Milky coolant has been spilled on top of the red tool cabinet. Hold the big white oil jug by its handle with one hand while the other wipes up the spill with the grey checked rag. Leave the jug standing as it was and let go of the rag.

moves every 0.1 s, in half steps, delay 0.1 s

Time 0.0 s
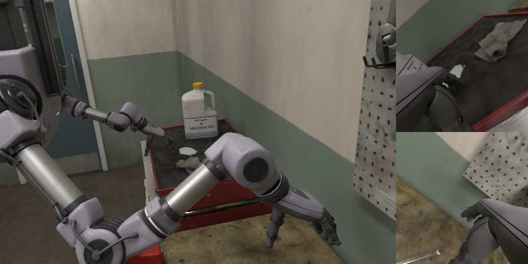C520 R539606387500600500598500521096t515488623i526605624m505606625r484606622l460602603e445597378 L442640586500600500402500479096t515512623i526395624m505394625r484394622l460398603e338572587

hold
R496500503500496500500t500503501i500497501m500496500r500496500l501497501 L508492493501504498500t500497501i500503501m500504500r500504500l501503501
R491500509500492500500t500507501i499493501m500493500r501493500l501495503 L524480481504510497500t500493501i499507501m500507500r501507500l501505503
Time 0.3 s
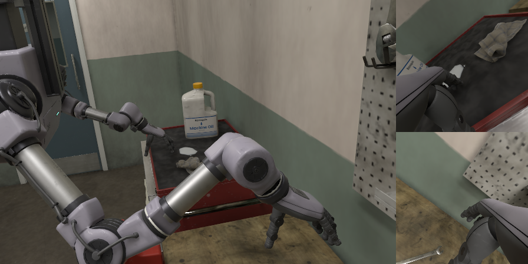C520 R539606387500600500597500522096t515489623i526605625m505605625r484605622l461601604e445597378 L442640586500600500402501480096t515511623i526395625m505395625r484395622l461399604e338573587

R483500514500484500500t500510501i499490501m500490500r501491500l501493503 L543464466505518498500t500490501i499510501m500510500r501510500l501507503
R478500520500478500500t500510500i499490500m500490500r501490500l501495503 L562450452506528497500t500490500i499510500m500510500r501510500l501505503
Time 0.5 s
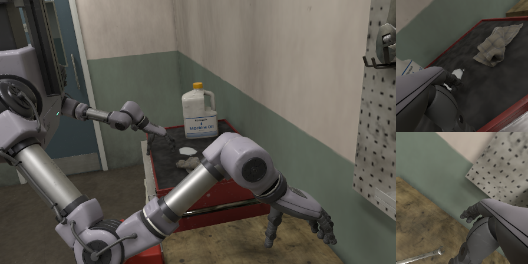C520 R538606388500600500597500525092t515493624i525599626m505601625r484600622l461598605e445598378 L445637584501600502401501484091t515507624i525401626m505399625r484400622l461402605e339575586

R474500523500474500500t500510500i499491500m500490500r501490500l501495502 L571442445508532493500t500490500i499509500m500510500r501510500l501505502
R474498523500474500500t500510500i499491500m500490500r501490500l501494503 L571440445508532493500t500490500i499509500m500510500r501510500l501506502
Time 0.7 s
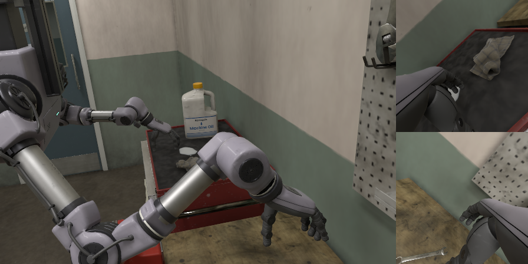C520 R535606391500600500594500534078t515500624i525593626m505594625r485594622l462594607e443598377 L452632578503600504400503495078t515500624i525407626m505406625r485406622l462406607e343585581

R473500522502474501500t500511500i499490500m500489500r501490500l502492502 L571438445508532493500t500489500i499510500m500511500r501510500l502508502
R474500523502474501500t500506500i499491500m500495500r500495500l502491501 L572440446507532495500t500489500i499510500m500511500r501510500l502509501
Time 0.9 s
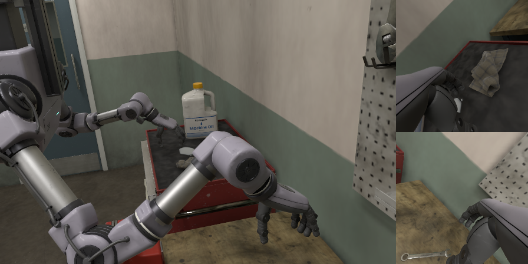C520 R532606393500600499590500543066t515506624i524587626m505587625r486587622l463590608e442599375 L460625572506600507400506507065t515494624i524413626m505413625r486413622l463410608e351596574

R473500524500474500500t500504500i500497500m500495500r500495500 L573440444507532495500t500499500i500499500m500501500r500505500l502508501
R472500523500474500500t500499500m500499500r500496500l501495500 L572440446510532494500t500487498i500505499m500503499r500505500l502508500
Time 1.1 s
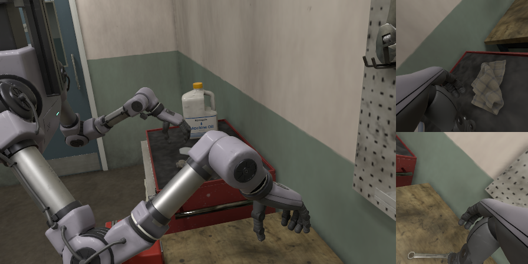C520 R529606396500600500586500552056t515511624i524581626m505583625r486584622l464584609e441599374 L468618566509599508402508519052t515487624i524420626m505420625r486419622l464416609e363604566

R472500523502474501500t500511499i500495499m500497499 L570440447510532494500t499500500i500503500m500502500r500501500l500502500
R474498523502474501500t500501500i500498500m500498500r500499500 L570440447507532495500t500498500i500505500m500505500r500503500l501503500
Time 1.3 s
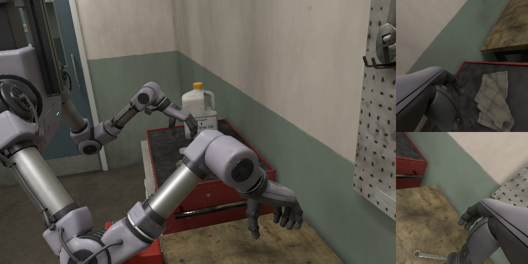C520 R526606398501600499580500560055t515511624i524581626m505582625r486581622l465581609e439599373 L475612561513599511405509531047t515482624i523420625m505420625r486421622l465421609e377610557

R473500524502474501500t500502500i500499500m500499500r500499500 L572440446508532493500t501493500i500504500m500502500
R473500524500474500500t500498500m500499500 L571440448508530493500t502476495i499511498m500505499
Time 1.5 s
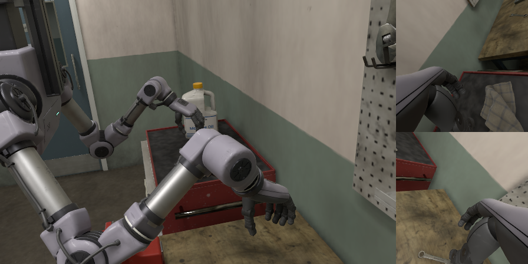C520 R523606401501600500574500567049t515515624i523579625m505580625r486580622l465580609e439599372 L483605555516598511410510543046t515484624i523423626m505422625r486422622l465422609e391611549

R472500523499474502500m500499500 L570442447507530495500t500498500i500502500m500501500
R473498524502474501500 L569442448509530496500t499509501i500497500
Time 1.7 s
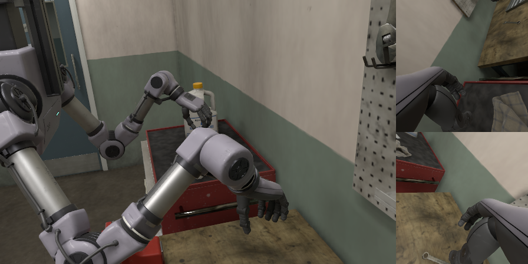C520 R520606404500600499565500576050t515515624i523579626m505580625r486579622l465580609e438600372 L493597547521597512417511555027t516469622i523429625m505425625r487423622l466423609e410608537

R473500524502474501500 L572440446510532494500
R474500523500474500500 L570442447508532493500
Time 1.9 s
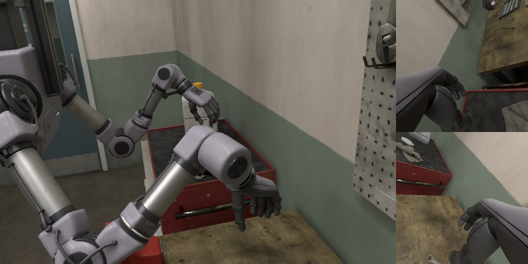C520 R517606406501600500559500581050t515515624i523579626m505579625r486579622l465580609e438600371 L499592543523596513423510563039t515479624i523425625m505424625r487423622l466423609e416605534

R473500524500474500500 L570440447508532493500
R473500524502474501500 L569440448508530493500
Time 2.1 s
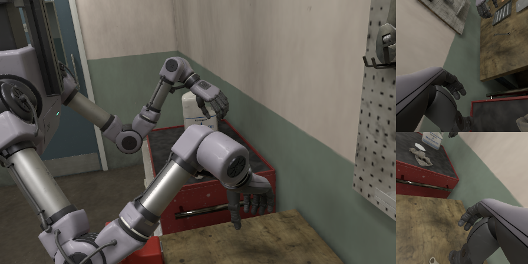C520 R514606409501600500551500586050t515514624i523579626m505579625r486579622l465580609e437600372 L507586537527595513432510572043t515482624i523424625m505424625r487423622l466423609e426599528

R473500522501474503500 L571440445508530493500
R474500523499474502500 L570442447507530495500
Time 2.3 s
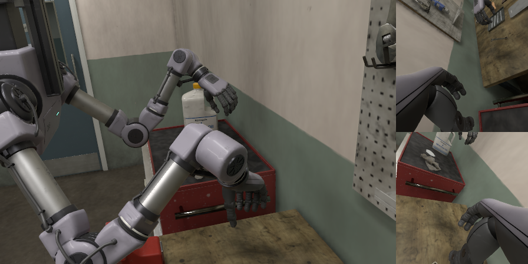C520 R512606411500600500542500591050t515514624i523579626m505579625r486579622l465580609e437601372 L514579531531594513441509580043t515482624i523424625m505424625r487423622l466423609e434592523

R473498524500474500500 L571440448508532493500
R473498524502474501500 L570440449506532492500
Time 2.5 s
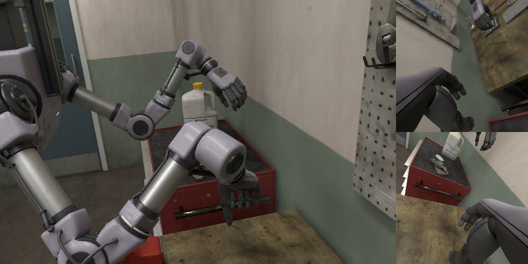C520 R509606414500600499533500594050t515514624i523579626m505579625r486579622l465580609e437601374 L522573525534593512451507587043t515482624i523424625m505424625r487423622l466423609e441584520

R476500519502478501500 L559448454506526494500
R483500516500482500500 L546460466505520496500
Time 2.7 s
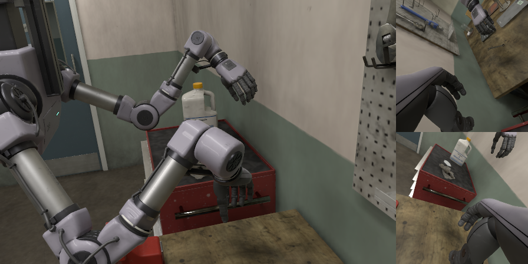C520 R506606416500600500524500597050t515514624i523579626m505579625r486579622l465580609e438602375 L530567519537592510461506592043t515482624i523424625m505424625r487423622l466423609e446575518

R488500509 L527478478502512496500
R495500504500496500500 L511490492
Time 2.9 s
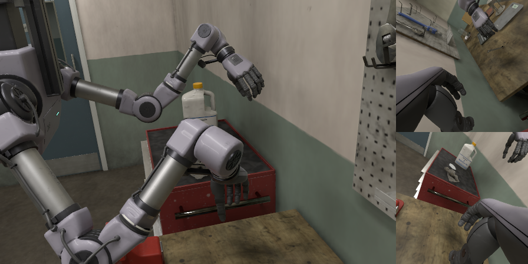C520 R504606418500600500518500598050t515514624i523579626m505579625r486579622l465580609e438602377 L534563516539592509468505595043t515482624i523424625m505424625r487423622l466423609e450568517

L501498498501500498500
hold
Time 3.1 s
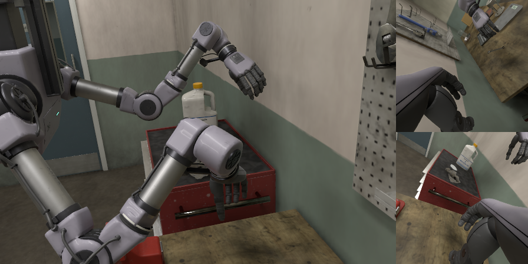C520 R504606418501600500517500599050t515514624i523579626m505579625r486579622l465580609e438602377 L535562515540591508468505595043t515482624i523424625m505424625r487423622l466423609e450566517

hold
B500503501
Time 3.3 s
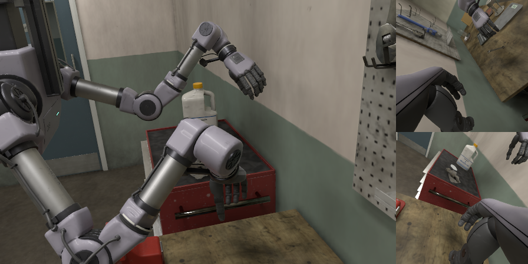C520 R504606418501600500517500599050t515514624i523579626m505579625r486579622l465580609e438602377 L535562515540591509468505595043t515482624i523424625m505424625r487423622l466423609e450566516

B500510503
B500520506
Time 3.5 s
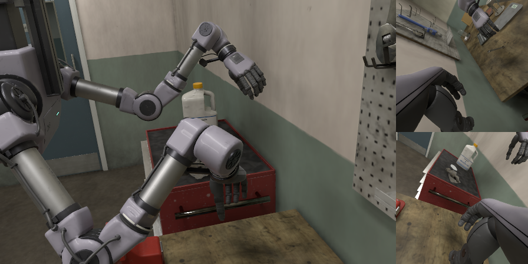C520 R504606419501600500517500599050t515514624i523579626m505579625r486579622l465580609e438602377 L534562516540591509468505595043t515482624i523424625m505424625r487423622l466423609e450566517

B500530509
B500539512
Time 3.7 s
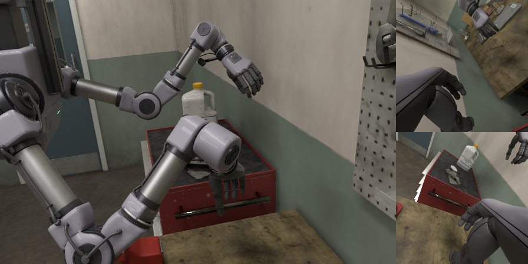C520 R503606425500600500516500599050t515514624i523579626m505579625r486579622l465580609e438602381 L533562523540591509467505594043t515482624i523424625m505424625r487423622l466423609e449566521

B501547514
B502555516
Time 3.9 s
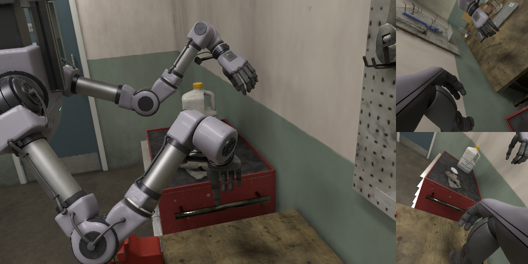C520 R502606436500600500514500599050t515514624i523579626m505579625r486579622l465580609e437602390 L530562534540591510465505594043t515482624i523424625m505424625r487423622l466423609e446566530

B502560518
B503565519
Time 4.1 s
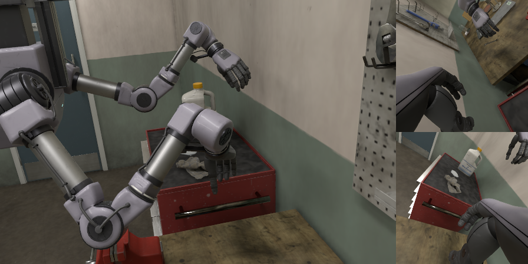C520 R500606451500600500512500599050t515514624i523579626m505579625r486579622l465580609e437602403 L526562551540591511463505593043t515482624i523424625m505424625r487423622l466423609e442566543

B504567520
B505568520
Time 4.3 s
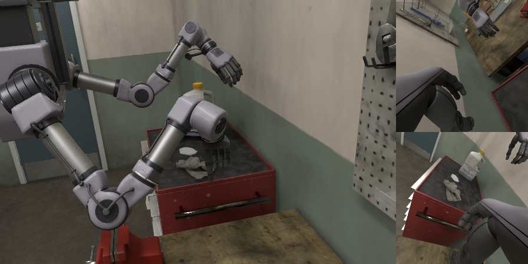C520 R498606470500600500509500600050t515514624i523579626m505579625r486579622l465580609e436602419 L520562570539591512460505592043t515482624i523424625m505424625r487423622l466423609e438566559

B506568520
B506566520
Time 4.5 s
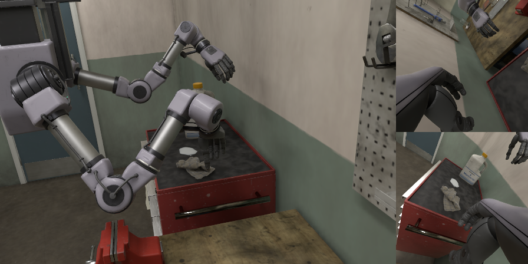C520 R496606489500600500506500600050t515514624i523579626m505579625r486579622l465580609e435602436 L515562589539591513457505590043t515482624i523424625m505424625r487423622l466423609e432566576

B505563519
B505559517
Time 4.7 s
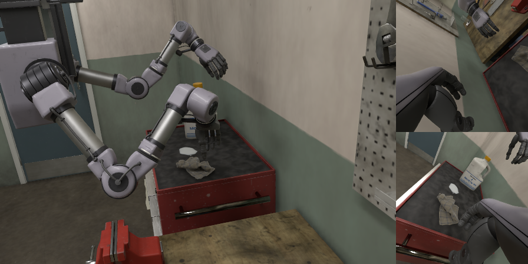C520 R493606507500600500503500600050t515514624i523579626m505579625r486579622l465580609e434602453 L509562608538591515455505589043t515482624i523424625m505424625r487423622l466423609e427566593

B505554516
B504545514
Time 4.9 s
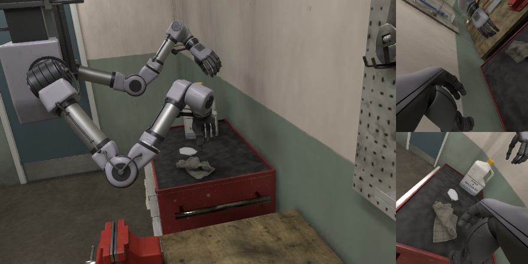C520 R490606523500600500500500600050t515514624i523579626m505579625r486579622l465580609e433602468 L504562624538591516453505588043t515482624i523424625m505424625r487423622l466423609e422566607

B503538512
B503529509
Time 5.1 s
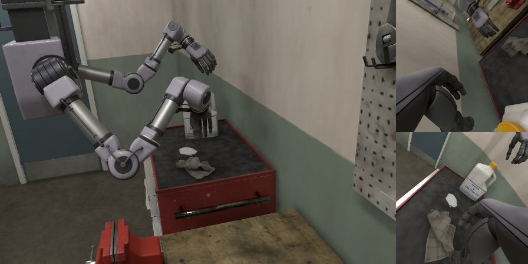C520 R488606534500600500498500600050t515514624i523579626m505579625r486579622l465580609e431602479 L499562636538591516451505587043t515482624i523424625m505424625r487423622l466423609e417566618

B502518506
hold
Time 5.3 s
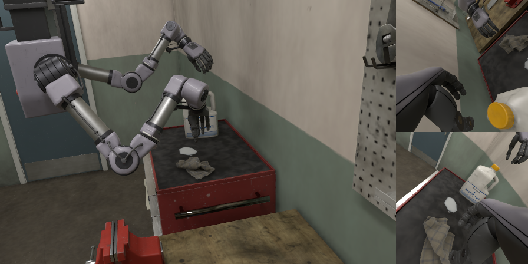C520 R486606543500600500497500600050t515514624i523579626m505579625r486579622l465580609e430602489 L496562645537591517450505586043t515482624i523424625m505424625r487423622l466423609e414566628

hold
hold
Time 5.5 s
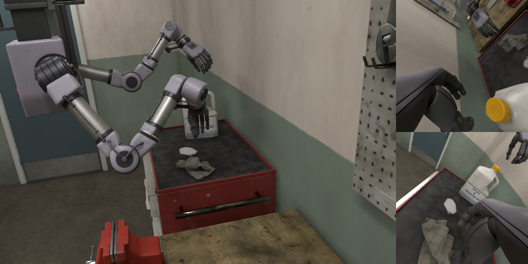C520 R486606543501600500497500600050t515514624i523579626m505579625r486579622l465580609e430602489 L496562644537591517449505586043t515482624i523424625m505424625r487423622l466423609e413566628

hold
hold
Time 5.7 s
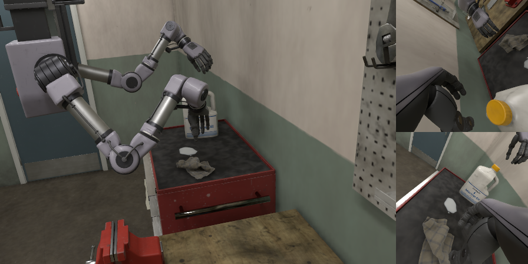C520 R486606542501600500497500600050t515514624i523579626m505579625r486579622l465580609e430602488 L496562644537591517450505586043t515482624i523424625m505424625r487423622l466423609e414566627

hold
R497514505500496500500 L506512501499504502500
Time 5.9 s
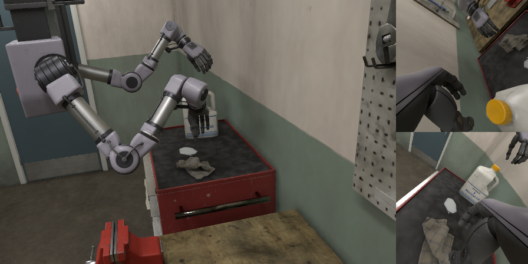C520 R486606542501600500497500600050t515514624i523579626m505579625r486579622l465580609e430602488 L496562644537591517449505586043t515482624i523424625m505424625r487423622l466423609e414566627

R495530513502490501500 L513528505498508504500
R491550520502484501500 L520544509496512507500
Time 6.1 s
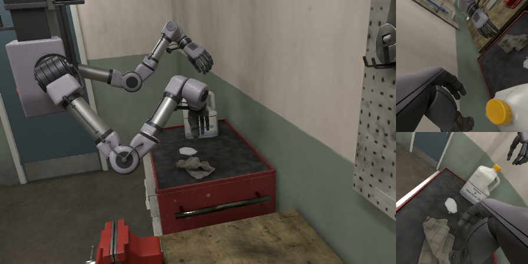C520 R486608543500600500495500600050t515514624i523579626m505579625r486579622l465580609e430603489 L497564644537592516451504587043t515482624i523424625m505424625r487423622l466423609e414566628

R491562525502480501500 L525556509495516509500
R490566527502478501500 L525562509495518509500
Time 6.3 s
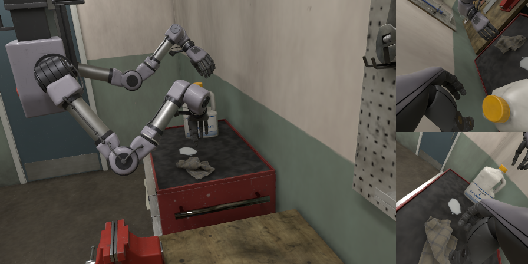C520 R485614545500600501488499599050t515514624i523579626m505579625r486579622l465580609e428605492 L499569645535593513456504589043t515482624i523424625m505424625r487423622l466423609e414565630

R489564526502478501500 L523560508495518509500
R490552522502484501500 L516548504496514507500
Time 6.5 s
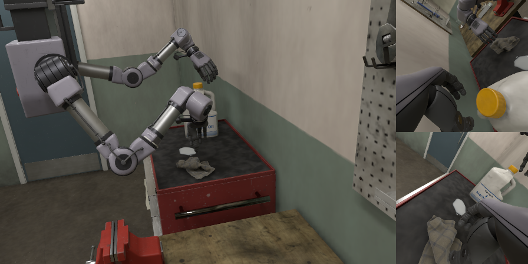C520 R484621548499600502480498598050t515514624i523579626m505579625r486579622l465580609e425607498 L502576646532594509462504592043t515482624i523424625m505424625r487423622l466423609e414562632

R494538515501488498500 L510536503497510505500
R498520508 L504520500
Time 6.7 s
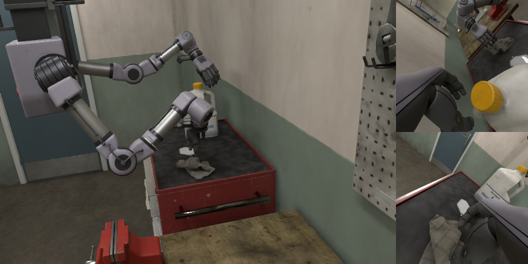C520 R483626551499600502474497597050t515514624i523579626m505579625r486579622l465580609e424609501 L503581646530595506466505594043t515482624i523424625m505424625r487423622l466423609e415558634

R499506502500498500500 L502506501500502500500
hold
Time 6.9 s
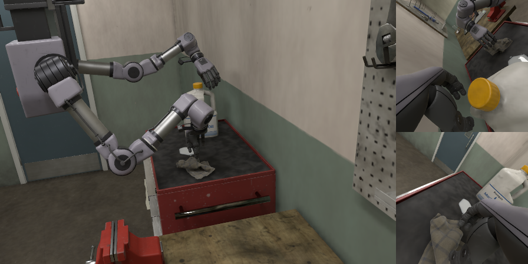C520 R483628551500600502472498596050t515514624i523579626m505579625r486579622l465580609e423610503 L504583646529596505467505594043t515482624i523424625m505424625r487423622l466423609e415556634

L500500500
hold
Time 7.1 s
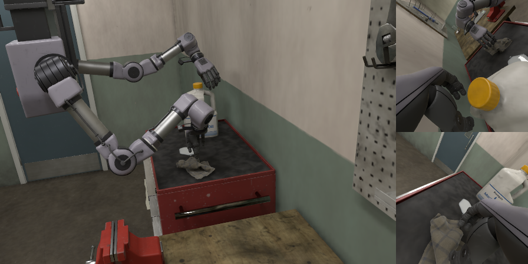C520 R483628551499600502472498596050t515514624i523579626m505579625r486579622l465580609e423610503 L504583646529596505468505595043t515482624i523424625m505424625r487423622l466423609e415556634

hold
R500518500500496500500 L504516500
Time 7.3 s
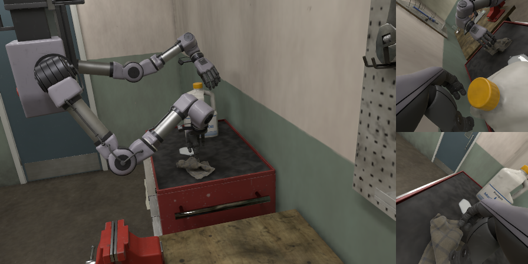C520 R483628551499600502472497596050t515514624i523579626m505579625r486579622l465580609e423610503 L504583646529596505468505595043t515482624i523424625m505424625r487423622l466423609e415556634

R500540500500492500500 L508532502
R499554502500488500500 L508542502
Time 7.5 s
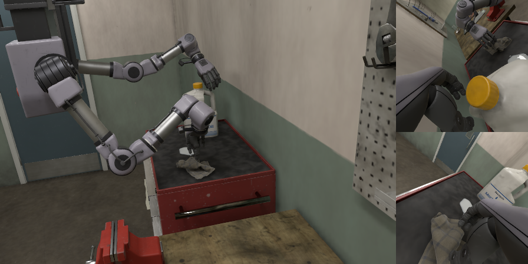C520 R483631551499600502470497595050t515514624i523579626m505579625r486579622l465580609e423610503 L504585646529596505468505595043t515482624i523424625m505424625r487423622l466423609e415556634

R500556500500486500500t500502500i500498500m500499500r500498500l500498500 L509544505t500498500i500501500m500501500r500502500l500501500
R500546500500488500500t500505500i500495500m500495500r500495500l501495500 L507538504t500495500i500504500m500505500r500505500l501505500
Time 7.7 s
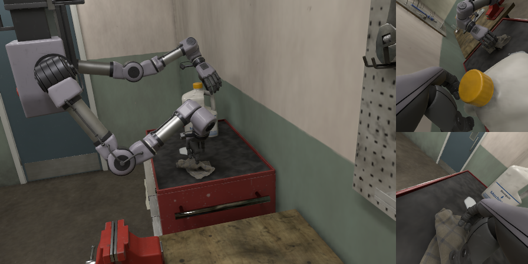C520 R483637551499600502466497594050t515515624i523579626m505579625r486579622l465580609e422610505 L505590646529596505468505595043t515482624i523424625m505424625r487423622l466423609e415556634

R500534500500492500500r500495500l501495500 L506526501r500505500
R500518500t500504500i499495500m500495500r500495500l501495500 L504514500t500496500i500504500m500505500r500505500l501505500
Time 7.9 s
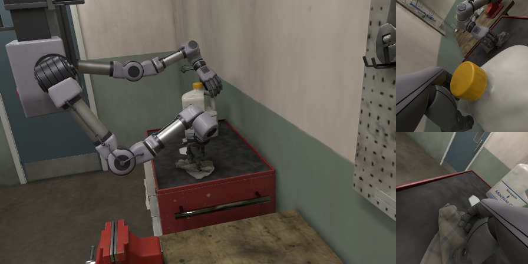C520 R483641551499600502462497592044t515517624i523576626m505576625r487576622l466577609e421611506 L506594647529596505468505595037t515479624i523427625m505427625r487427622l466426609e415555635

R500506500500498500500t500504500i499494500m500495500r500495500l501495500 Lt500497500i500504500m500504500r500505500l501505500
R497506501i499494500m500495500r500495500l501495500 Lt500497500i500504500m500504500r500505500l501505500
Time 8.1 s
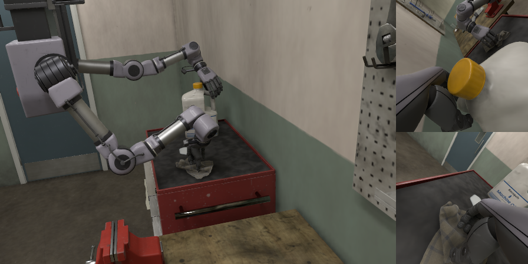C520 R483642551499600502461498592039t516519624i523573626m505573625r487573622l466574609e421611507 L507595647529596505468505595033t515477624i523429625m505430625r487430622l467429609e416554635

Rt499503500i499494499m500495500r500495500l501495500 Lt500497500i500504500m500504500r500505500l501505500
Rt499504500i499494499m500495500r500495500l501495500 Lt500496500i500504500m500504500r500505500l501505500
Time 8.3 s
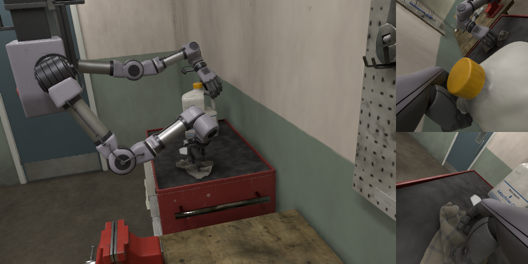C520 R483642551499600502461498592035t516520624i522569626m505570625r487570622l467570609e421611507 L507595647529596505468505595028t515475624i522431625m505432625r487433622l468432609e416554635

Ri500495500m500495500r500495500l501495500 Lt500496500i500504500m500504500r500505500l501505500
R497504501t500504500m500495500r500495500l501495500 Lt500496500i500504500m500505500r500505500l501505500
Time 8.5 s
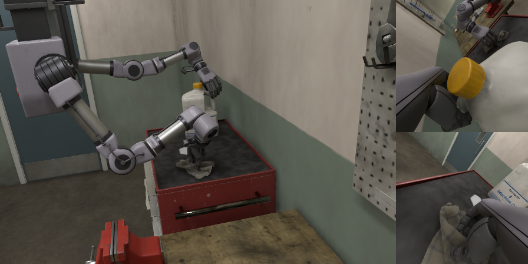C520 R483642551499600502461498592030t515521624i522565625m505567625r487567622l468567609e421611507 L507595647529596505468505595024t515473624i522434625m505435625r488436622l468436609e416554635

Rt500505500i500496500m500495500r500495500l501495500 Lt500496500i500504500m500505500r500505500l501505500
Rt500505500i500495500m500495500r500494500l501495500 Lt500496500i500499500m500505500r500505500l501505500
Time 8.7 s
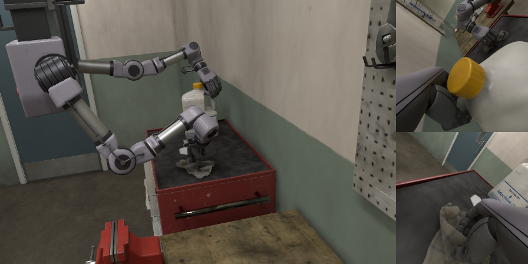C520 R483642551499600502461498592026t515522624i522563625m505564625r488563622l468564609e421611507 L507595647529596505468505595019t515471624i522436625m505437625r488439622l469439609e416554635

Rt500505500i500495500m500495500r500494500l501495500 Lt500498500i500501500m500500499r500502500l500502500
Rt500505500i500495500m500495500r501494500l501495500 Lt501493498i500503499m500500499
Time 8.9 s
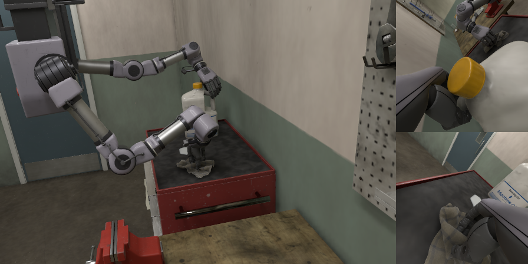C520 R483642551499600502461498592021t515525624i522560625m505561625r488560622l469561609e421611507 L507595647529596505468505595018t515471625i522436625m505439626r488442622l470442609e416554635

Rt500506500i500495500m500495500r501494500l501495500 Lt501489497i500506499m500502499l500499500
Rt500506500i500495500m500495500r501494500l501495500 Lt501488496i500506498m500504499
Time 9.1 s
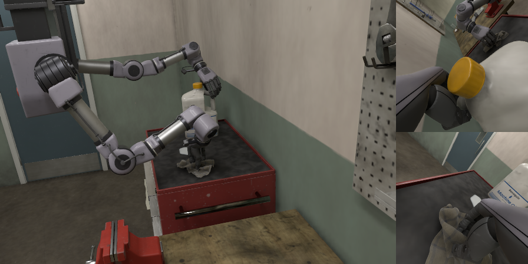C520 R483642551499600502461498592016t515527624i521557625m505558625r488556622l470557609e421611507 L507595647529596505468505595017t515469624i522436625m505438625r488442622l470442609e416554635

Rt500506500i499494500m500495500r501494500l501495500 Lt501492498i500505499
Rt500506500i499494500m500494500r501494499l501495500 Lr500501500l500501500
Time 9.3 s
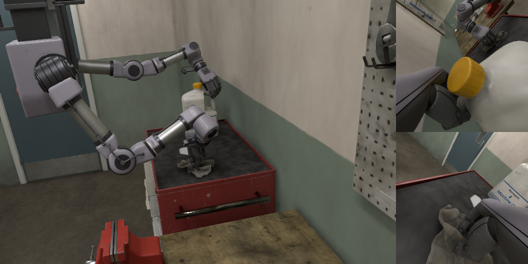C520 R483642551499600502461498592010t515530625i521554626m505555626r489552622l470554609e421611507 L506595647529596505468505595016t515469624i522436625m505438625r488442622l469441609e416554635

Rt501507500i499494499m500494500l501495500
Rt501508499i500495498m500494499
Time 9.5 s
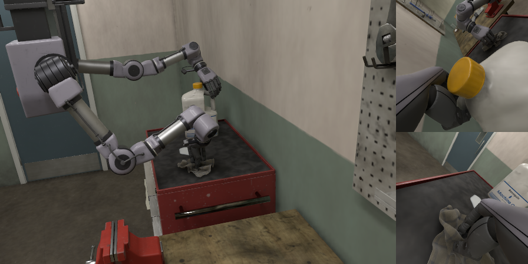C520 R483642551499600502461498592006t514531625i521551626m505552626r489548622l471551610e421611507 L507595647529596505468505595017t515469624i522436625m505438625r488443622l470442609e416554635

Rt501508498i500496498m500497498r500499500
Rt502517494i499491496m500495497
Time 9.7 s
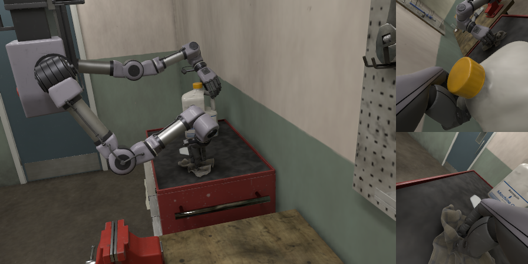C520 R483642551499600502461498592003t515532625i521550625m505550626r489547621l472549610e421611507 L507595647529596505468505595017t515469624i522437625m505438625r488443622l470442609e416554635

Rt503527490i499486494m500493496
Rt504531487i499482492m500491495
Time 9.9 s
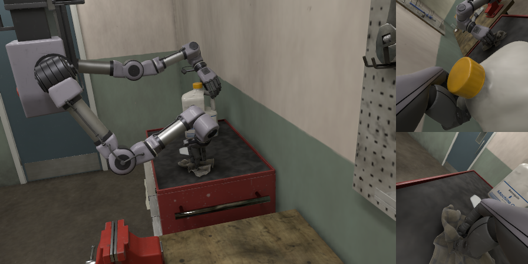C520 R483642551499600502461498592002t515534625i521550625m505550626r489547621l472548610e421611507 L507595647529596505468505595017t515469624i522437625m505438625r488443622l470442609e416554635

Rt504531487
hold
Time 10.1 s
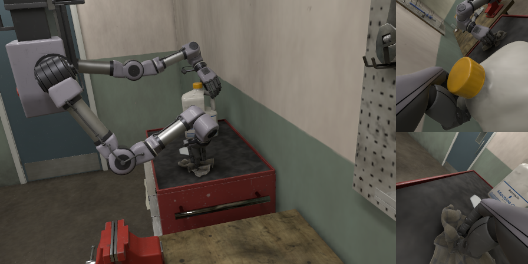C520 R483642551499600502461498592001t514534625i521549625m505550626r489547621l472548610e421611507 L507595647529596505468505595017t515469624i522437625m505438625r488443622l470442609e416554635

hold
R497502519504496502500
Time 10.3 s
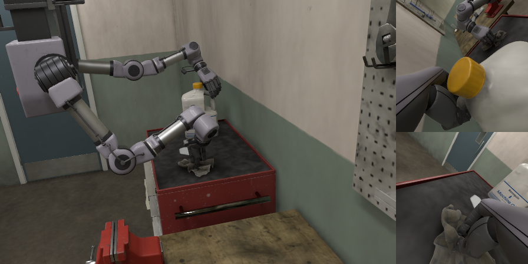C520 R483642551499600502461498592001t514534625i521549625m505550626r489547621l472548610e421611507 L507595647529596505468505595017t515469624i522437625m505438625r488443622l470442609e416554635

R494500540507492504500
R492500566512488507500
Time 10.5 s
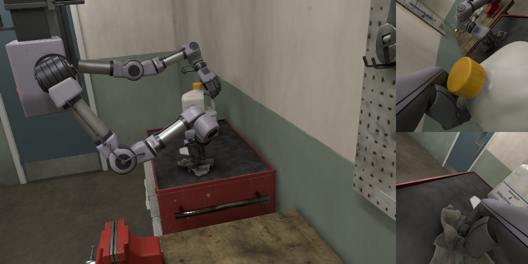C520 R483642554498600504459496591000t514534625i521549625m505550626r489547621l472548609e422610508 L507595646529596505468505595017t515469624i522437625m505438625r488443622l470442609e416554635

R490500583513484509500 Lt501490497i500506498
R490500590515482510500 Lt501491498i500505499
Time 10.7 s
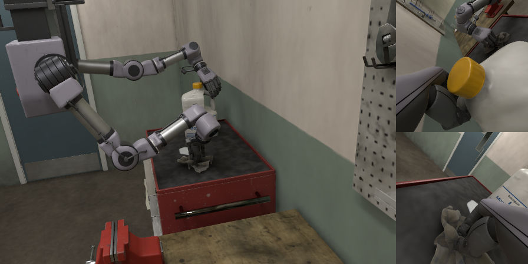C520 R482642561495600508455490589000t514535625i521550625m505550626r489547621l472548609e423610513 L506595647529596505468505595017t515469624i522437625m505438625r488443622l470442609e416554635

R491500593515480510500 Lt501492498
R492500591516480509500
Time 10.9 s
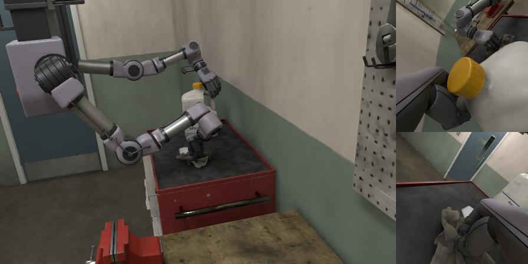C520 R481641571491599513449484584000t515535625i521550625m505550626r489547621l472548609e425608521 L506595647529596505468505595017t515469624i522437625m505438625r488443622l470442609e416554635

R490500590516482509500
R490500586512486507500
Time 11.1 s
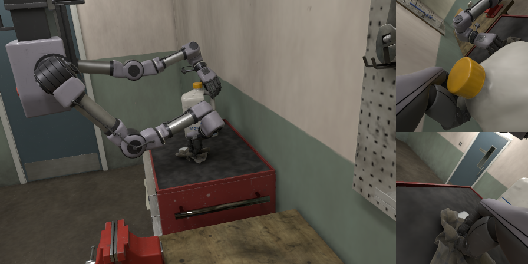C520 R480641581486597518443478579000t515535625i521550625m505550626r489547621l472548609e427604529 L506595647529596505468505595017t515469624i522437626m505438625r488443622l470442609e416554635

R490500578509490505500
R488502573
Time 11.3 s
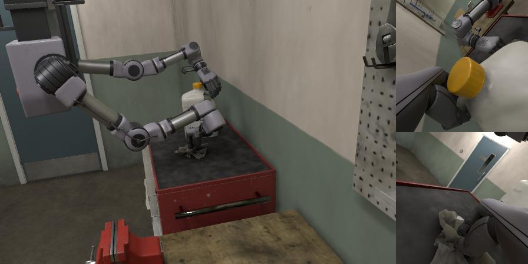C520 R479641591483596521440473576000t515535625i521550625m505550626r489547621l472548609e430601535 L506595647529596505468505595017t515469624i522437626m505438625r488443622l470442609e416554635

R484502568
R471502559
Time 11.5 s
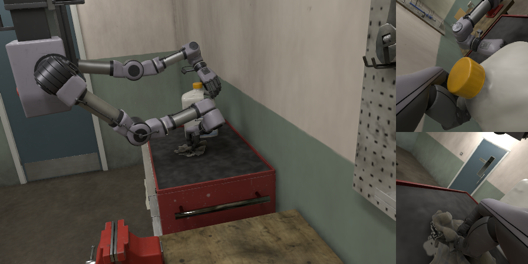C520 R478641598482596522439472574000t515535625i521550625m505550626r489547621l472548609e431597541 L507595647529596505468505595017t515469624i522437626m505438625r488443622l470442609e416554635

R457502547
R443502526 Lt501490497i500506498
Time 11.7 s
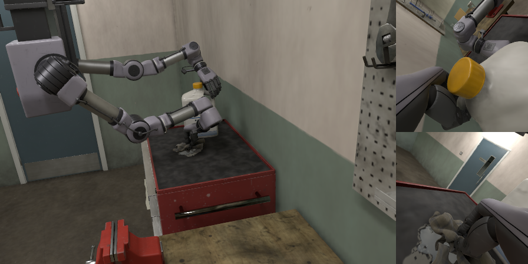C520 R474641604482596522439472574000t515535625i521550625m505550626r489547621l472548609e429596545 L507595647529596505468505595017t515469624i522437626m505438625r488443622l470442609e416554635

R437502503 Lt501489497m500504499
R446502473 Lt501490497
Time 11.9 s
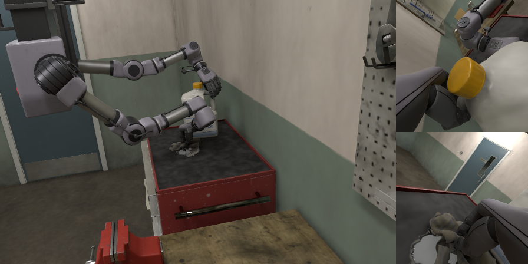C520 R466641607483596522439472574000t514535624i521550625m505550626r489547621l472548609e420601547 L506595647529596505468505595016t515469624i522437625m505438625r488443622l470442609e416554635

R467502451 Lt501492498i500505499m500503499
R494502435
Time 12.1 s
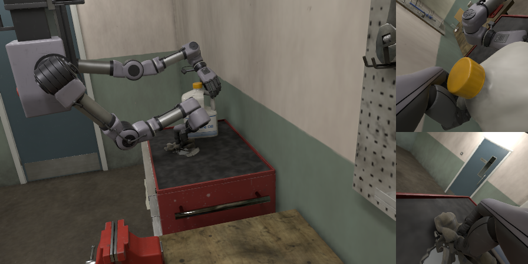C520 R463641604483596522439472574000t514535624i521550626m505551626r489547621l472548609e417603547 L506595647529596505468505595016t515469624i522437625m505439625r488443622l470442609e416554635

R517502434m500490495
R538502441 Lt501490497i500506498
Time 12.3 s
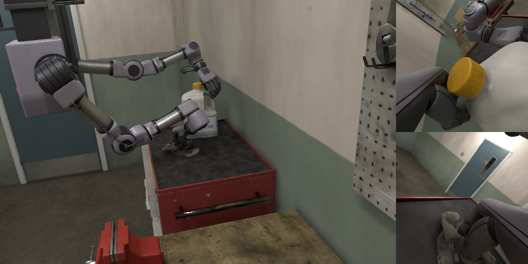C520 R464641595483596522439472574000t514535624i521550626m505551626r489547621l472548609e416607540 L506595647529596505468505595017t515469624i522437626m505439625r488443622l470442609e416554635

R554502454 Lt502489497m500504499
R563502475 Lt502488497i500507498
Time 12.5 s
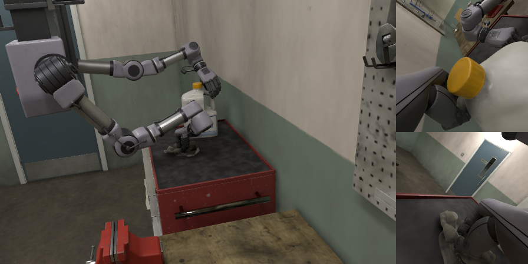C520 R469641591482596522439472574000t515536624i521550626m505551626r489547621l472548609e421606536 L506595647529596505468505595016t515469624i522437625m505439625r488443622l470442609e416554635

R565500497
R556500523 Lm500504498
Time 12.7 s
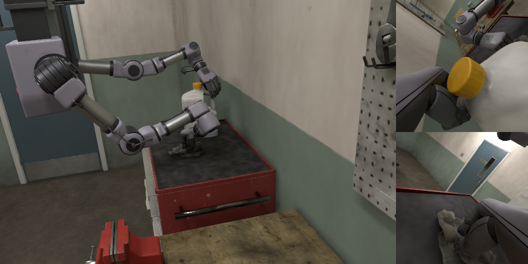C520 R474641590482596522439472574000t515536624i521550626m505551626r489547621l472548609e424604535 L506595647529596505468505595016t515469624i522437625m505439626r488443622l470442609e416554635

R542500545
R518500560
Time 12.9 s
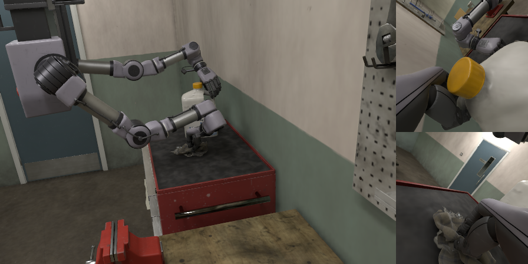C520 R480641593482596522440472574000t515535624i521550626m505551626r489547621l472548609e431599537 L506595647529596505468505595016t515469624i522437625m505439625r488443622l470442609e416554635

R499500565 Lt501490497i500506498m500503499
R479502564 Lt501492498i500505499
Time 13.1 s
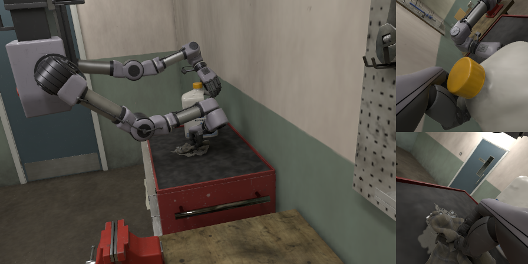C520 R481641599482596522439472574000t514535624i521550626m505551626r489547621l472548609e434594542 L507595647529596505468505595016t515469624i522437625m505439625r488443622l470442609e416554635

R465502556 Lt501490497i500506498
R449502545 Lt501492498i500505499
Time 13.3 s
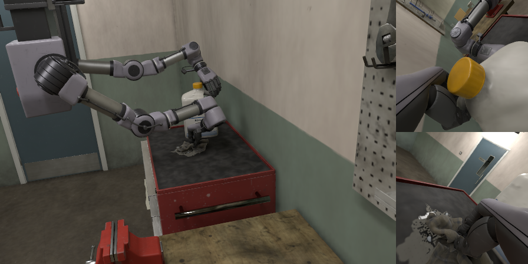C520 R479641606482596522439472574000t514535624i521550626m505551626r489547621l472548609e434591546 L507595647529596505468505595016t515469624i522437625m505439625r488443622l470442609e416554635

R440502531 Lt501491498
R435502511
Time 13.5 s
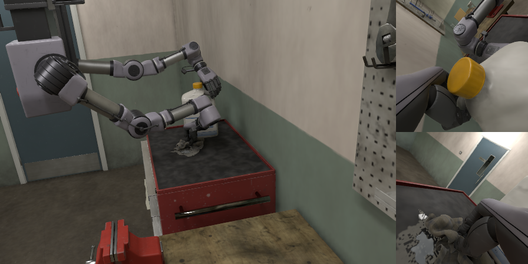C520 R473641611482596522439472574000t514535624i521550626m505551626r489547621l472548609e430593549 L506595647529596505468505595016t515469624i522437625m505439625r488443622l470442609e416554635

R436502488
R447502463
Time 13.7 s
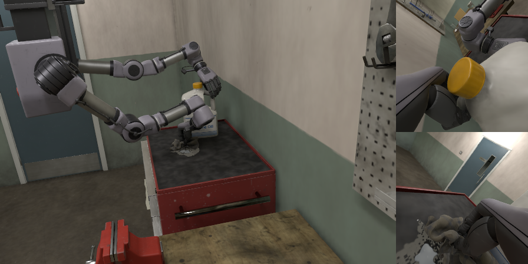C520 R466641611483596522439472574000t514535624i521550626m505551626r489547621l472548609e423597551 L506595647529596505468505595016t515469624i522437626m505439625r488443622l470442609e416554635

R463502446 Lt501490497i500506498
R483502434 Lt501489497
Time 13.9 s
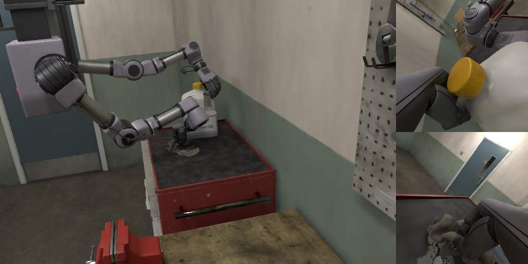C520 R461641607483596522439472574000t514535624i521550626m505551626r489547621l472548609e416602549 L506595647529596505468505595016t515469624i522437626m505439625r488443622l470442609e416554635

R503502431 Lt502488497i500507498m500504499
R523502435
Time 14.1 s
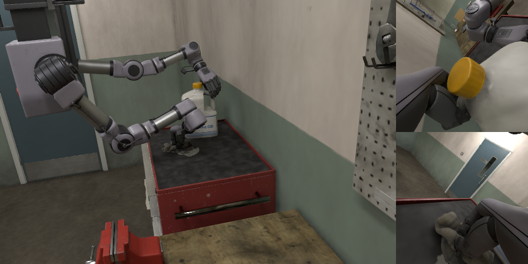C520 R460641601483596522440472575000t514535624i521550626m505551626r489547621l472548609e412606545 L506595647529596505468505595016t515469624i522437625m505439625r488443622l470442609e416554635

R538502441 Lm500504498
R551502455
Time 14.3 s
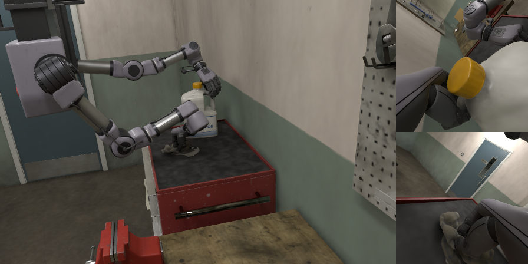C520 R463641594483596522439472574000t514535624i521550626m505551626r489547621l472548609e414608540 L506595647529596505468505595016t515469624i522437625m505439626r488443622l470442609e416554635

R560502469
R566500488
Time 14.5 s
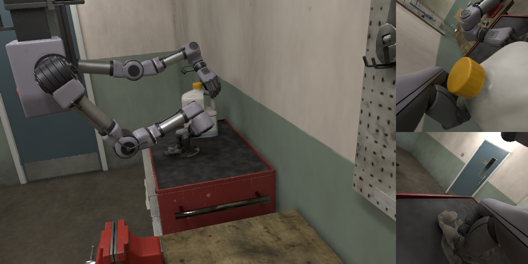C520 R469641590482596522439472574000t515536624i521550626m505551626r489547621l472548609e419607536 L506595647529596505468505595016t515469624i522437625m505439625r488443622l470442609e416554635

R562500511
R552502535
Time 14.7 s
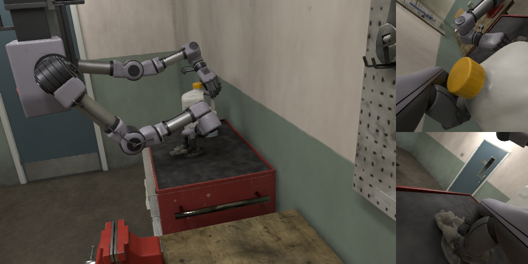C520 R476641589482596522439472574000t515536624i521550626m505551626r489547621l472548609e425604535 L506595647529596505468505595016t515469624i522437625m505439625r488443622l470442609e416554635

R533500552
R512500563
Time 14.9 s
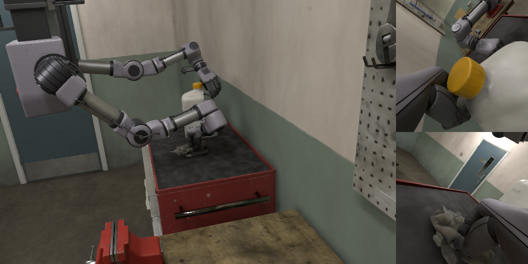C520 R481641593482596522440472574000t515535624i521550626m505551626r489547621l472548609e432598537 L506595647529596505468505595016t515469624i522437625m505439625r488443622l470442609e416554635

R491502568
R471502562
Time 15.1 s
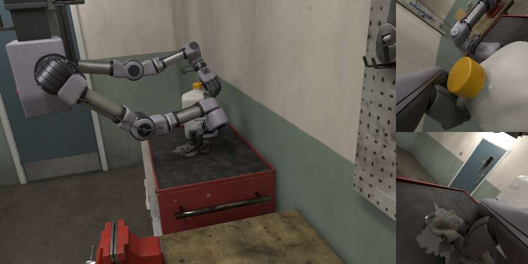C520 R481641600482596522439472574000t514535624i521550626m505551626r489547621l472548609e435593542 L506595647529596505468505595016t515469624i522437625m505439625r488443622l470442609e416554635

R456500552
R444502536
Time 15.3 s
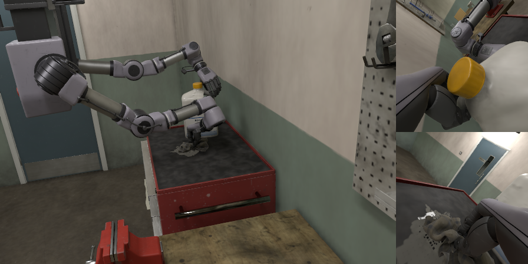C520 R478641606482596522439472574000t514535624i521550626m505551626r489547621l472548609e433592546 L507595647529596505468505595016t515469624i522437625m505439625r488443622l470442609e416554635

R437502521
R437502495
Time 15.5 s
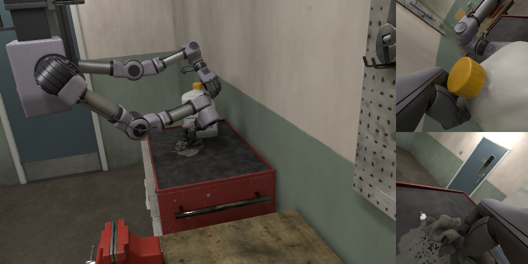C520 R472641610483596522439472574000t514535624i521550626m505551626r489547621l472548609e428595549 L506595647529596505468505595016t515469624i522437625m505439625r488443622l470442609e416554635

R442502473
R458502452
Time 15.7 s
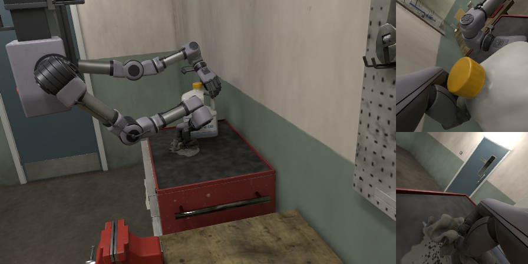C520 R464641608483596522439472575000t514535624i521550626m505551626r489547621l472548609e417602549 L506595647529596505468505595016t515469624i522437625m505439625r488443622l470442609e416554635

R476502439 Lt501493498i500505499m500503500
R498502431
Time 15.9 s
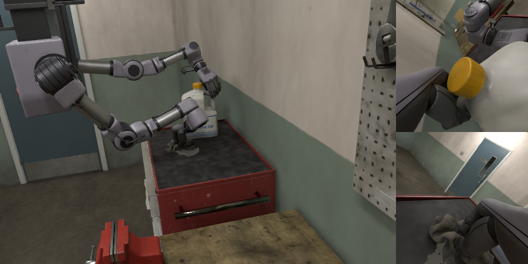C520 R461641604483596522440472575000t514535624i521550626m505551626r489547621l472548609e415604547 L506595647529596505468505595016t515469624i522437625m505439625r488443622l470442609e416554635

R516502432 Lm500503499
R533502438 Lt501491497
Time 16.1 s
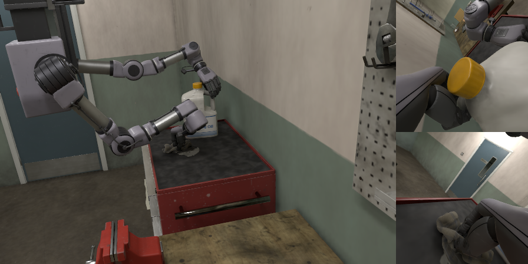C520 R462641595483596522439472574000t514535624i521550626m505551626r489547621l472548609e414608540 L506595647529596505468505595016t515470624i522437625m505439626r488443622l470442609e416554635

R546502448 Lt501489497i500505498
R557500465 Lt502488497i500506498
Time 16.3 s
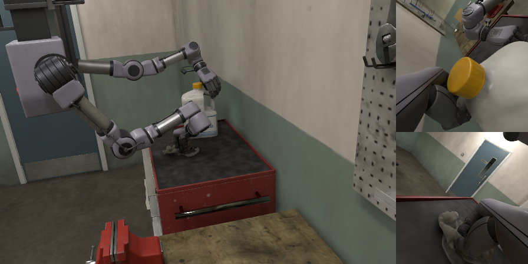C520 R465641591483596522439472574000t515536624i521550626m505551626r489547621l472548609e416608537 L506595647529596505468505595016t515470624i522437625m505439625r488443622l470442609e416554635

R563500484 Lm500503499
R560500512 Lt502490497
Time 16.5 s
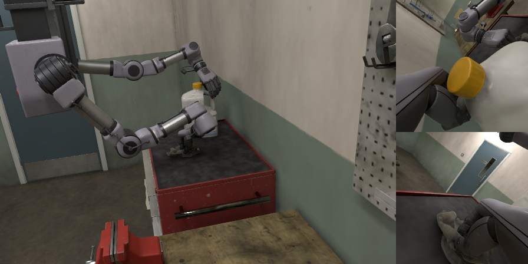C520 R471641588482596522439472574000t515536624i521550626m505551626r489547621l472548609e421606534 L506595647529596505468505595016t515469624i522437625m505439625r488443622l470442609e416554635

R546500536 Lt501488497
R523502555 Lt501490497
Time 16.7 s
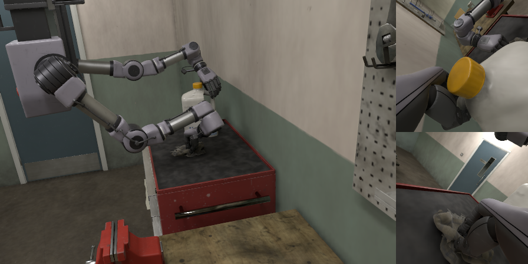C520 R478641589482596522440472574000t515535624i521550626m505551626r489547621l472548609e428602535 L506595647529596505468505595016t515469624i522437625m505439625r488443622l470442609e416554635

R499500561 Lt501488497
R471500557 Lt501492498i500505499
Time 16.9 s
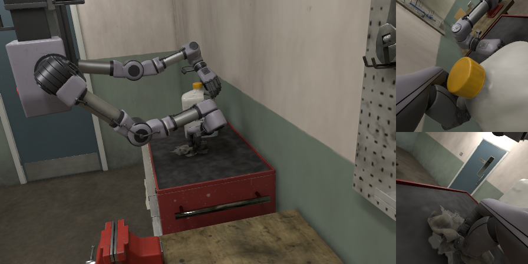C520 R479641596482596522439472574000t514535624i521550626m505551626r489547621l472548609e432597539 L507595647529596505468505595016t515469624i522437625m505439625r488443622l470442609e416554635

R452500542
R441502513
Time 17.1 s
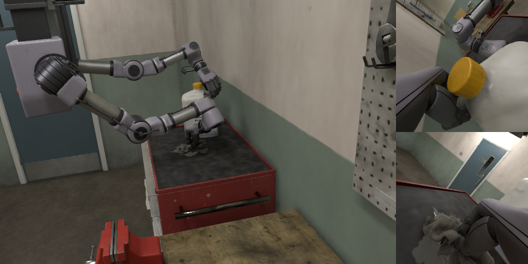C520 R476641601482596522439472574000t514535624i521550626m505551626r489547621l472548609e430596543 L507595647529596505468505595016t515469624i522437625m505439625r488443622l470442609e416554635

R442502485 Lm500502499
R464502458
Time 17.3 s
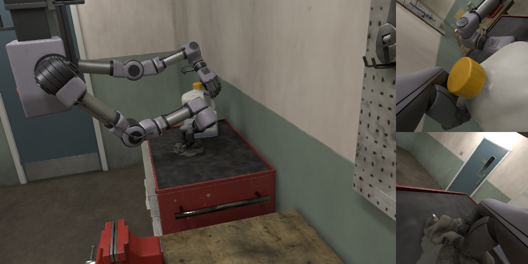C520 R468641601483596522439472574000t514535624i521550626m505551626r489547621l472548609e421602544 L506595647529596505468505595016t515469624i522437625m505439625r488443622l470442609e416554635

R486502445
R498502461
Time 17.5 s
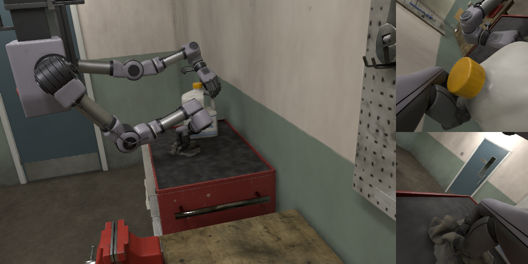C520 R466641597483596522439472574000t514535624i521550626m505551626r489547621l472548609e419604542 L506595647529596505468505595017t515469624i522437625m505439625r488443622l470442609e416554635

R499502486 Lt502490497i500506498m500503499
Lt502489497m500504499
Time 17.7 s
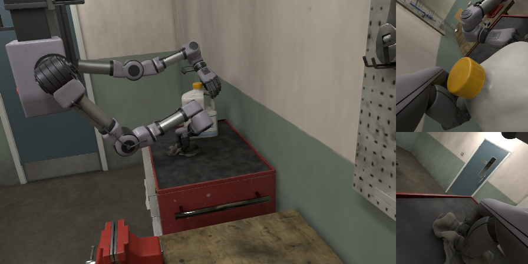C520 R466641594483596522439472574000t514535624i521550626m505551626r489547621l472548609e418606539 L506595647529596505468505595017t515469624i522437625m505439625r488443622l470442609e416554635

Lt502490497m500503499
R500502496 Lt501492498i500505499
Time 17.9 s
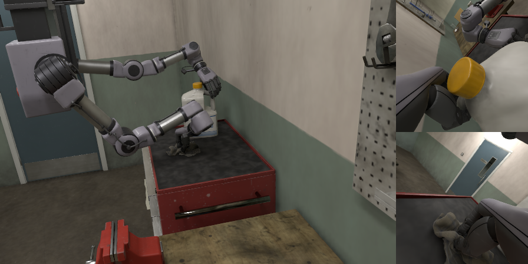C520 R466641594483596522439472574000t514535624i521550626m505551626r489547621l472548609e418606539 L506595647529596505468505595016t515469624i522437625m505439625r488443622l470442609e416554635

R506502480496506498500 Lt501491498
R514502462493512496500 Lt502490497i500506498
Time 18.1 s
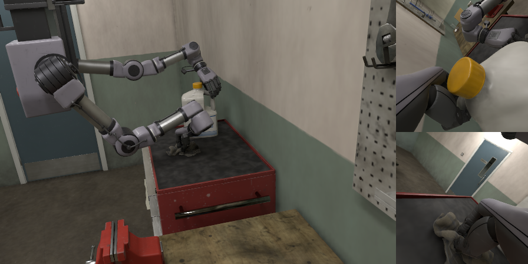C520 R466641593483596522440472575000t514536624i521550626m505551626r489547621l472548609e418606538 L506595647529596505468505595016t515469624i522437625m505439625r488443622l470442609e416554635

R520500442489518494500 Lt501491498
R527500428485524494500 Lt502489497
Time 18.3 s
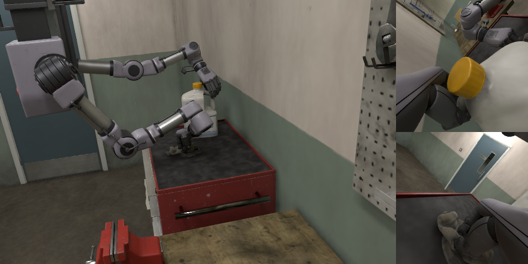C520 R468641588486597520444476579000t514535624i521550626m505551626r489547621l472548609e418608536 L506595647529596505468505595016t515469624i522437625m505439625r488443622l470442609e416554635

R531498421485526494500 Lt502488497i500507498m500503499
R534496416484526491500
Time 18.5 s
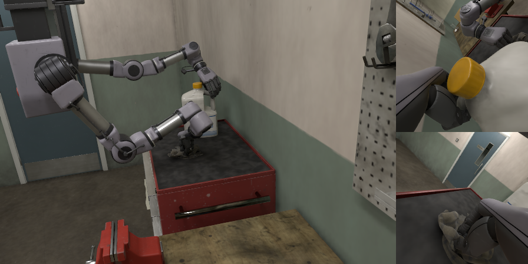C520 R471641580489598515451482585000t514535624i521550626m505551626r489547621l472548609e417610530 L506595647529596505468505595016t515469624i522437625m505439625r488443622l470442609e416554635

R533498413484526491500
R535500410486526492500
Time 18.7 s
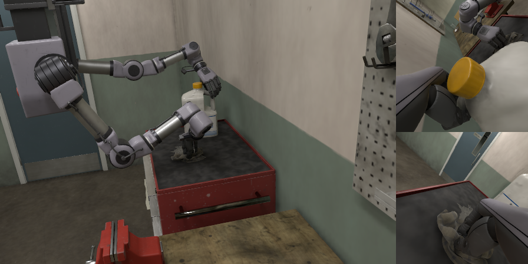C520 R475641571494599510459488590000t514535624i521550626m505551626r489547621l472548609e417611523 L506595647529596505468505595016t515469624i522437625m505439625r488443622l470442609e416554635

R537502406488522493500
R535502414491514495500
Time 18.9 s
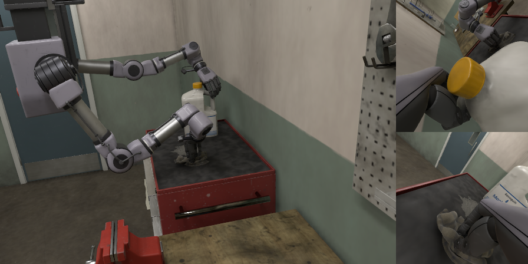C520 R479641561497600506467494594000t514535624i521550626m505551626r489547621l472548609e417612515 L506595647529596505468505595016t515469624i522437625m505439625r488443622l470442609e416554635

R522500446495508497500
R506500480
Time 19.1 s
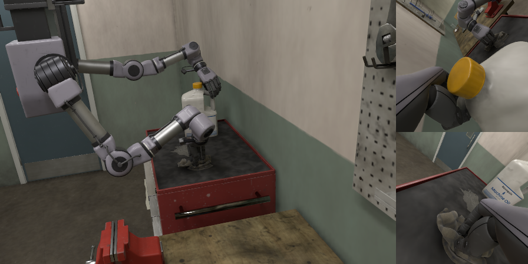C520 R483641552499600503472497596000t514535624i521550626m505551626r489547621l472548609e419612507 L506595647529596505468505595016t515469624i522437625m505439625r488443622l470442609e416554635

hold
hold
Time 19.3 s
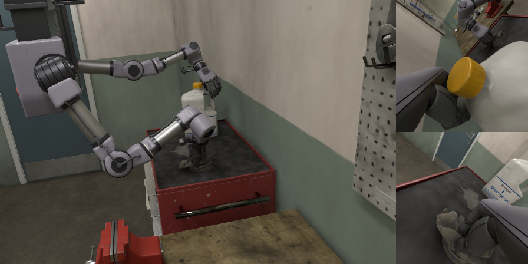C520 R483641551499600503472497596000t514535624i521550626m505551626r489547621l472548609e419612504 L506595647529596505468505595016t515469624i522437625m505439625r488443622l470442609e416554635

Lt501493498i500505499
R501502503 Lt501491498
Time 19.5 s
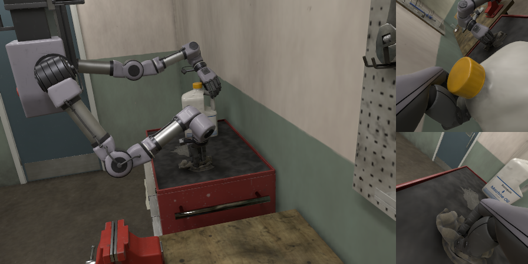C520 R483641551499600503472497596000t514535624i521550626m505551626r489547621l472548609e419612504 L506595647529596505468505595016t515469624i522437625m505439625r488443622l470442609e416554635

R495508518504496502500 Lt501490497i500506498
R489512537507492504500 Lt502488497i500507498
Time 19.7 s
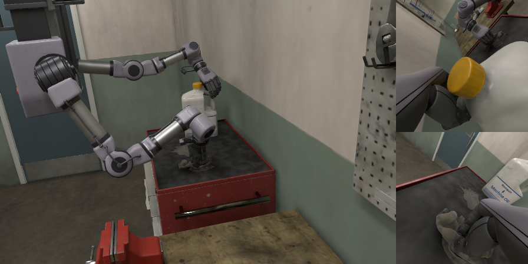C520 R483641552499600503472497596000t514535624i521550626m505551626r489547621l472548609e419612505 L506595647529596505468505595016t515469624i522437625m505439625r488443622l470442609e416554635

R481510560512488507500 Lt501490497i500506498
R476508578516484509500 Lt501492498i500505499
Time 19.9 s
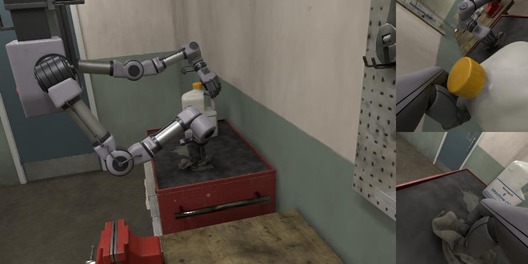C520 R482642556497600506469493595000t514535624i521550625m505550626r489547621l472548609e419612508 L507595646529596505468505595016t515469624i522437625m505439625r488443622l470442609e416554635

R472508590518480509500 Lt501490498
R470506590517480511500 Lt502489497i500506498
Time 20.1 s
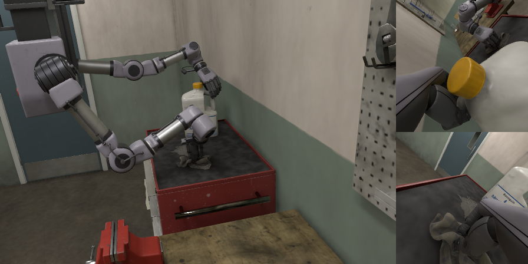C520 R479642565494599512463487592000t514535624i521550626m505550626r489547621l472548609e419612513 L507595646529596505468505595016t515469624i522437625m505439625r488443622l470442609e416554635

R471508589517482511500 Lt502488497i500507498
R470508590519482510500 Lt502491497i500506498
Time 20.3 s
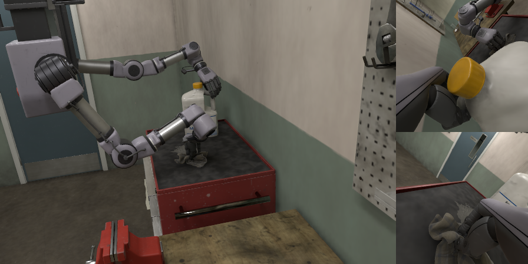C520 R476642575489598517457480588000t514536624i521550626m505551626r489547621l472548609e420610521 L507595647529596505468505595016t515469624i522437625m505439625r488443622l470442609e416554635

R471508589519482510500 Lt502489497
R470508590518482509500 Li500507498m500504498
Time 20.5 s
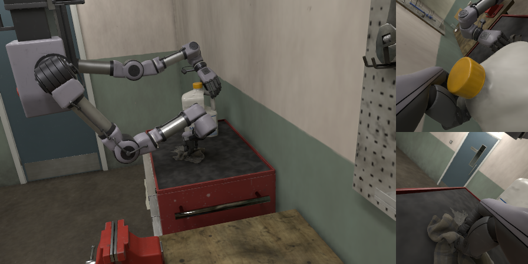C520 R474641584485596522452473584000t514536624i521550626m505551626r489547621l472548609e420609527 L507595647529596505468505595016t515469624i522437625m505439625r488443622l470442609e416554635

R470508590518480509500
R472508587518482509500
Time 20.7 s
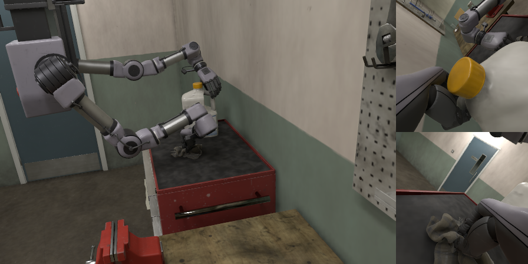C520 R470641596479594528446465577000t514536624i521550626m505551626r489547621l472548609e422605537 L507595647529596505468505595016t515469624i522437625m505439625r488443622l470442609e416554635

R474508579515486510500
R474508570511490508500
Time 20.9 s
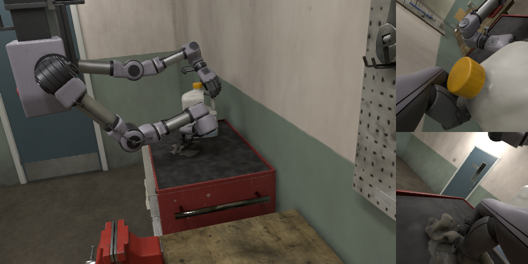C520 R469641603475592531444460573000t514536624i521550626m505551626r489547621l472548609e423603540 L507595647529596505468505595016t515469624i522437625m505439625r488443622l470442609e416554635

R471508559507494504500
R465508549
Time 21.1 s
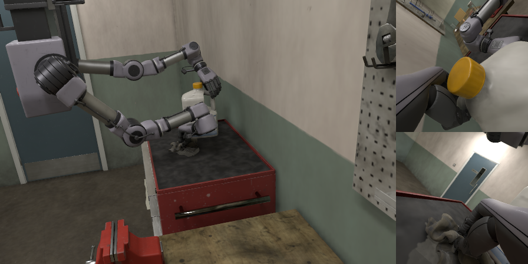C520 R466641611472590533442457569000t514536624i521551626m505551626r489547621l472548609e425599546 L507595647529596505468505595016t515469624i522437625m505439625r488443622l470442609e416554635

R455508537
R449508523
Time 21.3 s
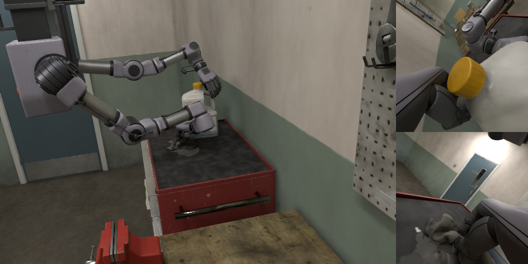C520 R463641615472590533442456569000t514536624i521550626m505551626r489547621l472548609e423599547 L507595647529596505468505595016t515469624i522437625m505439625r488443622l470442609e416554635

R452508497
R467508469
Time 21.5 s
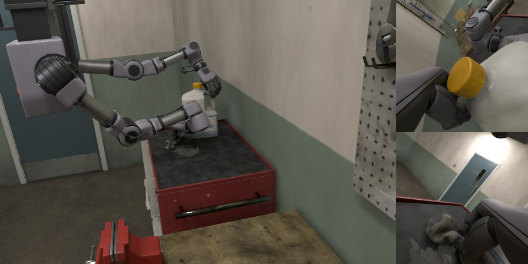C520 R458641617472590534442456569000t514536624i521550626m505551626r489547621l472548609e419600549 L507595647529596505468505595016t515469624i522437625m505439625r488443622l470442609e416554635

R493508453 Lt501492498i500505499m500502499
R521508452
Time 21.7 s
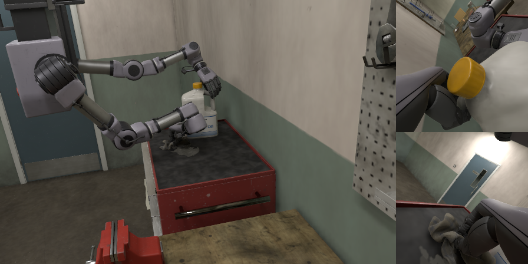C520 R455641613472590534442456569000t514536624i521551626m505551626r489547621l472548609e414604548 L506595647529596505468505595016t515469624i522437625m505439625r488443622l470442609e416554635

R542506468
R552506492
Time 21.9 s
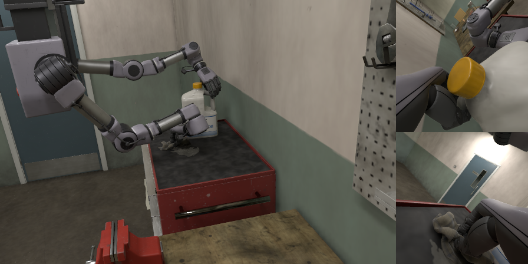C520 R458641609472590534442456569000t514537624i521551626m505551626r489547621l472548609e416605545 L506595647529596505468505595017t515469624i522437625m505439625r488443622l470442609e416554635

R547506518
R530506537
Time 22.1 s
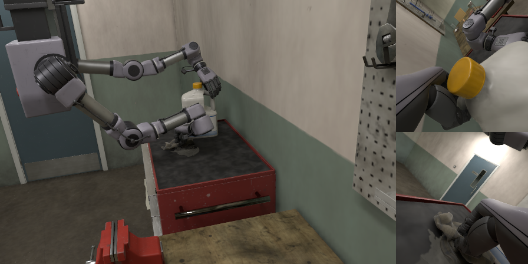C520 R464641609471590534442456569000t515537624i521551626m505551626r489547621l472548609e421602544 L506595647529596505468505595016t515469624i522437625m505439625r488443622l470442609e416554635

R494508533
R462506520 Lt501490497i500506498m500503499
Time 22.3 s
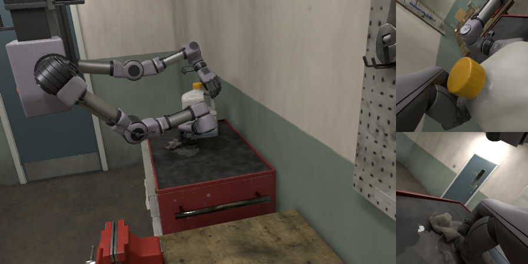C520 R466641613471590533442456569000t515537624i521551626m505551626r489547621l472548609e426598546 L507595647529596505468505595017t515469624i522437625m505439625r488443622l470442609e416554635

R449506507 Lt501492498
R456508497 Li500505498
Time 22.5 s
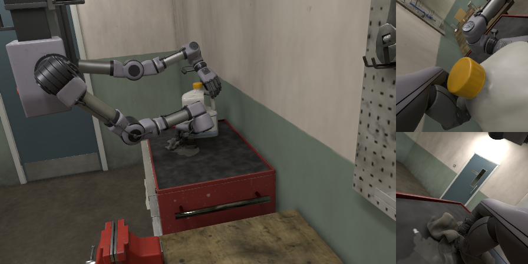C520 R460641615472590534442456569000t514537624i521551626m505551626r489547621l472548609e420600548 L507595647529596505468505595016t515469624i522437625m505439625r488443622l470442609e416554635

R479508475496502498500 Li500505499
R502508454492506498500
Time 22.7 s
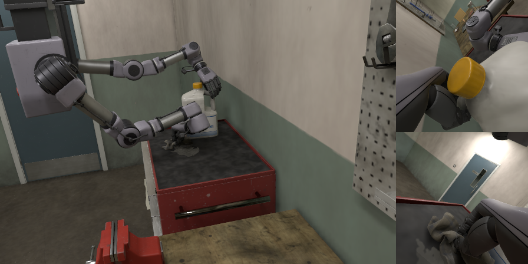C520 R458641614472590534442456569000t514537624i521551626m505551626r489547621l472548609e418602548 L507595647529596505468505595017t515469624i522437625m505439625r488443622l470442609e416554635

R515508442488512496500
R521506439485514494500
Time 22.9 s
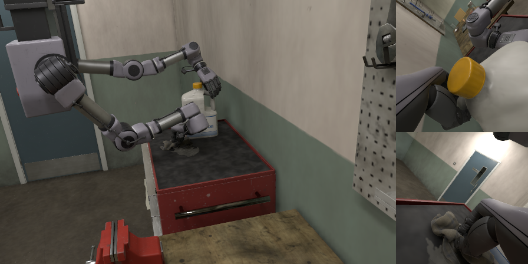C520 R459641609475591532444459572000t514537624i521551626m505551626r489547621l472548609e416604546 L506595647529596505468505595017t515469624i522437625m505439625r488443622l470442609e416554635

R521506439484516491500
R523504435484516491500
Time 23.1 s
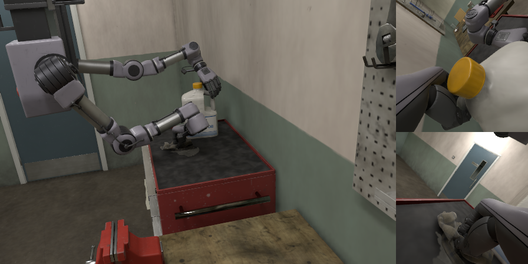C520 R462641603479594528447465577000t514537624i521551626m505551626r489547621l472548609e415606543 L506595647529596505468505595017t515469624i522437625m505439625r488443622l470442609e416554635

R527502428485516494500
R533500418485516494500
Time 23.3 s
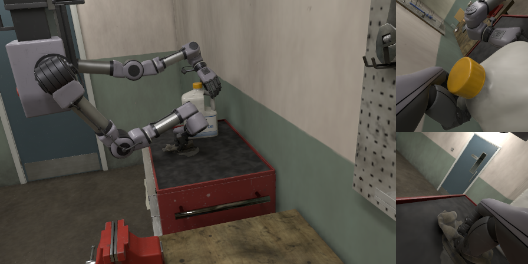C520 R464641596483596524451470582000t514537624i521551626m505551626r489547621l472548609e413608539 L506595647529596505468505595017t515469624i522437625m505439625r488443622l470442609e416554635

R534500412484516491500
R536502408484516491500
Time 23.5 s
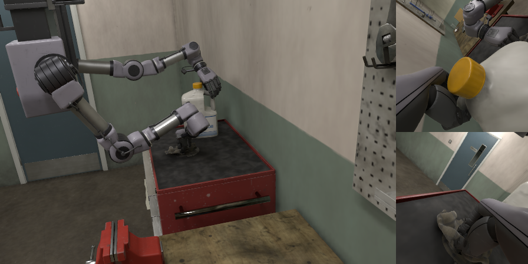C520 R468641587487597520455476586000t514536624i521551626m505551626r489547621l472548609e414610534 L506595647529596505468505595017t515469624i522437625m505439625r488443622l470442609e416554635

R539502407484516491500
R539502407486516492500
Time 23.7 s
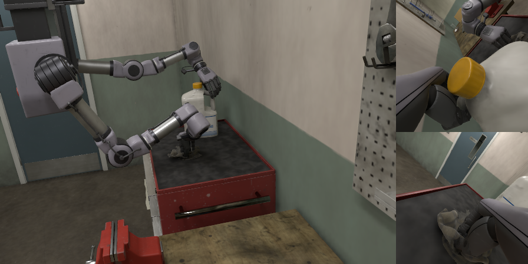C520 R472641577491598515460482590000t514536624i521551626m505551626r489547621l472548609e414612527 L506595647529596505468505595017t515469624i522437625m505439625r488443622l470442609e416554635

R538502409486516492500
R538502409486514492500
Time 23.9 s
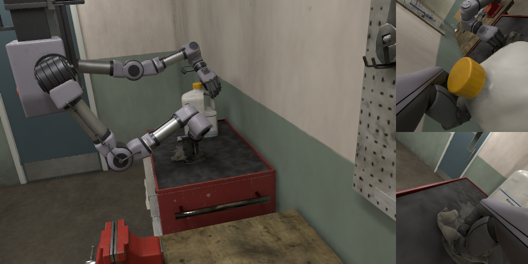C520 R476641567495599511465488593000t514536624i521551626m505551626r489547621l472548609e416613519 L506595647529596505468505595017t515469624i522437625m505439625r488443622l470442609e416554635

R532502424488512493500
R526500439491510495500
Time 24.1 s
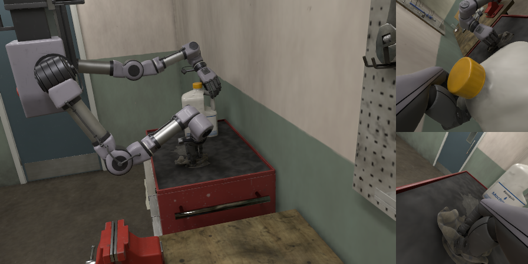C520 R480641557498600506469494595000t514536624i521551626m505551626r489547621l472548609e417613511 L506595647529596505468505595017t515469624i522437625m505439625r488443622l470442609e416554635

R514502465
hold
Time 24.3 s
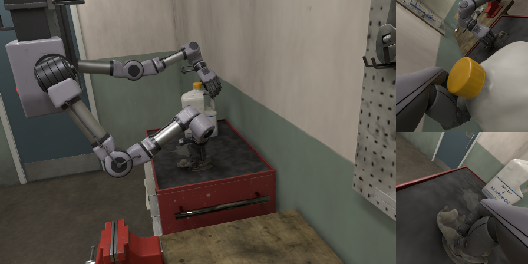C520 R483641552499600503472497596000t514536624i521551626m505551626r489547621l472548609e418612505 L506595647529596505468505595016t515469624i522437625m505439625r488443622l470442609e416554635

R498502499497500501500
Lt501490497i500506498
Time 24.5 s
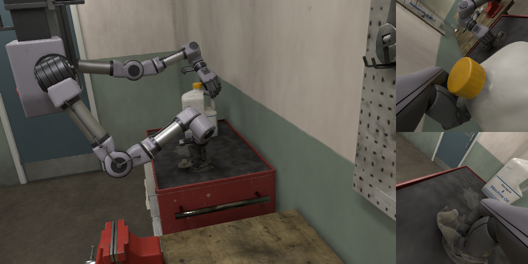C520 R483641551499600503472497596000t514536624i521551626m505551626r489547621l472548609e419612504 L506595647529596505468505595016t515469624i522437625m505439625r488443622l470442609e416554635

Lt501492498i500505499m500502500
R500500500m500490495r500501500 Lt501494499i500504499
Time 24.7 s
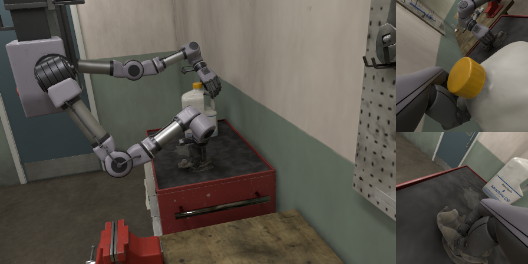C520 R483641551499600502472498596000t514536624i521551626m505551626r489547621l472548609e419612504 L506595647529596505468505595016t515469624i522437625m505439625r488443622l470442609e416554635

R500498500t503518493i499491496m500498497r499508501l499506501 Lt500498500i500501500m500501500
R500494500t501497499i501511501m500513500r498517502l497516502 Lt500501500i500499500m500500499
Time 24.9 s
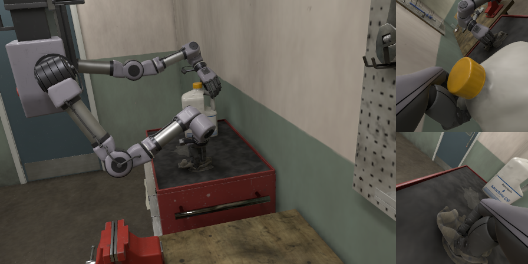C520 R483641551499600502472498596000t514536624i521551626m505552626r489549622l471550610e419612505 L506595647529596505468505595017t515470625i522437625m505439625r488443622l470442609e416554635

R500492500t501482500i502523500m500523500r498526501l495524500 Lm500499500r500499500l500499500
R500490500t501478501i502522500m500520500r498519499 Li500499500m500498500r500498500l500498500
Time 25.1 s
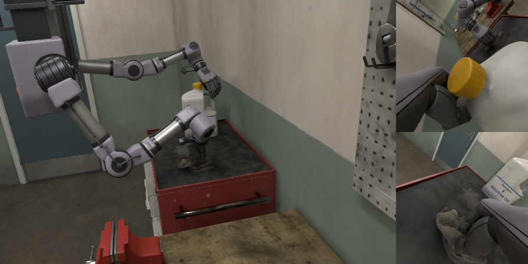C520 R483641551499600502472498596006t515536623i521556626m505559626r488559623l469560611e419612505 L506595647529596505468505595019t515471625i522436626m505438625r488443622l470442609e416554635

R500490500i502516499m500514499r499509499l498509499 Lt500501500i500499500r500498500
R500488500t500494500m500506499r499506499l499507499 Lt500503500i500497500m500497500r500496500l499497500
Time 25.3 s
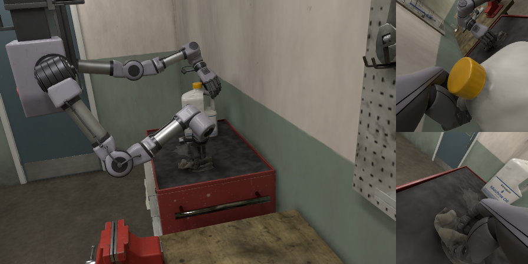C520 R483640551499600502473498596038t515520624i523573626m505573626r487573622l467572610e419612505 L506595647529596505468505595020t515471624i522435626m505437625r488442622l469441609e416554635

R500486500m500502500 L500498500t500507500i501493500m500493500r499492500l499493500
R500484500r500503500 L498494499t501511500i501491500m500490500r499487500l498490500
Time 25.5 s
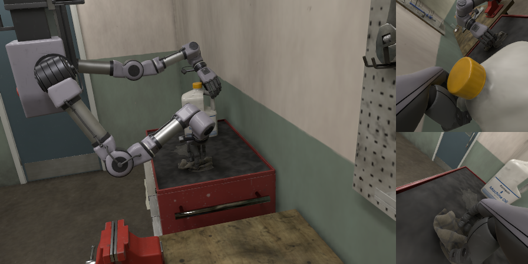C520 R483638551499600502473498596045t515517624i523577625m505577625r487576622l466576610e419611504 L506595647529596505468505595024t515473624i522433626m505435625r488439622l469439609e416554635

R501478498 L496486498t501514499i501490500m500489500l497485500
R500470500 L495476497t501512499m500492500r499489500
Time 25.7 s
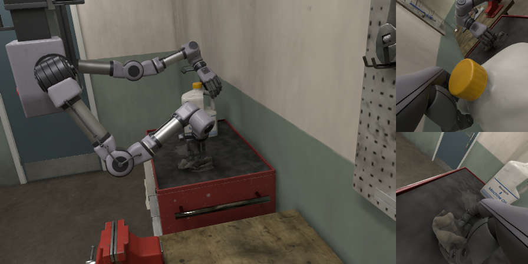C520 R483636551499600502473498596046t515517624i523577625m505577625r487577622l466578609e420611504 L506594647529596505468505595038t515481624i523427626m505428625r487431622l467432610e416554635

R500460500500504500500 L494460499t500508499l498493500
R500454500500508500500 L489448499t499500500
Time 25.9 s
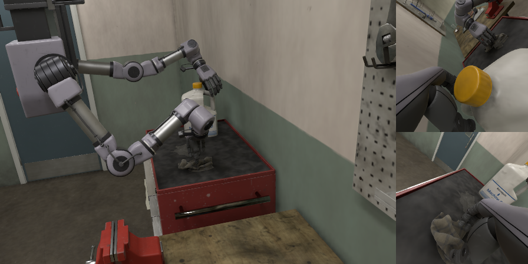C520 R483633551499600502473498596045t515517624i523577625m505577625r487577622l466578609e421611504 L505591646529596505468505595050t516488624i523423626m505423625r487425622l466423610e415555634

R500446500500510500500 L486436497t500496501
R500440500500512500500 L484428496t500495501
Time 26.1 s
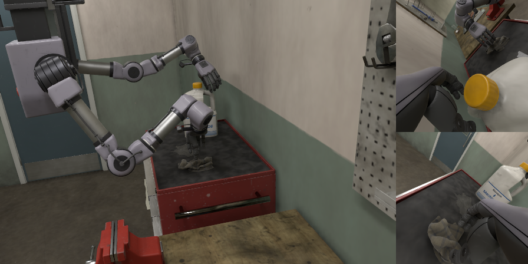C520 R483627551499600502476498597045t515517624i523577625m505577625r487577622l466578609e422610503 L504584646529595505468505595051t515489624i523422626m505422625r486422622l465422610e415556634

R500442500500510500500 L486428497
R500448500502510501500 L486434497
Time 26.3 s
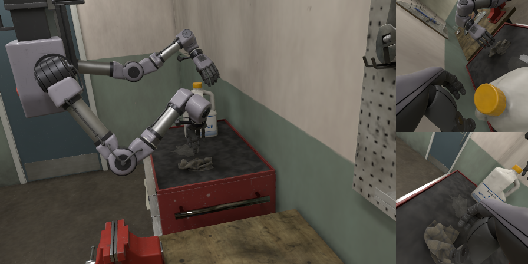C520 R483621551500600502480498598045t515517624i523577625m505577625r487577622l466578609e423609502 L503577646529595505468505594048t515485624i523422626m505422625r486422622l465422610e415556634

R500460500502508501500 L489446499
R500474500500504500500 L492464498
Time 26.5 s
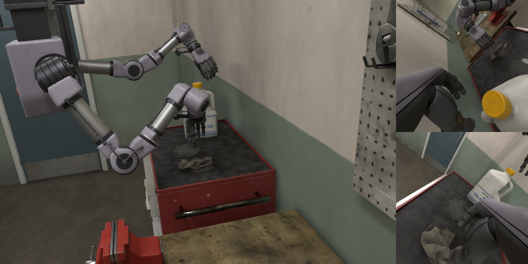C520 R483615551500600503484497599045t515517624i523577625m505577625r487577622l466578609e426608500 L501569645529595505468505594047t515485624i523422626m505422625r486422622l465422610e416553635

R500486500500502500500 L496480500
R500496500 L498494499
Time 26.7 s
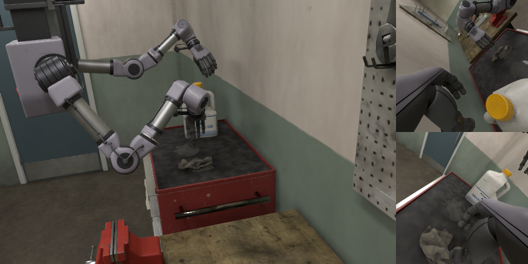C520 R483613551500600503485497599045t515517624i523577625m505577625r487577622l466578609e426607500 L500566645529595505468505595047t515484624i523422626m505422625r486422622l465422610e416552635

R500500500
hold
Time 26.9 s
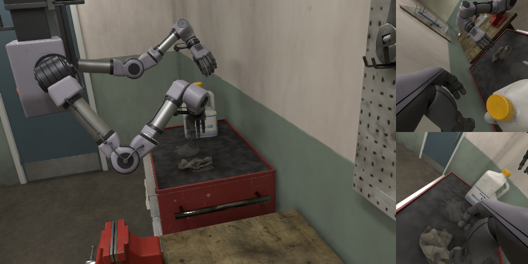C520 R483613551500600503485497599045t515517624i523577625m505577625r487577622l466578609e426607500 L500566645529596505468505595047t515484624i523422626m505422625r486422622l465422610e416552635

hold
hold
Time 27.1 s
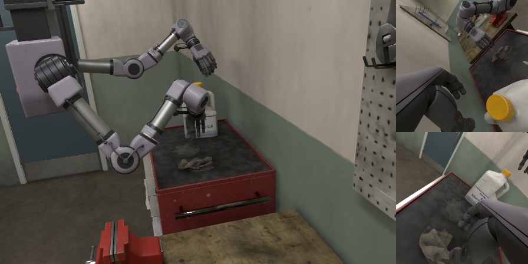C520 R483613551500600503485497599045t515517624i523577625m505577625r487577622l466578609e426607500 L500566645529596505468505595047t515484624i523422626m505422625r486422622l465422610e416552635

hold
hold
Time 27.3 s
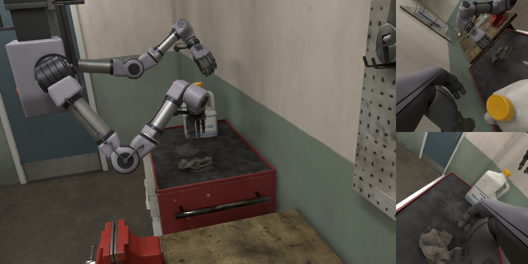C520 R483613551500600503485497599045t515517624i523577625m505577625r487577622l466578609e426607500 L500566645529596505468505595047t515484624i523422626m505422625r486422622l465422610e416552635

hold
hold
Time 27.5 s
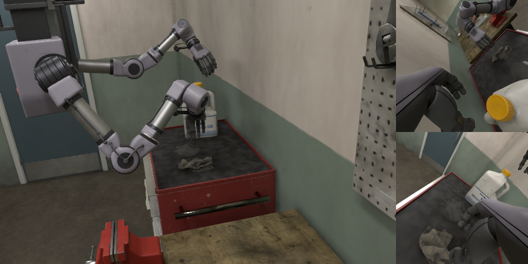C520 R483613551500600503485497599045t515517624i523577625m505577625r487577622l466578609e426607500 L500566645529596505468505595047t515484624i523422626m505422625r486422622l465422610e416552635

hold
hold
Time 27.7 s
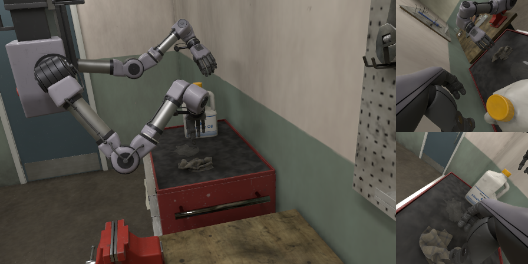C520 R483613551500600503485497599045t515517624i523577625m505577625r487577622l466578609e426607500 L500566645529596505468505595047t515484624i523422626m505422625r486422622l465422610e416552635

hold
hold
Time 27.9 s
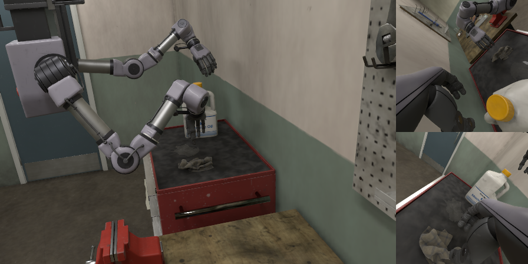C520 R483613551500600503485497599045t515517624i523577625m505577625r487577622l466578609e426607500 L500566645529596505468505595047t515484624i523422626m505422625r486422622l465422610e416552635

hold
hold
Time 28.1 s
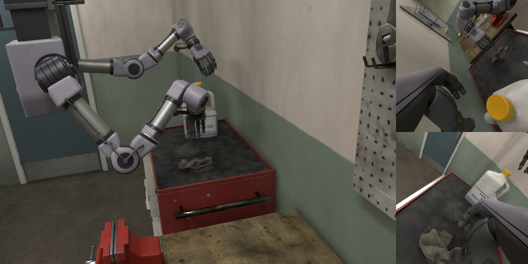C520 R483613551500600503485497599045t515517624i523577625m505577625r487577622l466578609e426607500 L500566645529596505468505595047t515484624i523422626m505422625r486422622l465422610e416552635

done
